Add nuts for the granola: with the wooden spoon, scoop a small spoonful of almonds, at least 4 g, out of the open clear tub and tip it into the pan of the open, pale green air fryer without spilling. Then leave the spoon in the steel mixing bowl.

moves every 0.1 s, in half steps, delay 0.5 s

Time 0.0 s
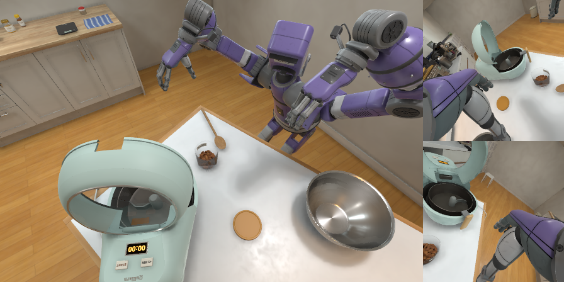C552 R473611405500600500415500447096t515488623i521606624m504606625r487607622e500608478 L566598350500600500585500553096t515512623i521394624m504394625r487393622e643599362

hold
Lm500502500
Li498500500m500519499r500511501
Li496500500m500544485r500542494
Li495500500m502555462r502563467
Lm502540456r503550448
Li498500500r503523456
Lr501504479
Lm500501494r500500492
Lm500500495
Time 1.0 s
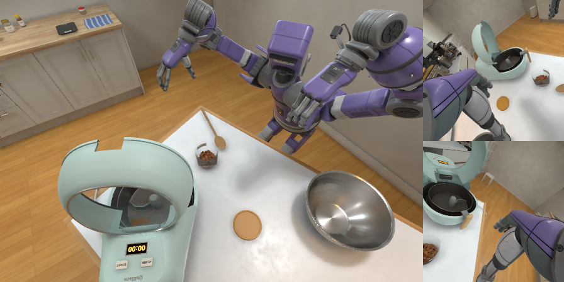C552 R473611405500600500415500447096t515488623i521606624m504606625r487607622e500608478 L566598350500600500585500553086t515512623i518395624m504428617r487423620e643599362

Rt500499499i500502499
Rt500492497i500509496m500505498r500503499
Rt499485492i500515491m500514492r500509495
Rt501480487i500522485m500516489r500515490
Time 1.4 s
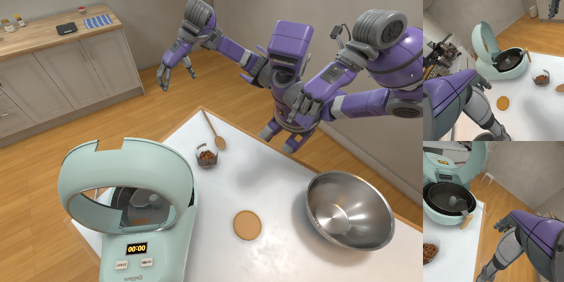C552 R473611405500600500415500447096t515488623i521606624m504606625r487607622e500608478 L566598350500600500585500553072t515512623i515395624m506457579r490461570e643599362

Rt501483486m500515488r500517488
Rt500490491i500510491m500509492r500511491
Rm500508494r500508494
Rt499499498i500502498r500506495
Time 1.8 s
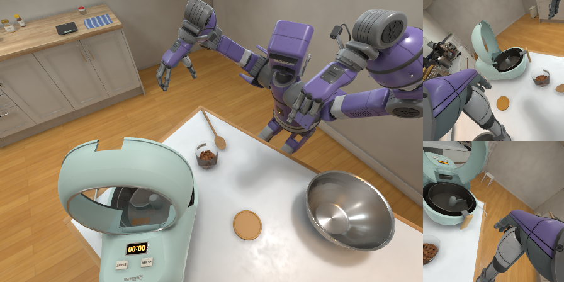C552 R473611405500600500415500447096t515484621i521609623m504609624r487608621e500608478 L566598350500600500585500553072t515512623i515394624m506456574r490460567e643599362

Ri500501499m500503498
R502494501r500502498 L502494501
R502482501e495500488 L503482502e504482505
R503464502499500502500e492494482 L503468502499500502500e510466508
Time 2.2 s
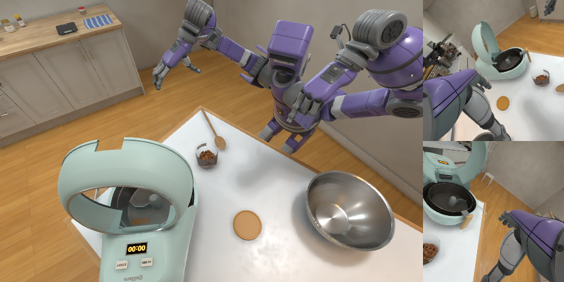C552 R473611405500600500415500447096t515464607i521628609m504627611r487626609e500608478 L566598350500600500585500553072t515512623i515394624m506456574r490460567e643599362

R503450502e497480480 L503454502e510452510
R503444502e506468481 L503446502e507446513
R503440502499500502500e511460484 L503440502499500502500e506442515
R501450503e510464490 L502452501e508448511
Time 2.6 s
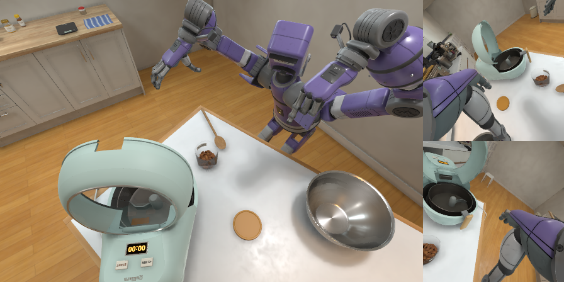C552 R473610405500600500415500447096t515464606i521630607m504631608r487631605e500608478 L566597350500600500585500553072t515512623i515394624m506456574r490460567e643599362

R502452501e512462491 L503454504e508450511
R502458501e513464493 L502460501e511452509
R502458501e515464494 L502458501499500502500e511450509
R502456501e517462494 L502456501e512448511
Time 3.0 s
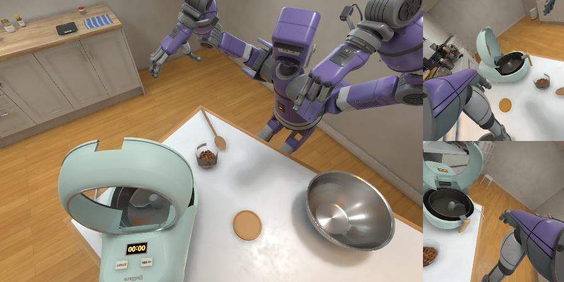C552 R474599405499600499415499447096t515464606i521630607m504631608r487631605e500603473 L567586351499600500585501553072t515512623i515394624m506456574r490460567e644589364

R500460500e520464493 L500460500e509448512
R498464499e523466492 L498462499e508448511
R495470497e526468490 L495466497501500498500e506448510
R494486494501500498500e528476491 L492480493e507452508
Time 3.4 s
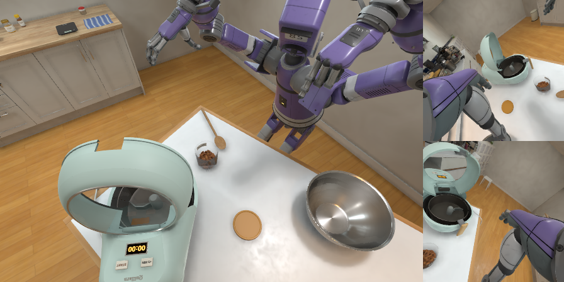C552 R475589406498600499415498447096t515464606i521630607m504631608r487631605e503595471 L568577351499600499585502553072t515512623i515394624m506456574r490460567e646578367

R490504492502500497500e518494487 L489498491501500498500
R490512492e506506490 L490506494501500498500
Re496510491
hold
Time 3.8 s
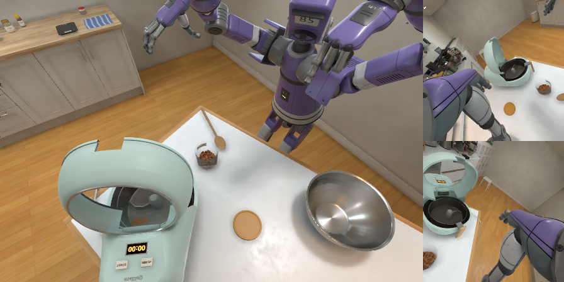C552 R475579406498600499415498447096t515464606i521630607m504631608r487631605e508587470 L568567351498600499585502553072t515512623i515394624m506456574r490460567e648567369

hold
hold
L504500497
L509504489502496501500
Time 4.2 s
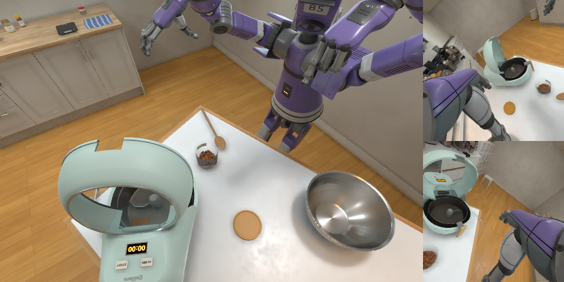C552 R473581405501600500415501447096t515464606i521630607m504631608r487631605e511585467 L565568350501600500585499553072t515512623i515394624m506456574r490460567e648560370

L522510478504492505500
L539516467507488508500
L552528456510486510500e547538485
L558544445514484512500e555550483
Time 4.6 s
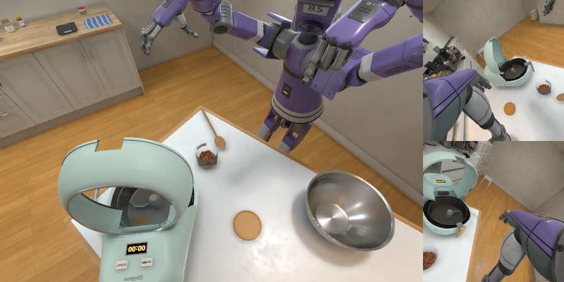C552 R473580405500600500415500447096t515464606i521630607m504631608r487631605e511585467 L566567350500600500585500553072t515512623i515394624m506456574r490460567e648560370

L555560442518484512500e558566475
L550576448520486513500e554580468
L538592457523488515500e548596463
L516602472526494515500e532604458
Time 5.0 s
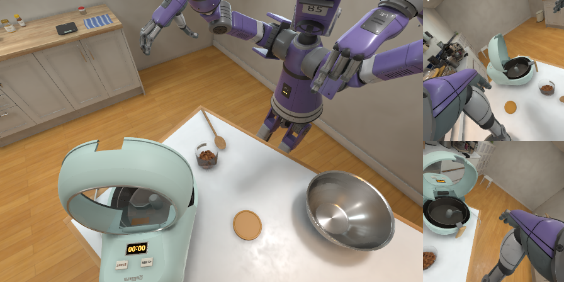C552 R473580405500600500415500447096t515464606i521630607m504631608r487631605e511585467 L571570345496600504581501558072t515512623i515394624m506456574r490460567e652564368

L490610490526502515500e515610456
L461610513524508514500
L435604539524516511500
L414590564521524512500e448596453
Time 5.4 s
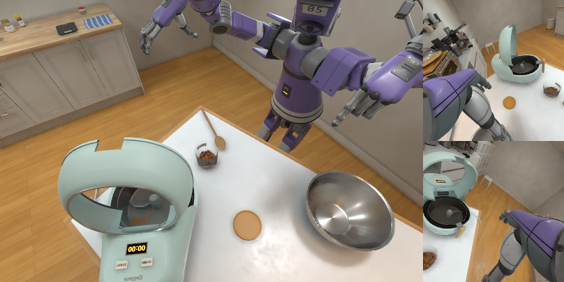C552 R473580405500600500415500447096t515464606i521630607m504631608r487631605e511585467 L582584334484597517574501567072t515512623i515394624m506456574r490460567e664578363

L406572587516530511500e431590455
L400554609510534510500e414578457
L409532619504534509500e411552466
L417528628503536506500e405538472
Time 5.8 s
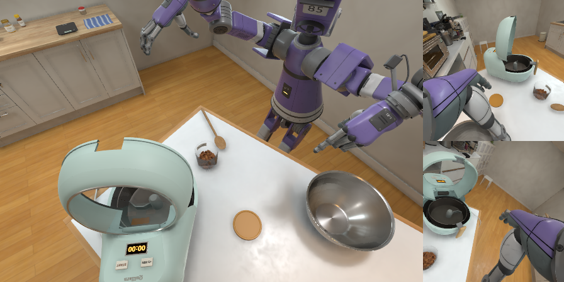C552 R473580405500600500415500447096t515464606i521630607m504631608r487631605e511585467 L577607334475590536576496565072t515512623i515394624m506456574r490460567e668602353

L433514625499536506500e409522479
L448508618496532507500e418508486
L465508604494528506500e430504491
L478502584495522504500e443496496
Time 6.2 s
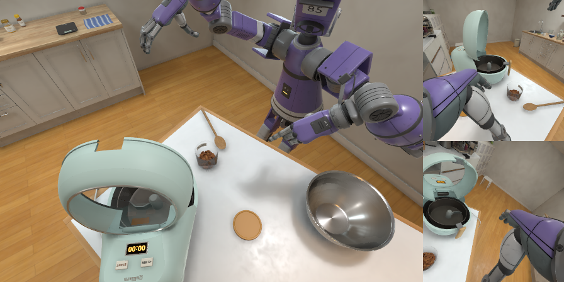C552 R473579405500600500415500447096t515464606i521630607m504631608r487631605e511584467 L557621355478584550589496545072t515512623i515394624m506456574r490460567e654621344

L487502564496518503500e455496498
L492502539496510503500e475496500
R500500500 L497502517
L501500503500502500500
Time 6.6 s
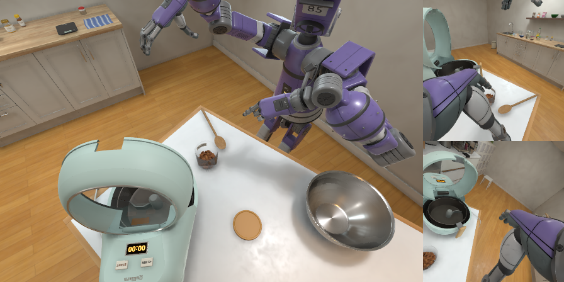C552 R473580405500600500415500447096t515464606i521630607m504631608r487631605e511585467 L544625381488584553598500521072t515512623i515394624m506456574r490460567e634627339

L501500498
hold
Ri500499501m500499501r500499501
R500502500t500501501 L496502507498498499500t500494502i500505502
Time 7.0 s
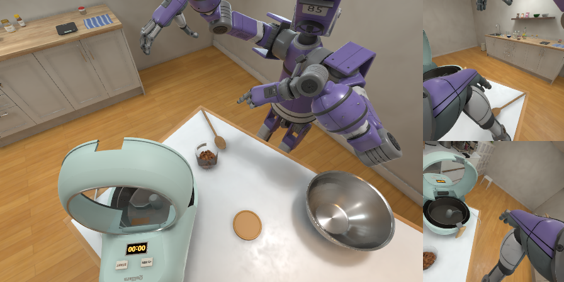C552 R473580405500600500415500447096t515464606i521630607m504631608r487631605e511585467 L542625393492586551599503510072t515512623i515394624m506456574r490460567e624626338

R501510498497498496500 L489508519496498500500t500489502i500511502
R502520497494496494500e484514516 L479518541492496498500t500489501i500511501
R500532496491496491500e478524522 L468526562488494498500t500490499i500512497
R500538496490494490500 L459532578484492496500t500492495i500510491
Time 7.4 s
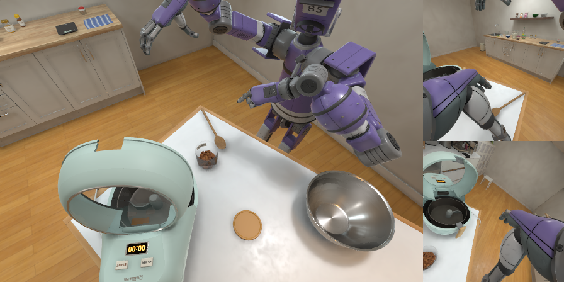C552 R473580405500600500415500447096t515464606i521630607m504631608r487631605e511585467 L542625393493586551600502509072t515512623i515394624m506456574r490460567e624626338

R503542495489494487500 L456534583482492495500t500490490i500512484
R504544493489494487500 L455536585482492495500t501488484i501511486
R502544492488494489500 L455536585481492496500t501490486i501510491
R503544490488492489500 L457538581481492496500t501489491i501509497
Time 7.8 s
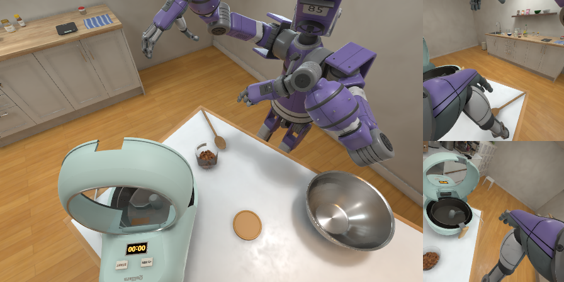C552 R474583404503600497416501446096t515464607i521629608m504630609r487630605e510587468 L539628399493588547599502512055t515501625i515406626m506456574r490460567e619626338

R504544493489492487500 L458540575484492496500t499496498i500501499r500500499
R502544492487494486500 L456550558484492496500t500491498i501507498m500500498r500499498
R503548490487494486500 L455562535481490496500t500497500i500502500m501500500r500499500
R501550489487492486500 L455574511480490496500m500500501e459510537
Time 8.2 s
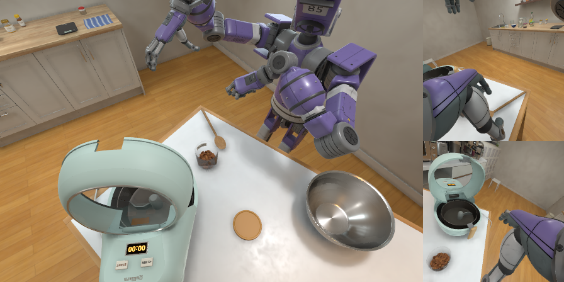C552 R475592402512599489419503442096t515465607i521629608m504630609r487630605e505595472 L529636417494594535598500517032t516487612i516423609m506456574r490460567e596624344

R501548489489492487500 L456580494481492494500t501500500r500500501e474516527
R501550489487494486500 L455586486481492494500t500498499i500504499m500500499r500501500e477524524
R503548490486494488500 L456586485481492496500t501492498i502509497m500500497r500500497e479528525
R503550490489492487500 L456586485481492496500t500499500i500502500m501500500r500500499e480528528
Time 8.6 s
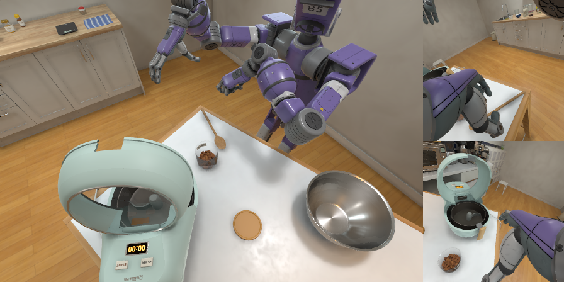C552 R476601400521596481422505437096t515465607i521629608m504630609r487630605e501606475 L520646430496597522597499523019t516477606i517430607m506456573r490460565e575622357

R500546491489492487500 L458580486481492496500t500502501i499496501m500500502r500500501e481526530
R500538491490494490500 L466566488486492497500m500500502e483522527
R500528496492498493500 L477548492490496497500
R501514498496498495500 L487526495496498500500
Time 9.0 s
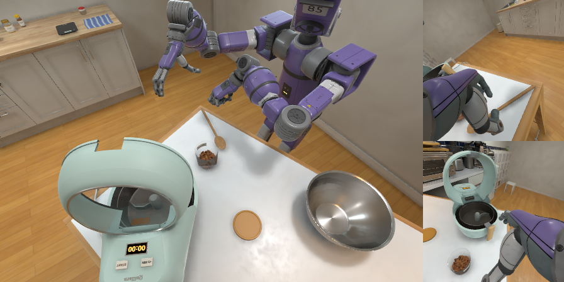C552 R476612398532591474426506433096t515465607i521629608m504630609r487630605e499617477 L510664429499600507595499530016t517475606i517432607m506456574r490460566e567625364

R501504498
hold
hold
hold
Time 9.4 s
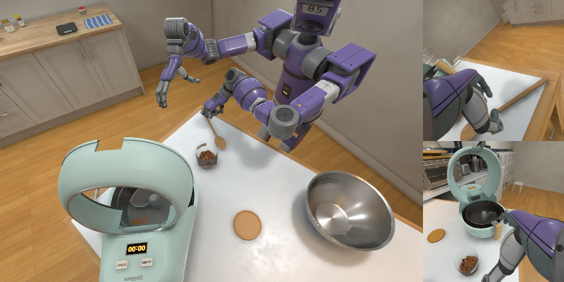C552 R477621396540586468430507429096t515465607i521629608m504630609r487630605e499627479 L502680426502600495593499535017t517475606i517431607m506457574r490460566e563631370

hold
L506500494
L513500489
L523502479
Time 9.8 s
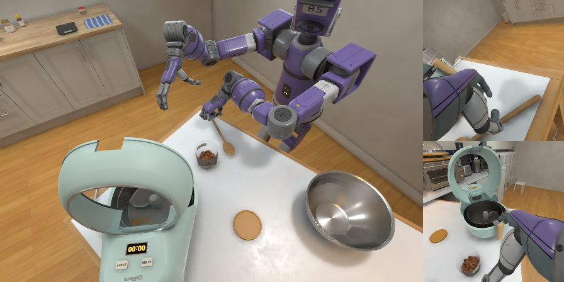C552 R477622395542585468431507428096t515465607i521629608m504630609r487630605e499629480 L501681425502600494593500536018t517476606i517430607m506457574r490460566e562632371

L530502471498498499500
L534504468
L533502470
L525502475
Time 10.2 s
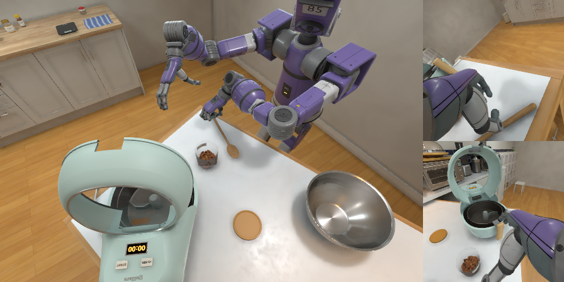C552 R477622395542585468431507428096t515465607i521629608m504630609r487630605e499629480 L502681424502600494593500536018t517476606i517430607m506457574r490460566e563632371

L516500484
L507500492
hold
L500500500
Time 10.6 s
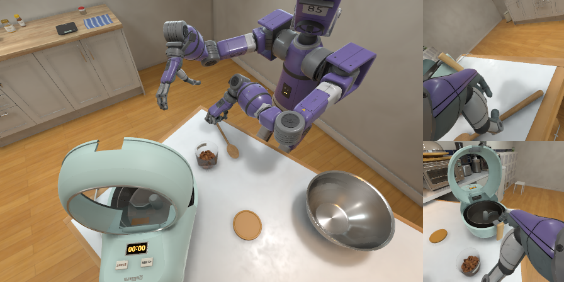C552 R477622395542585468431507428096t515465607i521629608m504630609r487630605e499629480 L508682418502600494593500537018t517476606i517430607m506457574r490460566e567633365

hold
hold
L505500496e506494494
L510502490e510494490
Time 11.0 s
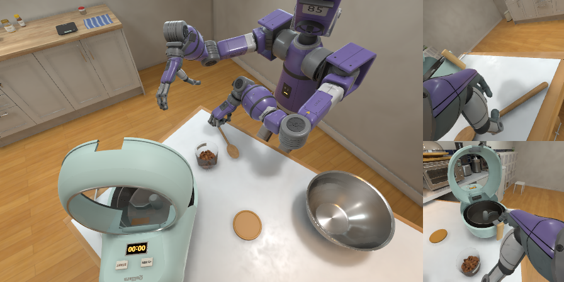C552 R477622395542585468431507428096t515465607i521629608m504630609r487630605e499629480 L511682415502600494593500537018t517476606i517430607m506457574r490460566e571633361

L514502487e514496487
L514502487
L508500493
hold
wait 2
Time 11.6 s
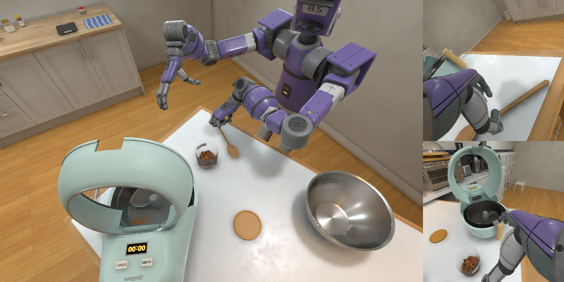C552 R477622395542585468431507428096t515465607i521629608m504630609r487630605e499629480 L513682414502600493593500537018t517476606i517430607m506457574r490460566e572632360

L500504500
L501512498
L501524498
L499534497
L498538499
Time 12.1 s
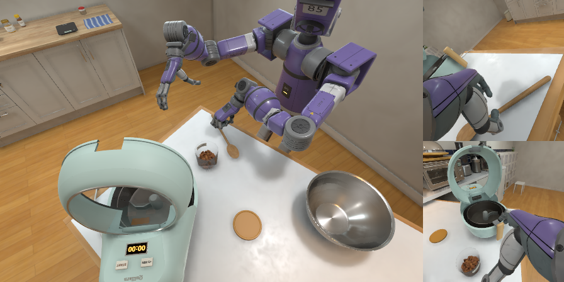C552 R477622395542585468431507428096t515465607i521629608m504630609r487630605e499629480 L514682413502600493593500537018t517476606i517430607m506457574r490460566e574633359

L500538500
L501534498
L501528498
L501518498
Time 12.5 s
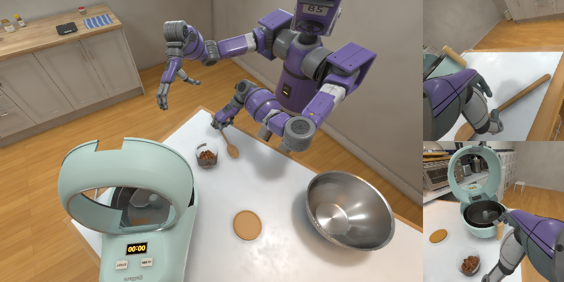C552 R477622395542585468431507428096t515465607i521629608m504630609r487630605e499629480 L514685412502600493593500537018t517476606i517430607m506457574r490460566e574634359

L500510500
L500504500
L500504500
hold
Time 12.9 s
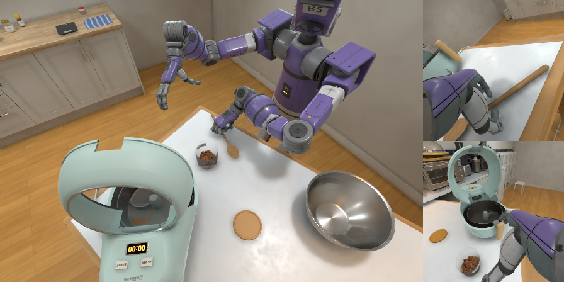C552 R477622395542585468431507428096t515465607i521629608m504630609r487630605e499629480 L514693412502600493593500537018t517476606i517430607m506457574r490460566e575639359

Li500500501
hold
hold
Lt500495500i500504501
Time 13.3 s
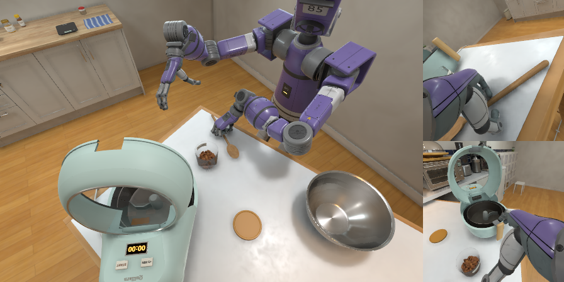C552 R477622395542585468431507428096t515465607i521629608m504630609r487630605e499629480 L514696412502600493593500537018t517476606i517431607m506457574r490460566e576640359

hold
Li500505501
L502502501i500505500
Lt500499500i500505500
Lt500498500i500505500
Lt500497500i500504501
Lt500496500i500504501
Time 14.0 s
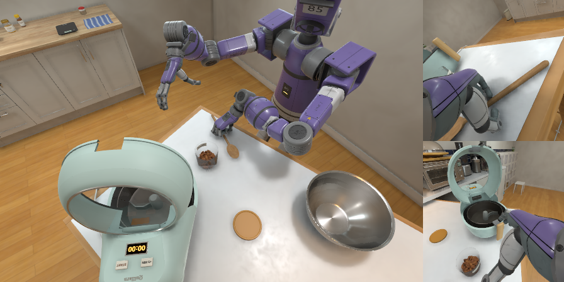C552 R477622395542585468431507428096t515465607i521629608m504630609r487630605e499629480 L514696412502600494593501537013t517473606i517433607m506457574r490460566e576640359

Li500504501
Lt501497500i501505500
Lt500501500i500501500
Lt501495497i501505497m500500498r500500498
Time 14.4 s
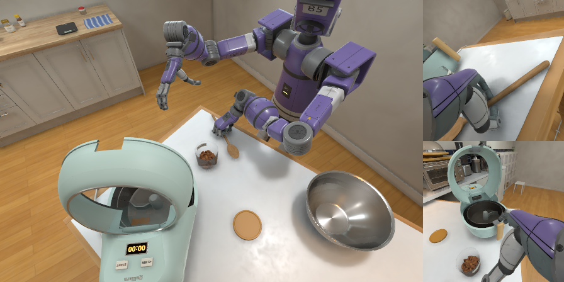C552 R477622395542585468431507428096t515465607i521629608m504630609r487630605e499629480 L514696412502600493593500537008t517470606i518439607m506457574r490460566e576640359

Lt501488493i502511493m500500497r500500497
Lt502484491i503514491m500500497r500500497
Lm500500497r500500497
L500500500t502485493i503515492m500500497r500500497
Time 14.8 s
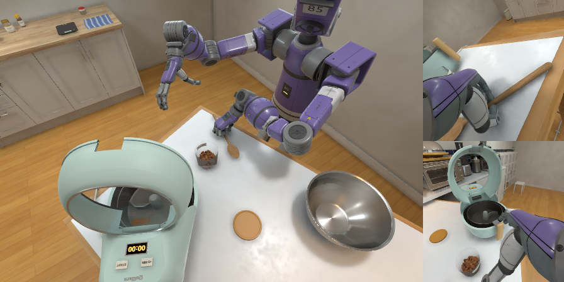C552 R477622395542585468431507428096t515465607i521629608m504630609r487630605e499629480 L514696412502600493593500537002t517467607i518443608m506457574r490460566e576640359

Lm500500497r500500497
Lm500500497r500500497
Lm500500497r500499497
L500496500
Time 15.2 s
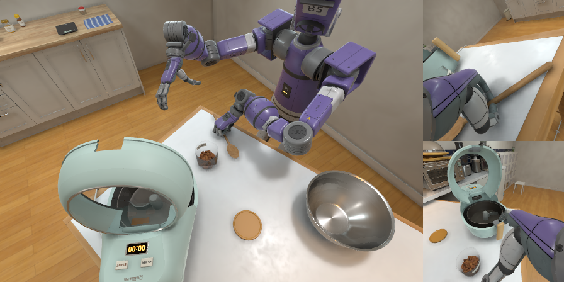C552 R477622395542585468431507428096t515465607i521629608m504630609r487630605e499629480 L514696412502600493593500537000t517465605i519444607m506457572r490460564e576640359

L500486500t502485492i503515490m500500497r500499498
L500470500
R500502500 L502452501502500501500
R502514497497498496500 L507442504504504500500m500499498r500499499
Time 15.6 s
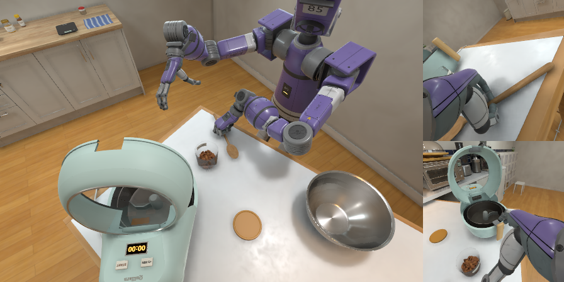C552 R477622395542585468431507428096t515465607i521629608m504630609r487630605e499629480 L514696412502600493593500537000t517464605i519444607m507456568r490460560e576640359

R500534491491496491500 L512440507504510500500
R502554485485492485500 L518444512507518499500
R502572480483490481500 L524448518511526501500e524470474
R502584476480488478500 L530448521515530502500
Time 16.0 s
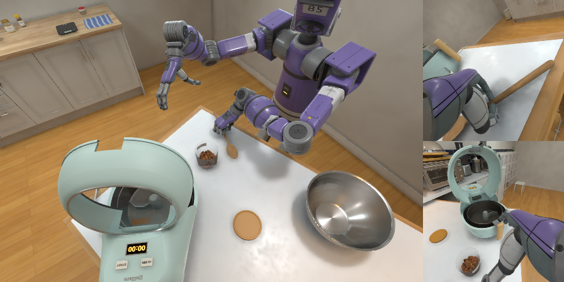C552 R477622395542585468431507428096t515465607i521629608m504630609r487630605e499629480 L514693412502600493593500537000t517464605i519444608m507456564r490458557e575639359

R503586474479488477500 L530450519515530502500
R503588474479488477500 L530450521513530501500
R503590474477488476500 L530450521513532501500
R500588475478490478500 L530450521515530502500
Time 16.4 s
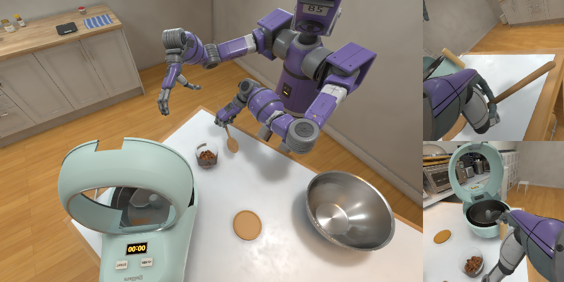C552 R478628393548580464433507426096t515465607i521629608m504630609r487630605e500635480 L517680414502600497595499530000t517464605i519444608m507455563r490458556e577634356

R502582476479490479500 L528454520515528502500
R503568479483492481500 L523462515511524501500
R502550485489494487500 L516472511508518502500
R499528493494496494500 L510484508504510500500
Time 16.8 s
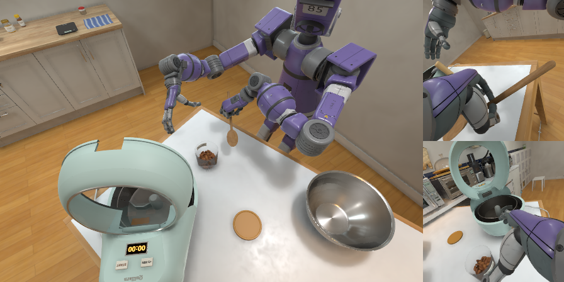C552 R479646388563565459442505419096t515465607i521629608m504630609r487630605e504648479 L523670419501600507600499508000t517464605i519444608m507455562r490458556e584629350

hold
R500502500
hold
hold
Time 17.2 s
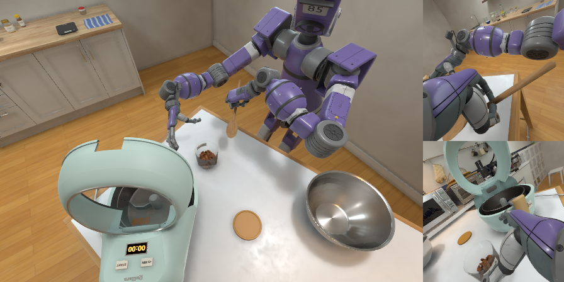C552 R480662383576547455449501414096t515465607i521629608m504630609r487630605e509655473 L529660423502599516599500487000t517464605i519444608m507455562r490458556e590626347

R500500500 Lt503486493i503515489r500499499
R503502499t500502502i500496503m500496503r500497503
R513512493t500504505i500494505m500494505r500495504
R524526486r500494505
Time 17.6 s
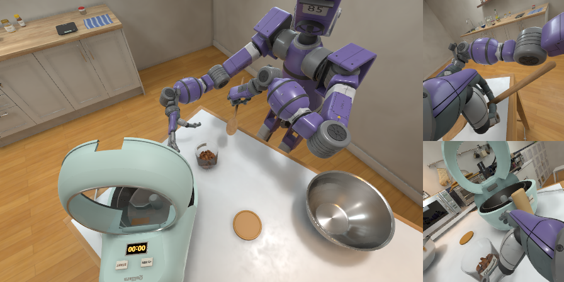C552 R480666382578544455450500413096t515465607i521629608m504630609r487630605e510655471 L530658424503598518598501482000t517464605i519444608m507455562r490458556e591625346

R540544477t500504503i500495504m500495504r500494504
R551552471t500504502i500495504m500494504r500495504e524540502
R554554468t500503502i500495504m500494504r500495504
R550544473t500503502i500494504m500495504r500496503
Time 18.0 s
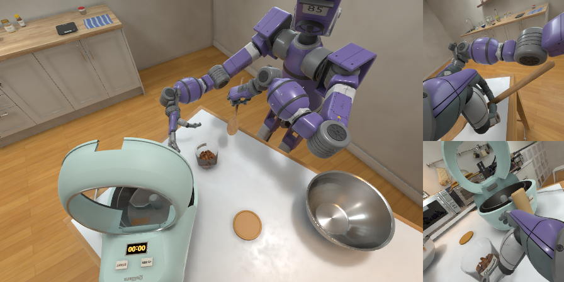C552 R480666381578544455450500413096t515466608i521627610m504628611r487628607e510655471 L530658424503598518598501482000t517464605i519445607m507455562r490457555e591625346

R537528479i500494504m500495504r500495504
R523518488t500503502i500494504m500495504r500495503
R513506493t500504502i500495503m500494503r500495503
Rt500504503i500494504m500494503r500494503
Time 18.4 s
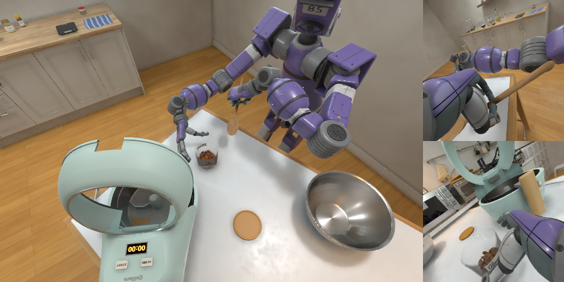C552 R489676376578544455450500413096t515471613i521620615m504620617r487621613e514662471 L530658424503598518598501482000t517464605i519445607m507455562r490457555e590625346

R500500500t500505503i500496502m500494503r500495503
Rt500504503i500499500m500495503r500496503
Rt500504502i500501499m500495501r500496502
Rt500505502m500495500r500495501
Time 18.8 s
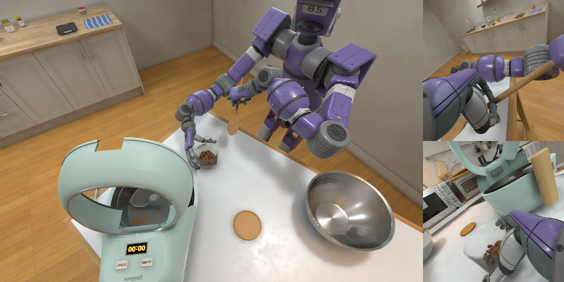C552 R496681372578544455450500413096t515475615i521613620m504614622r488615617e519667470 L530658424503598518598501482000t517464605i519445607m507455562r490457555e590625346

Rt500506503m500495500r500494501
Rm500495500r500495500
Rt500504502m500495500r500494500
Rt500504502m500495500r500495500
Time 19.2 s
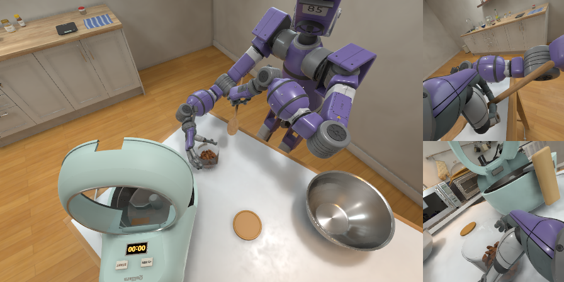C552 R496681372578544455450500413096t515480619i521609622m504607625r488609621e519667470 L530658424503598518598501482000t517464605i519445607m507455562r490457555e590625346

Rt500504502m500495500r500494500
Rm500499500r500494500
Ri500498501m500498500r500501500
Rt500509502i500495501m500497500r500503500
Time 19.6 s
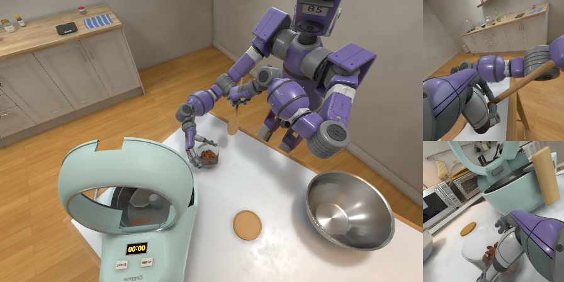C552 R496681372578544455450500413096t515486622i521610622m504600625r488602621e519667470 L530658424503598518598501482000t517464605i519445607m507455562r490457555e590625346

Rt500513503i500493502m500495500
Rt500511502r500500501
Rt500510502i500494503m500490500r500497501
Rt500512502i500491504m500484500r500498500
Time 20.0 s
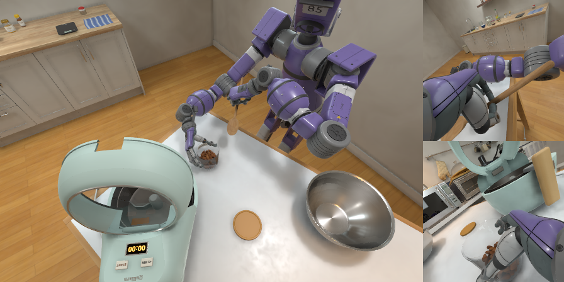C552 R496681372578544455450500413096t515487623i521610622m504598625r488596621e519667470 L530658424503598518598501482000t517464605i519445607m507455562r490457555e590625346

Rr500499500
Rm500488500r500499500
Rt500516503i500492502m500491499
hold
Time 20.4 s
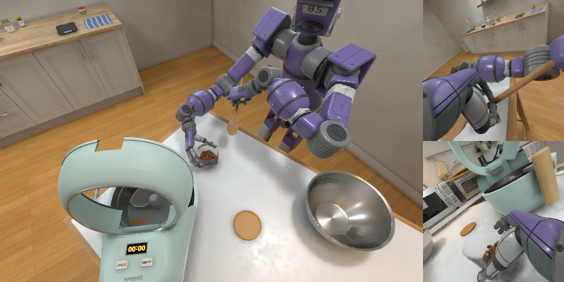C552 R496681372578544455450500413093t515494624i521604624m504599625r488599622e519667470 L530658424503598518598501482000t517464605i519445607m507455562r490457555e590625346

hold
R500490500m500493499
R500478500500500500500
R500458500497500501500
R499446502495500504500
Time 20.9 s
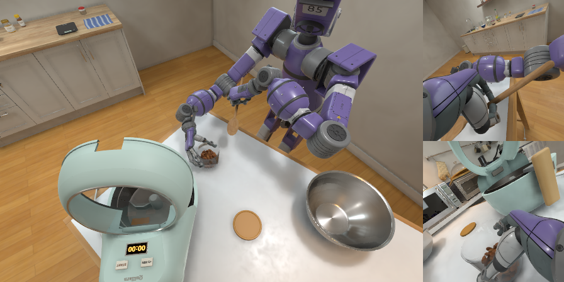C552 R496681372578544455450500413094t515490623i521604625m504594626r488597622e519667470 L530658424503598518598501482000t517464605i519445607m507455562r490457555e590625346

R496444503490498513500
R493450505485496519500
R490454506480494523500
R490458506476494526500t503518504i499494502m501494500
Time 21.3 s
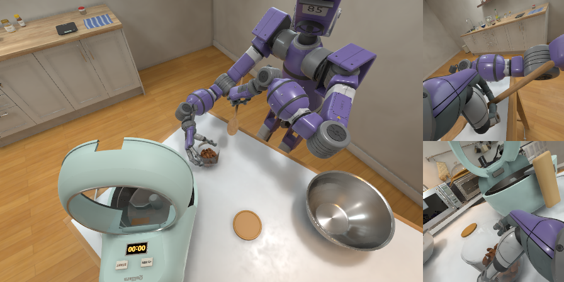C552 R496679372578544455450500413094t514490623i521603625m504593625r488597622e519667471 L530658424503598518598501482000t517464605i519445607m507455562r490457555e590625346

R490460506475496528500
R492462507478496527500
R492462507478494527500 L500498500
R490460506475494528500 L498494499502502501500
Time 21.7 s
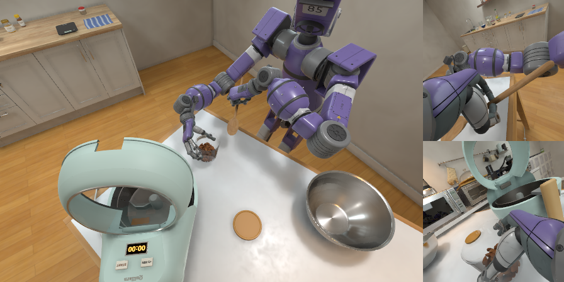C552 R495667373574548453453487413094t514490623i521603625m504593625r488597622e517666472 L530658424503598518598501482000t517464605i519445607m507455562r490457555e590625346

R491462504476494526500 L497478494503508499500t503486494i503516489e510484494
R493464505476494526500t500518503 L493458487505516498500e514476492
R492462507476494526500 L489434483509524500500
R492466507479496525500 L487420479511530501500
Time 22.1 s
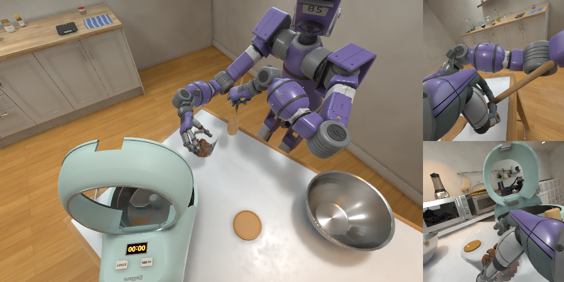C552 R493659374565554447461464415094t515490623i521604625m504594626r488597622e516666473 L530658424503598518598501482000t517464605i519445607m507455562r490457555e590625346

R492464507478496527500 L484410475511534501500
R492464507478494527500 L485410473511534501500
R490466506479494525500 L486410476511534501500
R493468505481496522500 L487416479509532500500
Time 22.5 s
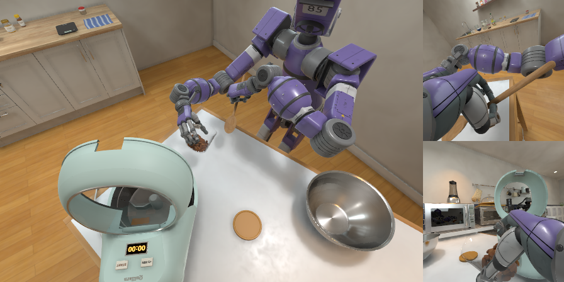C552 R490651375556556439474442423094t516491624i521604625m504594626r488597622e516664472 L529651422505598521597501474000t518465606i519445607m507455562r490457555e592622345

R495478504484498516500 L490440485507524499500
R495482504489498512500 L492460489504516500500
Rt499517503i500494502m500492500 L497480494503508499500
R500496500
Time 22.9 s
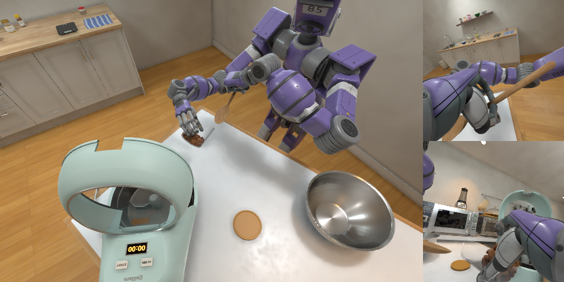C552 R488643376548556432490427432093t515491624i521604625m504594626r488597622e515663471 L526632417509596527587505452000t518465606i519445607m507455562r490457555e593618345

R501500498500500500500
hold
hold
hold
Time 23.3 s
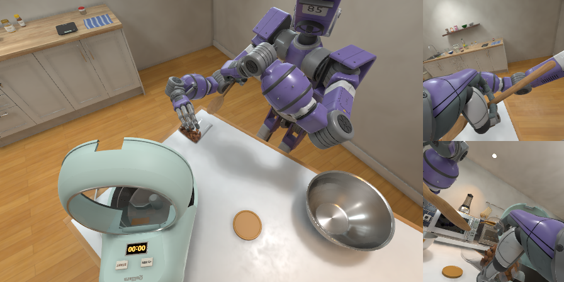C552 R487639377543554428500420440093t515491624i521604625m504594626r488597622e514661470 L524620414514595530579508439000t518465606i519445607m507455562r490457555e588615347

hold
hold
R501500503499500502500 L498504499498504495500
R501500503496500503500 L496510495497506489500
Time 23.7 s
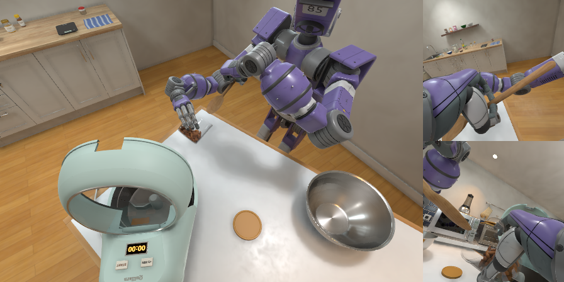C552 R487639376543554428500420440093t515491624i521604625m504594626r488597622e514661469 L524620414514594530579508439000t518465606i519445607m507455562r490457555e588615347

R499500502494500506500 L488520489499504490500
R500498500493500508500 L482530483501502494500
R503498499491500509500 L479534477504500497500
R502498501491500509500 L477532476503500499500e500514500
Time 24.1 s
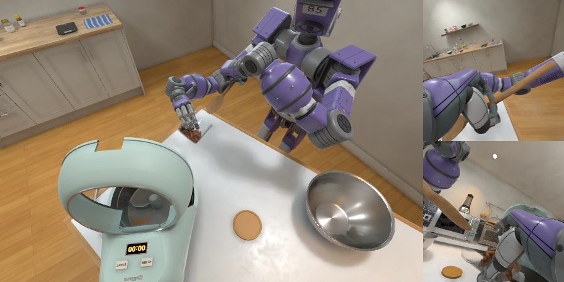C552 R487639376543554428500420440093t515491624i521604625m504594626r488597622e514661469 L525620414515594530578507438000t518465606i519445607m507455562r490457555e588615347

R499498502494500506500 L475528475500500500500
R499498502495498504500 L473526474497500501500
R502502501495498504500e497500505 L473526474496500503500
R503500499495500504500e494500510 L475524475495500504500
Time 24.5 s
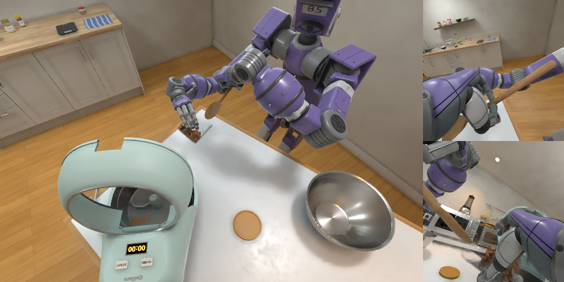C552 R487639377540553425503418443093t515491624i521604625m504594626r488597622e515661469 L522625411522593529577502436000t518465606i519445607m507455562r490457555e585616349

R502500501495500504500e494500510 L479522479493500508500
R501498503495500504500e496500507 L484522484492500510500
R499500502495500504500e500502504 L485522485491498509500t504486494i503516488
R500498500494500506500 L487522486491498509500
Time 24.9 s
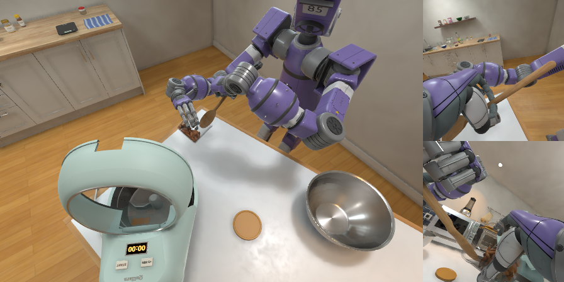C552 R487638377538551423507415447093t515491624i521604625m504594626r488597622e515662469 L516631406522593529577502436000t518465606i519445607m507455562r490457555e585619349

R502500501494500506500 L487520486491500509500
R502500501494500506500 L489518487492500507500
R502498501495500504500 L493512492493500508500
R502498501495500504500 L496510495493500508500
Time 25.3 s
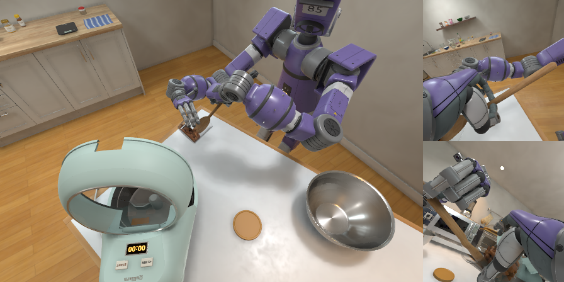C552 R487638377537550421510414450093t514491624i521604625m504594626r488597622e514662471 L512636401517595525577503436000t518465606i519445607m507455562r490457555e584621349

R502500501494500506500 L498508499494500506500
L500508500494500506500
R499498502 L502506501493498508500
L503506504492500507500
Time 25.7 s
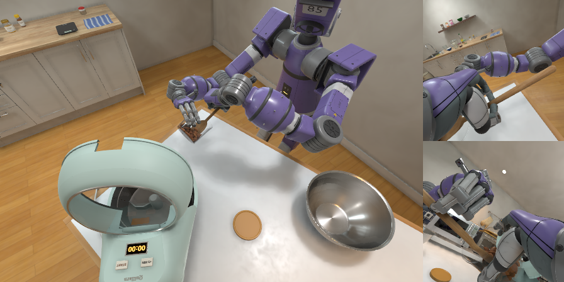C552 R487639377534548419514412454093t514491624i521604625m504594626r488597622e515663471 L509640399511598519577504436000t518465606i519445607m507455562r490457555e585622349

R499498502501500498500 L505508503491500509500
R500500500505500496500 L503508504490500510500
R500500500507500495500 L503508504490500510500
R500500500507500495500 L503508504490500510500
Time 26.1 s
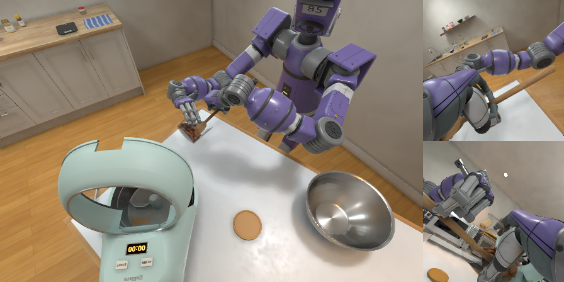C552 R487639377533547418516412456093t514491624i521604625m504594626r488597622e515663471 L508642398506599514576505435000t518465606i519445607m507455562r490457555e586623348

R498500499507500492500 L505508503489498512500
R498498499508500490500 L505510503489498512500
R500498500509500491500 L504510505488500514500
R500500500509502491500t502518503i499495501 L504510505486500513500e512494495
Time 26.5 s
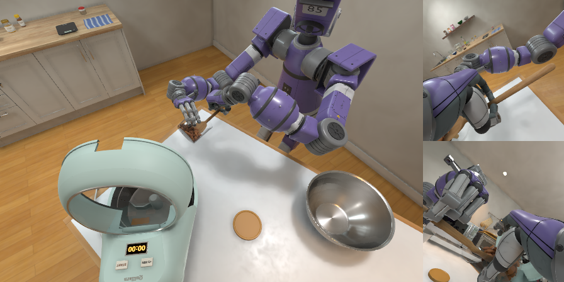C552 R487638377534548419515412454093t514491624i521604625m504594626r488597622e515663471 L509644399499600507576505435000t518465606i519445607m507455562r490457555e588623347

R498500499510502490500 L504510505485500510500
R497500501510500490500 L504506505486500508500
R497500501509500491500t499515502m501490499 L504504505486500504500
R498498499508500493500i501494502m500491499 L504498505488498498500
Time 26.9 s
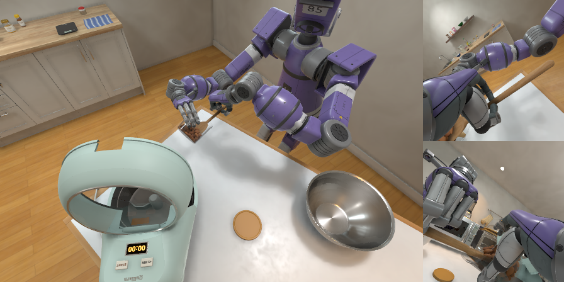C552 R487638377537550422510414449093t514491624i521604625m504594626r488597622e514662471 L509646399490600499576507435000t518465606i519445607m507455562r490457555e590624346

R500498500508500490500 L504496505487498495500
R500500500508500490500 L505496507487498495500
R498500499508500493500 L505494507490500497500
R498500499507500495500 L504494505497500501500t502485493
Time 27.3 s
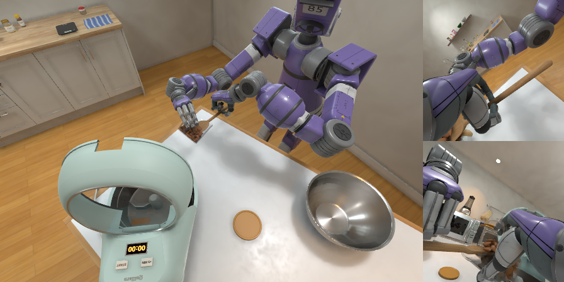C552 R487639377541553426503418443091t516493624i520602625m504595626r488597622e513661472 L510648400483598488575505434000t519465606i519445607m507455562r490457555e592623345

R500500500505500496500 L503496502505502507500
R500500500502500497500 L503496499513502514500
L504496500517502519500
L504496500517504519500
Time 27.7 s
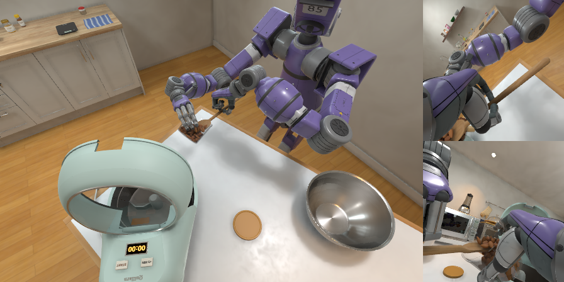C552 R487639377544555429498422438091t515493624i521602625m504595625r488597622e513660472 L511647400486597479576497435000t519465606i519445607m507455562r490457555e589620347

R500498500500500500500 L503498499513504514500
R500498500503500499500 L500500500508502507500
L499500502499500497500
R500500500500500500500 L499500502491498491500
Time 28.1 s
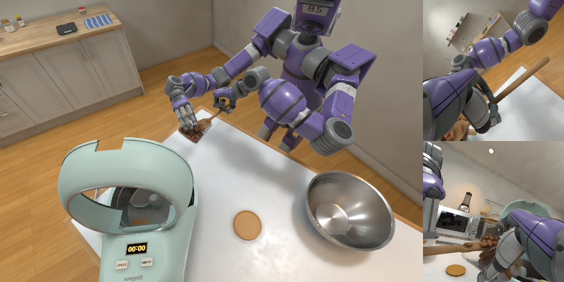C552 R487639377546556431495424436091t515493624i521602625m503595625r488597622e512659472 L511646401479597484575506434000t519465606i519445607m507455562r490457555e591621346

L499500502490498490500
L500498500490498492500
hold
hold
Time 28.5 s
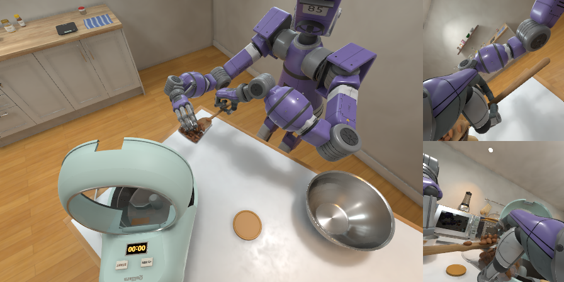C552 R487639376546556431495424435091t515493624i521602625m503595625r488597622e512658472 L512646401471596493573517434000t519465606i519445607m507455562r490457555e597626343

hold
hold
hold
hold
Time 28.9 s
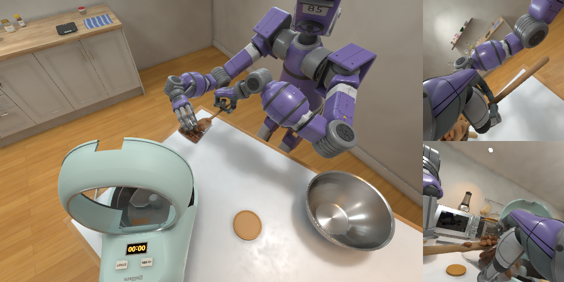C552 R487639376546556431495424435091t515493624i521602625m503595625r488597622e512658472 L512646401477596486574508434000t519465606i519445607m507455562r490457555e594623345

hold
hold
hold
hold
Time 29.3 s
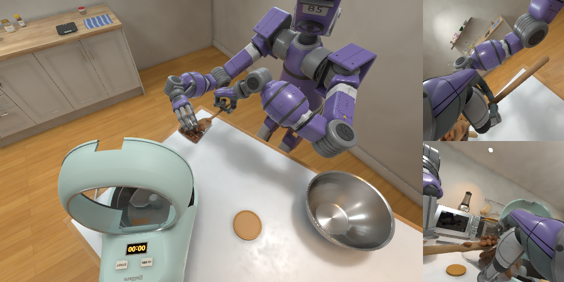C552 R487639376546556431495424435091t515493624i521602625m503595625r488597622e512658472 L512646401478596486575508434000t519465606i519445607m507455562r490457555e593623345

hold
hold
hold
hold
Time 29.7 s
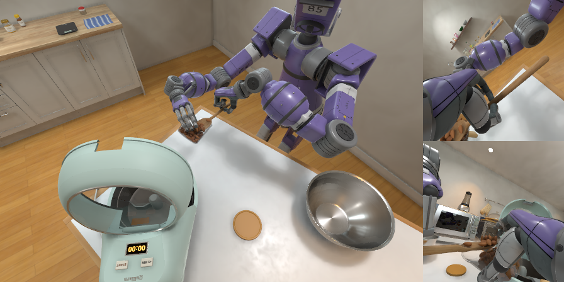C552 R487639376546556431495424435091t515493624i521602625m503595625r488597622e512658472 L512646401477596486575508434000t519465606i519445607m507455562r490457555e593623345

hold
Lt501485493
hold
hold
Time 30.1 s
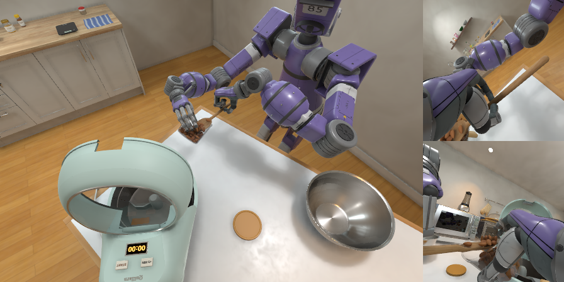C552 R487639376546556431495424435091t515493624i521602625m503595625r488597622e512658472 L512646401477596486575508434000t519465606i519445607m507455562r490457555e593623345

hold
hold
hold
R500498500501500498500 L503498504492510502500
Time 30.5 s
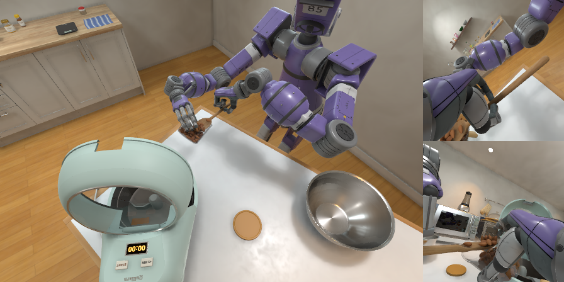C552 R487639376546556431495424435091t515493624i521602625m503595625r488597622e512658472 L512646401477596486575508434000t519465606i519445607m507455562r490457555e593623345

R500500500505500496500 L506496506485520506500
R500500500507500492500 L507492508490516506500
R500500500509500491500 L509488509
R498500499510500490500 L510484510
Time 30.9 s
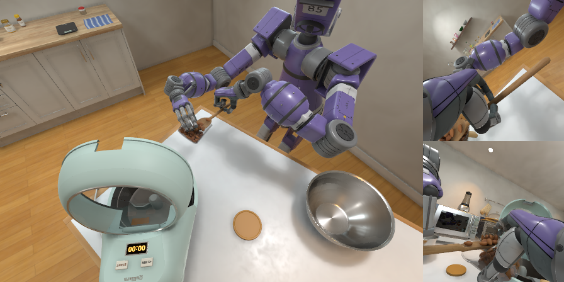C552 R487639376546556431495424435091t515493624i521602625m503595625r488597622e512658472 L512646401477596486575508434000t518465606i519445607m507455562r490457555e593623345

R498500499511500488500 L510480510501500498500
R498500499513500489500 L509480509
R498500499513500489500 L509480509
R498500499512500486500 L510482508
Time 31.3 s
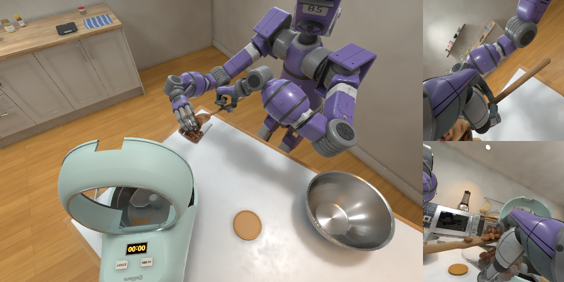C552 R487639376549556433492427432091t515493624i521602625m503595625r488597622e511658472 L513645402473595482568505427000t518465606i519445607m507455562r490457555e593622345

R500500500512502486500 L510484508
R500500500513502489500 L508484507499500502500
R498500499510500490500 L507486508
R498500499509500491500 L504488505
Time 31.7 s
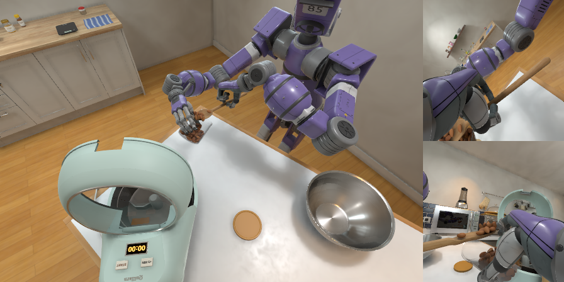C552 R487639376553558439486434426091t514493624i521602625m503595625r488597622e510656471 L515641404473595482568505427000t518465606i519445607m507455562r490457555e593620345

R500500500506500494500 L503492504
hold
hold
R500500500500500500500 L500498500
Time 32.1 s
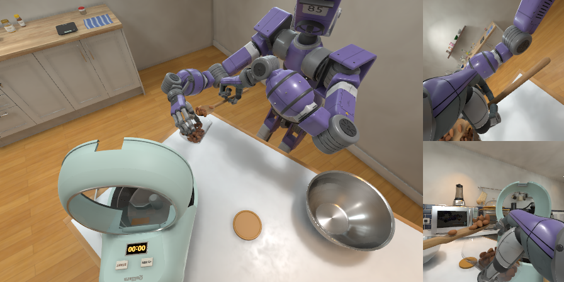C552 R487639376558558443480443420091t514493624i521602625m503595625r488597622e509654471 L516637406473595482568506427000t518465606i519445607m507455562r490457555e592618345

Le503490499
hold
hold
R500498500
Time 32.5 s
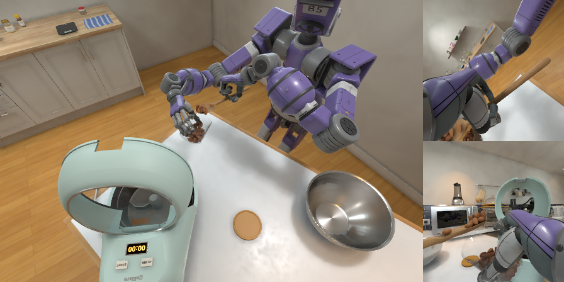C552 R487640376561558445478446419091t514493624i521602625m503595625r488597622e509652471 L517636407473595482568506427000t518465606i519445607m507455562r490457555e592617345

L500502500
R500498500499500502500 L498508499502498501500
R502498501498500503500 L499514497506498501500
R502500501494500506500 L499512497511500501500
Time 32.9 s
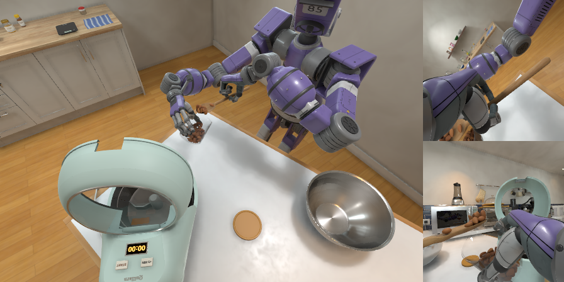C552 R487640376561558446478447418091t514493624i521602625m503595625r488597622e509652471 L517636407473595482568506427000t518465606i519445607m507455562r490457555e592616345

R500500500491500509500 L499508497515500502500
R502498501491498509500 L497504496518502501500
R502498501491498509500 L497502496518502501500
R502500501493500508500 L497498496520502504500
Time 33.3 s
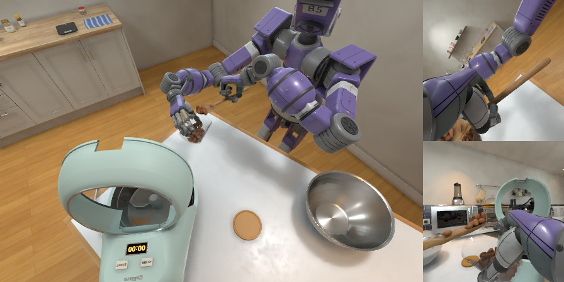C552 R487639376560558445478446419091t514493624i521602625m503595625r488597622e509652471 L517637407473595483568507427000t518465606i519445607m507455562r490457555e593616345

R502500501494500506500 L499494497521502507500
R499498502 L500492496521500507500
R500498500497500501500 L499490497521500507500
L501492498517500507500
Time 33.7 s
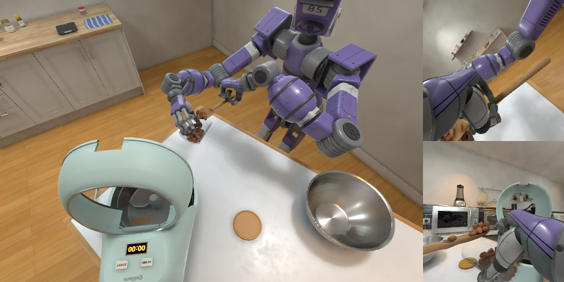C552 R487639376557558442482440422091t514493624i521602625m503595625r488597622e509654471 L516638406472596494568515428000t518465606i519445607m507455562r490457555e596621344

R500500500499500502500 L500498500
L500504500496500500500
L497508501487500495500
L497510501480500491500
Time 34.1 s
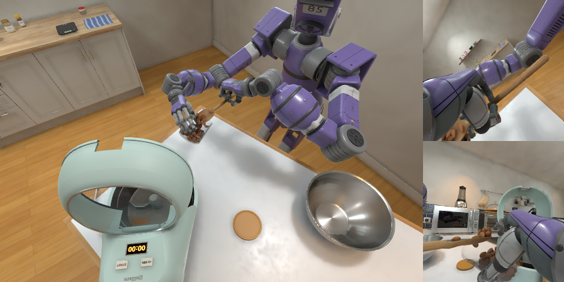C552 R487639376555558440484437424091t514493624i521602625m503595625r488597622e510655471 L516637406468594509566529431000t518465606i519445607m507455562r490457555e600625342

L497510501476500489500
L498508499475498488500
L498508499476498489500
L500506500482498492500
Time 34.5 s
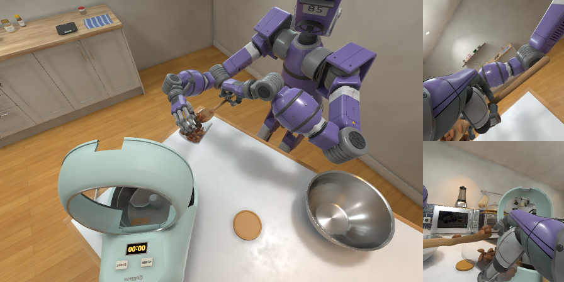C552 R487639376555558440485436425091t514493624i521602625m503595625r488597622e510655471 L516637406466593512566532432000t518465606i519445607m507455562r490457555e602627342

L500504500488498493500
L500502500
hold
L500500500
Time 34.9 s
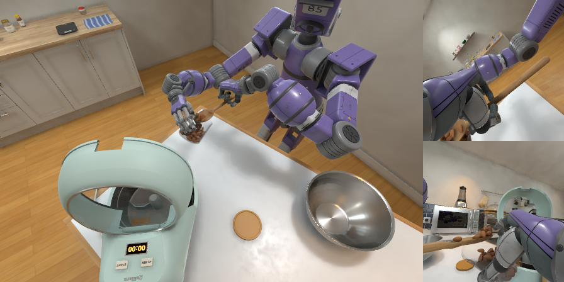C552 R487639376555558440485436425091t514493624i521602625m503595625r488597622e510655471 L515639405474596495568515428000t518465606i519445607m507455562r490457555e596623343

hold
hold
hold
hold
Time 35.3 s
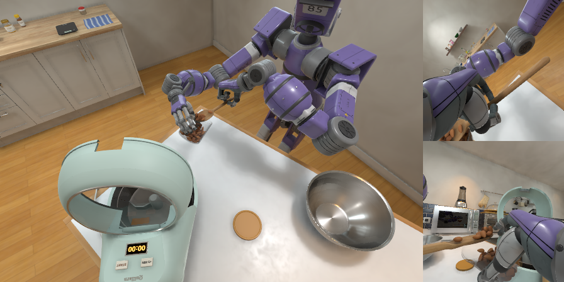C552 R487639376555558440485436425091t514493624i521602625m503595625r488597622e510655471 L515640405478597488569507428000t518465606i519445607m507455562r490457555e593620345

hold
R500498500501500498500 L502496501497500501500
R500500500505500496500 L503492504496500503500t500485492
R500500500509500491500 L506488506495500504500
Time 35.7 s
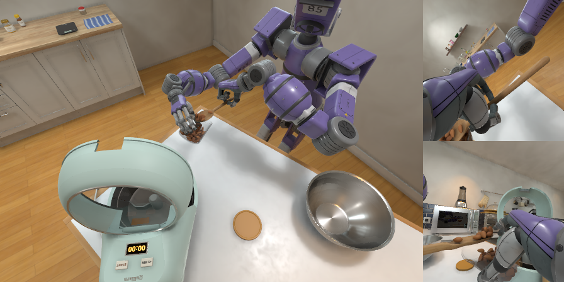C552 R487639376555558440485436425091t514493624i521602625m503595625r488597622e510655471 L515640405478597488569507428000t518465606i519445607m507455562r490457555e593620345

R500502500511500488500 L506486506494500503500
R501510498516502484500 L497486496494498503500
R505522496518504480500 L484490484494498503500
R510538494520506477500 L465498464496496503500
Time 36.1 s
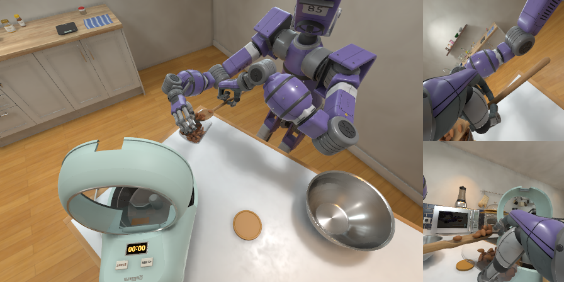C552 R487639376555558440484437424091t514493624i521602625m503595625r488597622e510655471 L516640405477596487569506428000t518465606i519445607m507455562r490457555e593620345

R514550492521508475500e505518512 L449506448499494502500
R517558491524510474500 L438510438500492500500
R519562490525510472500 L433510435499492502500e484500507
R519566490525510471500 L433512435499490502500
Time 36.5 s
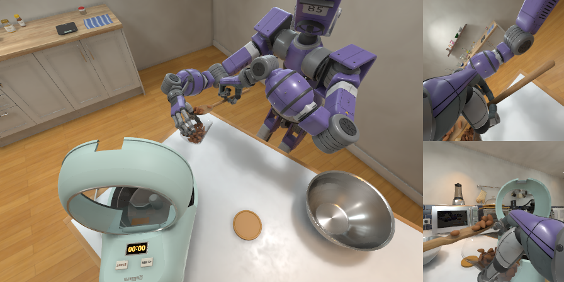C552 R487641376561558445477447419091t514493624i521602625m503595625r488597622e509653471 L515637405475595483569505428000t517465606i519445607m507455562r490457555e592617345

R519564490523510471500 L434512433499490502500
R518564492522510473500 L432516433500490500500t503486493
R516562493521508475500 L435518436500490500500
R512560495517506482500 L435526441499488502500
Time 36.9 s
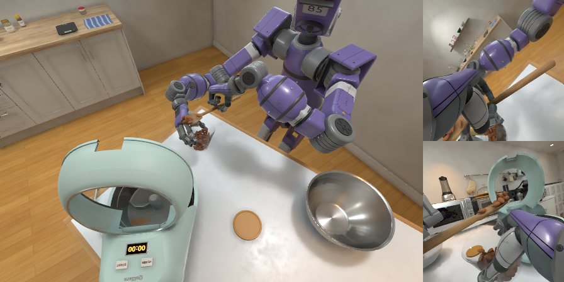C552 R490652375568554450464466413091t514493624i521602625m503595625r488597622e510657473 L504638393475595481573505431000t516465606i519445607m507455562r490457555e590618346

R509558496511504488500 L433536447499486502500
R504552497506502494500 L437546453497484501500
R500544500 L443546459497482501500
R499534502 L455538470499486502500
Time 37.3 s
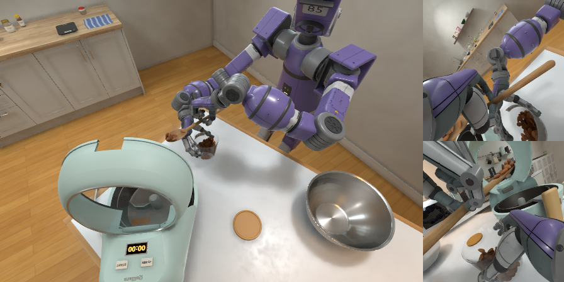C552 R494664373575548453454487412091t514493624i521602625m503595625r488597622e513662474 L491641381477595479577505436000t517465606i519445607m507455562r490457555e585619349

R500522500 L471524482499492502500
L486512492499496502500
hold
hold
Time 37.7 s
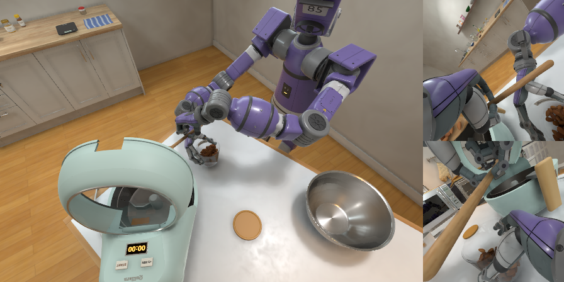C552 R496677372578544455450500413091t514493624i521602625m503595625r488597622e516665473 L476649368480595476583504445000t517465606i519445607m507455562r490457555e577622355

R500502500 L500498500
hold
Rt501513503i500494502m500493500
Rt500505501i500498501m500497500 L499496497503500502500
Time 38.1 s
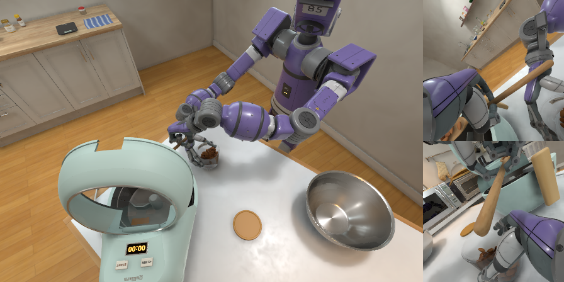C552 R496681372578544455450500413091t514493624i521602625m504595625r488597622e517666472 L471654365480595475586505450000t517465606i519445607m507455562r490457555e572623359

Rt499500500i500499500m500501500 L497494496511498501500
Rt499500500i500499500r500502500 L497490494521498503500e501498498
Rt500500501i500501500m500503500r500503500 L497486494529498505500
Rt500501501i500502499m500503500r500503500 L497482489534498505500
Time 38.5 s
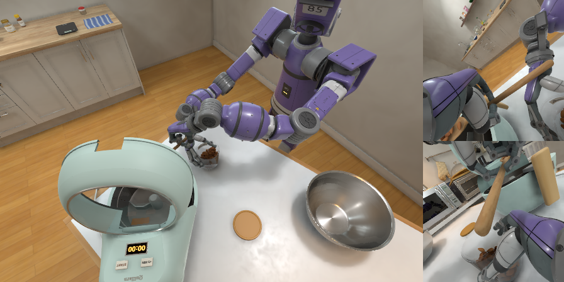C552 R496681372578544455450500413091t514493624i521602625m504595625r488597622e517666472 L471654365480595475586505450000t517465606i519445607m507455562r490457555e572623359

Rt501500500i500505498m500507500r500506500 L497482489537498504500
R497494501t501497498i499506496m500513498r500511498 L495482488537496504500
R495484502t501490494i499516489m500515495r500513495 L495484488537496504500
R490468506t501486491i500523481m500514492r500517490 L495484488537496504500
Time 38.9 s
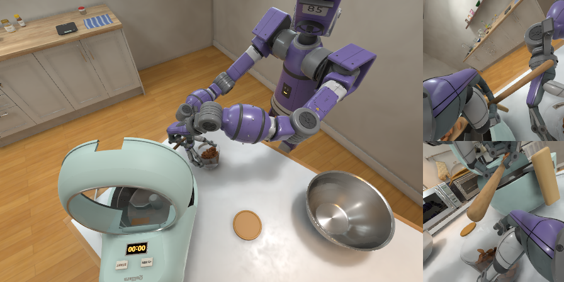C552 R496681372578544455450500413096t514487622i521603625m504596626r488598622e517666472 L470653364479597485587512452000t517465606i519445607m507455562r490457555e572623359

R488458509t500489493i500514488m500511493r500513492 L496486491537496504500
R485452510t499496497i501504498m500509495 L496486491534494510500
R483448509t500500499i500497504m500505497 L497488489532492513500
R483446509t500501500i500496504 L498492487527488517500
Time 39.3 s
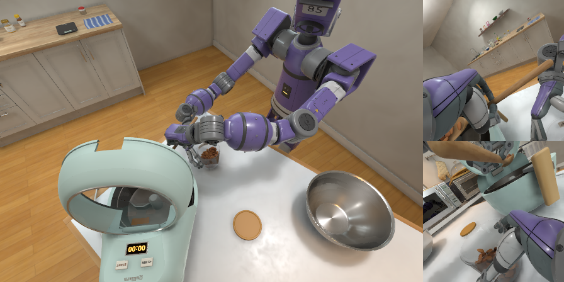C552 R496681372578544455450500413096t515484621i521607624m504607625r488607621e517666472 L469649363476596511587526459000t517465606i519445607m507455562r490457555e571625360

R483446509 L499494490525484521500
R483446511 L500494491524482523500
R483450509 L499494493524480523500
R486458508 L499494493522480522500e536548488
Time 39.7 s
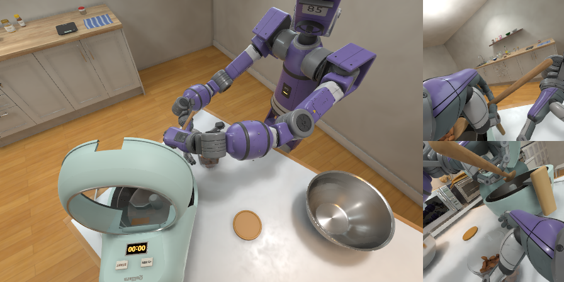C552 R494673374578544455450500413096t515471613i521625610m504620617r488622612e514664473 L468646362472590532587539469000t517465606i519445607m507455562r490457555e569626362

R488466509 L499496493523482524500
R492482510 L498496492523482524500
R492494510 L497500494522482522500
R494498510 L497494496521482523500
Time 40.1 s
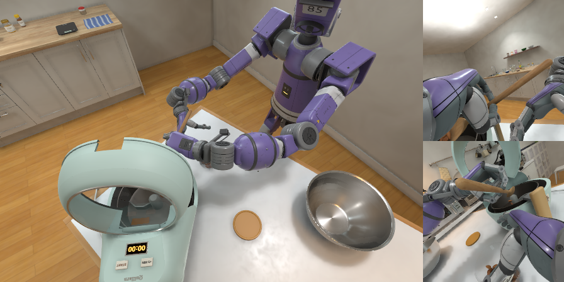C552 R489660376578544455450500413096t514473614i521621614m504622615r488622612e511659474 L467643360453576546582557490000t517465606i519445607m507455562r490457555e575636358

R494498510 L497496496523482524500
R497500510 L497498496524482523500
R497500510 L497496496521482521500
R497500510e494498510 L497496496515486518500
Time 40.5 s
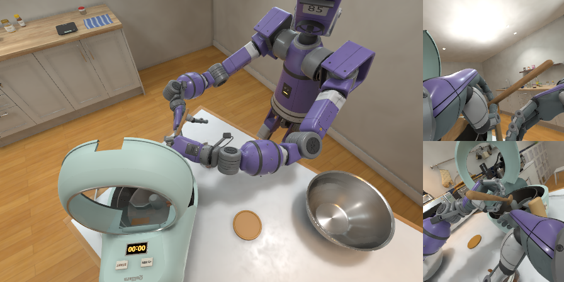C552 R487654378578544455450500413096t514473614i521621614m504622615r488622612e509655474 L466642358435558549571570512000t517465606i519445607m507455562r490457555e582646357

R495500509 L497500496510490510500
R495500509 L498500499506496506500
R497500510
R497500510
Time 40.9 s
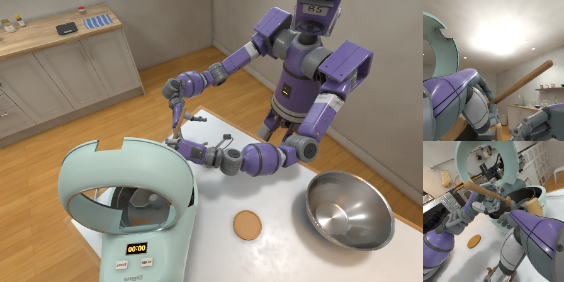C552 R486654380578544455450500413096t514473614i521621614m504622615r488622612e508655476 L465640357421538548556576533000t518465606i519445607m507455562r490457555e584657361

R495500509
hold
R498500503
hold
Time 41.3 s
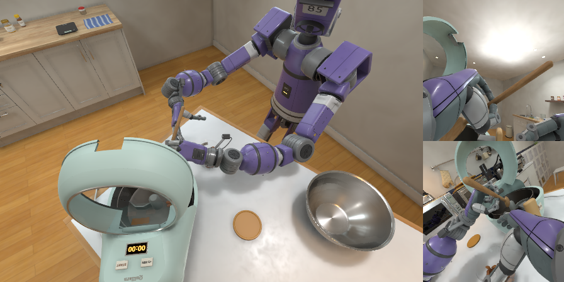C552 R485654382578544455450500413096t514473614i521621614m504622615r488622612e508655477 L464639356415528545548577541000t518465606i519445607m507455562r490457555e584663366

R499500502
hold
hold
L503496504495502497500
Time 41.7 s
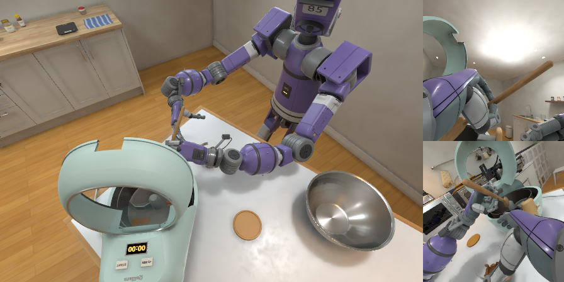C552 R485654384578544455450500413096t514473614i521621614m504622615r488622612e507655479 L464639357415528545548577541000t518465606i519445607m507455562r490457555e584663366

L503490506490506492500
L506482510486512488500e511458460
L507478516482516483500
L509474517477518480500
L510474519475520479500
L510474519475520479500
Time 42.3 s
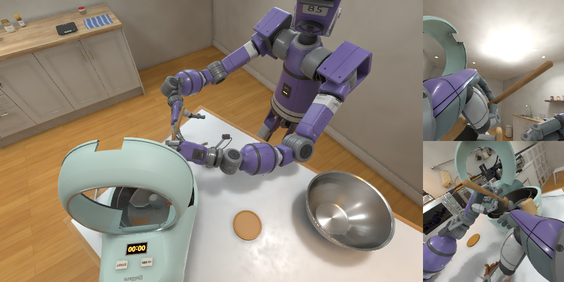C552 R484654384578544455450500413096t514473614i521621614m504622615r488622612e507655479 L465639357416530545549578540000t518465606i519445607m507455562r490457555e584663365

L510474519476518477500
L514472517478516478500
L520476513479514479500
L541482505485508482500
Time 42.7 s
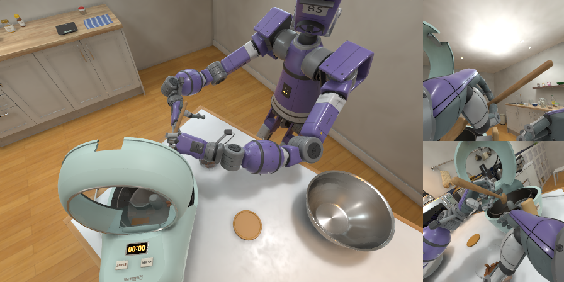C552 R484654384578544455450500413096t514473614i521621614m504622615r488622612e507655479 L466635360425545549561576524000t518465606i519445607m507455562r490457555e586652357

L565488495489500483500
L588496485495490484500
L600500480499486486500e605480455
L606502479502484485500
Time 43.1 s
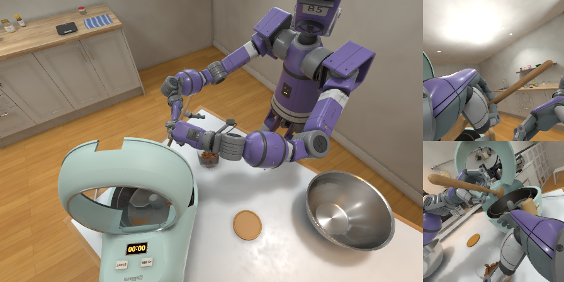C552 R484654384578544455450500413096t514473614i521621614m504622615r488622612e507655479 L469631364439562549573569504000t518465606i519445607m507455562r490457555e584639353

L604500478502484485500
L601504479502484485500
L604502478502484485500
L604500478502484485500
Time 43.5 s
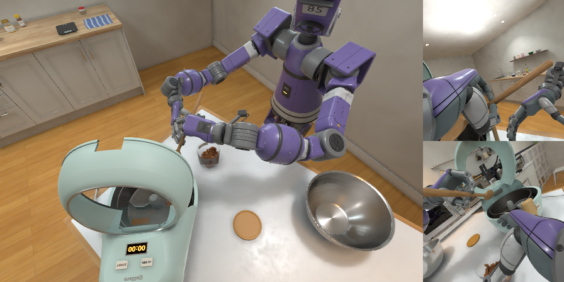C552 R484654384578544455450500413096t514473614i521621614m504622615r488622612e507655479 L482628363449575542582557497000t518465606i519445607m507455562r490457555e595634345

L601500479502484485500
L602502477500484484500
L602504477500484484500
L601508474502484485500
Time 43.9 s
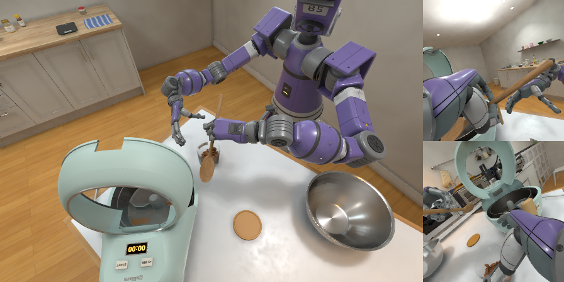C552 R484654384578544455450500413096t514473614i521621614m504622615r488622612e507655479 L505629358453580536587548508000t518465606i519445607m507455562r490457555e618629339

L601510474502482485500
L599512475500482484500
L600516473500482484500
L600516473501482482500e581472552
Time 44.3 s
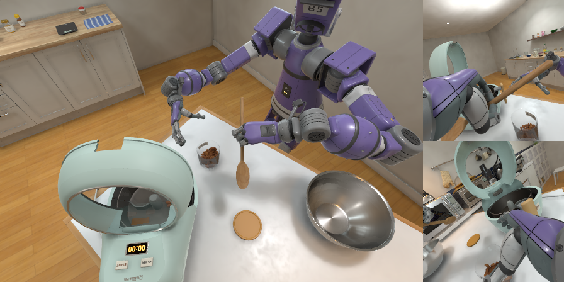C552 R484654384578544455450500413096t514473614i521621614m504622615r488622612e507655479 L527630353457585531590538520000t518465606i519445607m507455562r490457555e640624340

L600516473501482482500
L600516473500482484500
L600514473500482484500
L594514475502482485500
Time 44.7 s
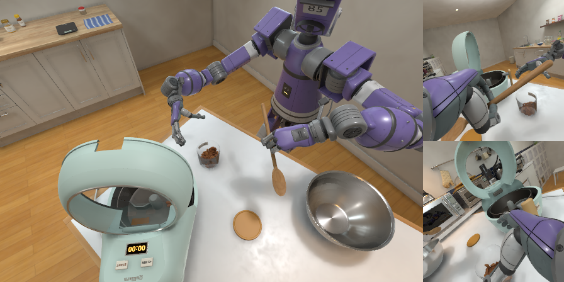C552 R484654384578544455450500413096t514473614i521621614m504622615r488622612e507655479 L549632347463589526590528532000t518465606i519445607m507455562r490457555e661617347

L587514475502484485500
L565510481500488488500
L544508488500492491500
L522504494
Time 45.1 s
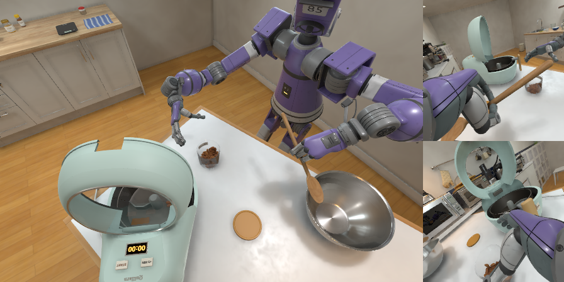C552 R484654384578544455450500413096t514473614i521621614m504622615r488622612e507655479 L571636341471593521588517545000t518465606i519445607m507455562r490457555e678610359

hold
hold
hold
L503512495503498502500
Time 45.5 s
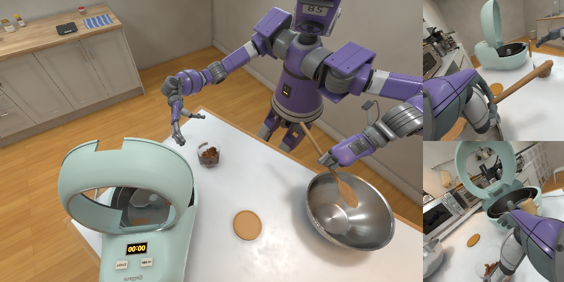C552 R485654384578544455450500413096t514473614i521621614m504622615r488622612e507655479 L590639336477596519583509555000t518465606i519445607m507455562r490457555e688606371

L507530488506496506500
L513552480512496511500
L516570475517494514500
L518582471518494517500
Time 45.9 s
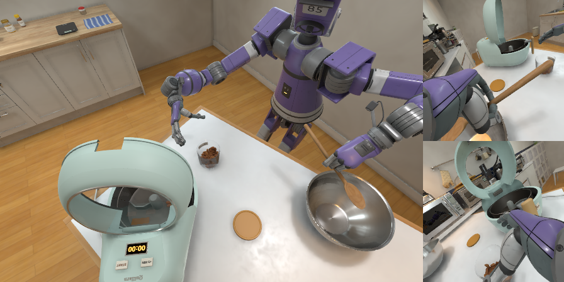C552 R484654384578544455450500413096t514473614i521621614m504622615r488622612e507655479 L593640335479596518582507556000t518465606i519445607m507455562r490457555e689606373

L521586470518494517500
L519578474516494513500
L512564482511494509500
L508548490506496506500
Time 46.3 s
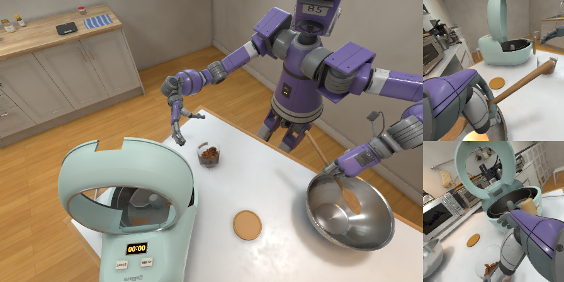C552 R484654384578544455450500413096t514473614i521621614m504622615r488622612e507655479 L594648332473593525580508559000t518465606i519445607m507455562r490457555e690607374

L504534497
L501520498500500500500
L500512500
L500506500
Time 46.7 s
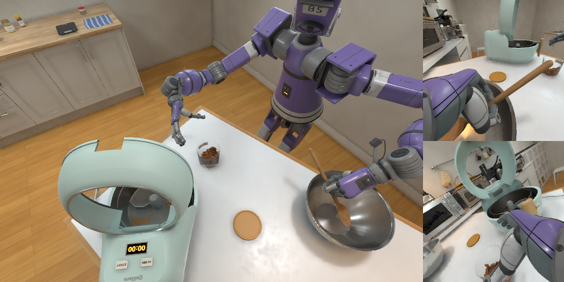C552 R484654384578544455450500413096t514473614i521621614m504622615r488622612e507655479 L598665327462586535577509563000t518465606i519445607m507455562r490457555e690614373

hold
hold
Lt501493497i502509494
Lt501500500i500501500
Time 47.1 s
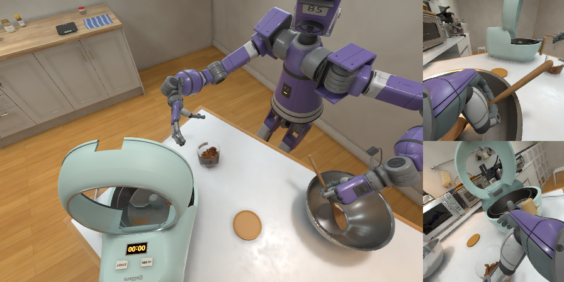C552 R484654384578544455450500413096t514473614i521621614m504622615r488622612e507655479 L598671326460584536576509564000t518465606i519445607m507455562r490457555e690617372

Lt500501500i500499500
Lt500502500i499499500
L500502500t500503501i500499499
Lt500503501i500498499
Lt500508501i499489500m500501504r500502504
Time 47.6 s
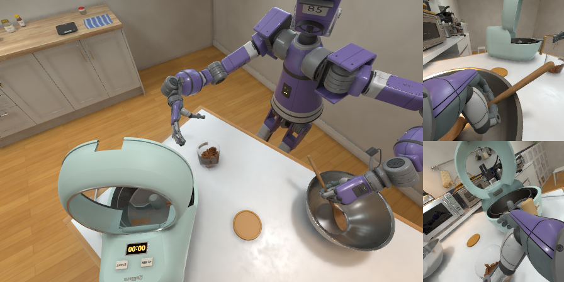C552 R484654384578544455450500413096t514473614i521621614m504622615r488622612e507655479 L598672326460584536576509564000t518466606i519445607m507455562r490457555e690617372

Lt499508500i498488500m500502507r500503506
Lm500502507r500502507
Lt499501499m500500506r500501506
Lm500499505r500500504
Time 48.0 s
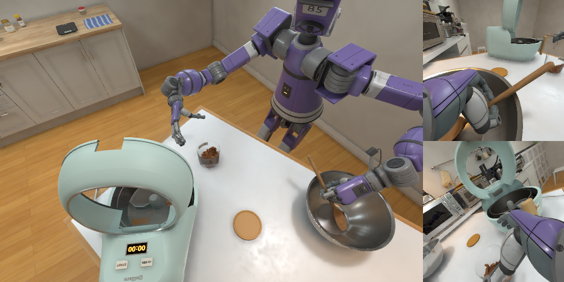C552 R484654384578544455450500413096t514473614i521621614m504622615r488622612e507655479 L598672326460584536576509564005t518468607i519443607m507455562r490457555e690617372

Lr500500503
hold
hold
L504490497t500506500i499494500
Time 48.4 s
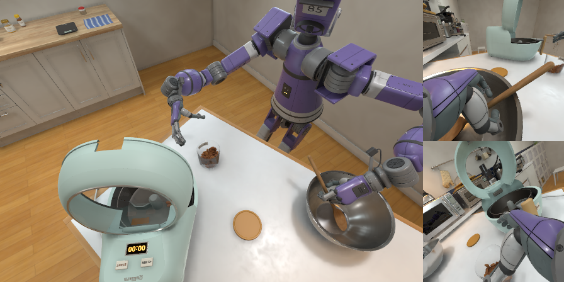C552 R484654384578544455450500413096t514473614i521621614m504622615r488622612e507655479 L598672326460584536576509564017t517476607i517431607m507458570r490459562e690617372

L509478491t499509502i498490502m500500501
L516462488t499509502i499492502
L520444488
L520428502i500499500e512496520
L514418517
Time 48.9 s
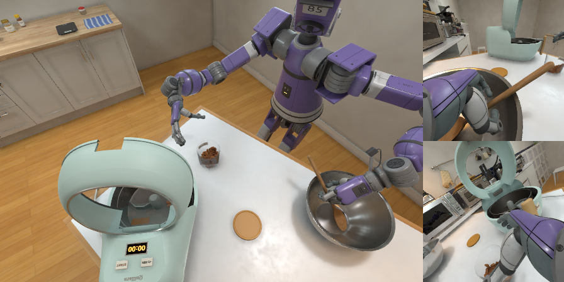C552 R484654384578544455450500413096t514473614i521621614m504622615r488622612e507655479 L598672326460584536576509564017t516476606i517430607m507457574r490459566e690617372

L509410528
L507414533
L503434527
L501458519
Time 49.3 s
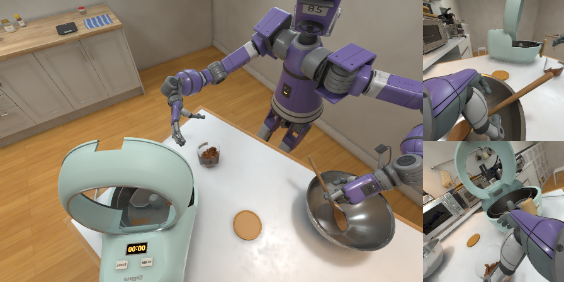C552 R484654384578544455450500413096t514473614i521621614m504622615r488622612e507655479 L601664324460584536576509564032t516485608i516421609m507457574r490459566e691616374

L500480509
hold
L500500500502500501500
hold
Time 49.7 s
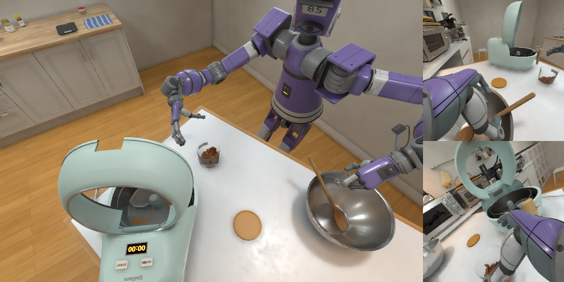C552 R484654384578544455450500413096t514473614i521621614m504622615r488622612e507655479 L604646329460585535576509565032t515486608i516421609m507457575r490459566e694613379

hold
hold
hold
hold
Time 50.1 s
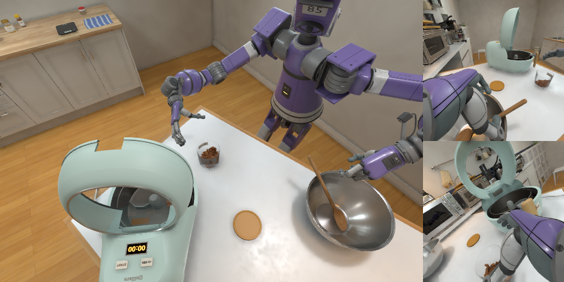C552 R484654384578544455450500413096t514473614i521621614m504622615r488622612e507655479 L604640331460584536576509564032t515486608i516421609m507457575r490459566e694612381

hold
hold
hold
hold
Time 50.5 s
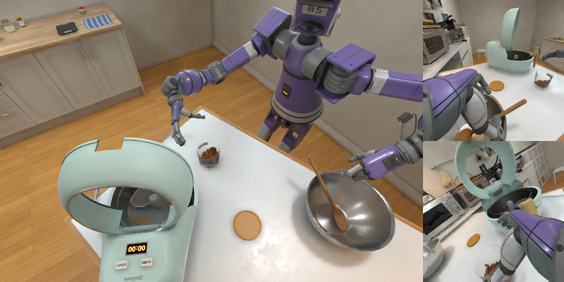C552 R484654384578544455450500413096t514473614i521621614m504622615r488622612e507655479 L604640332460584536576508565032t515486608i516421609m507457575r490459566e694612381

hold
hold
hold
hold
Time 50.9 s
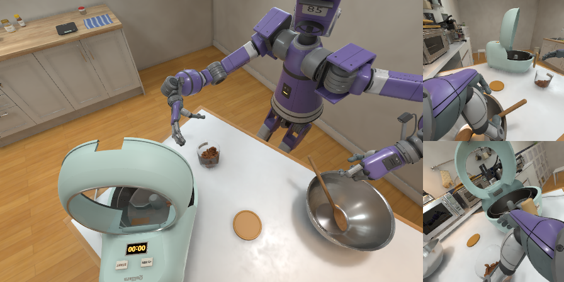C552 R484654384578544455450500413096t514473614i521621614m504622615r488622612e507655479 L604640332460584536576508565032t515486608i516421609m507457575r490459566e694612381

done
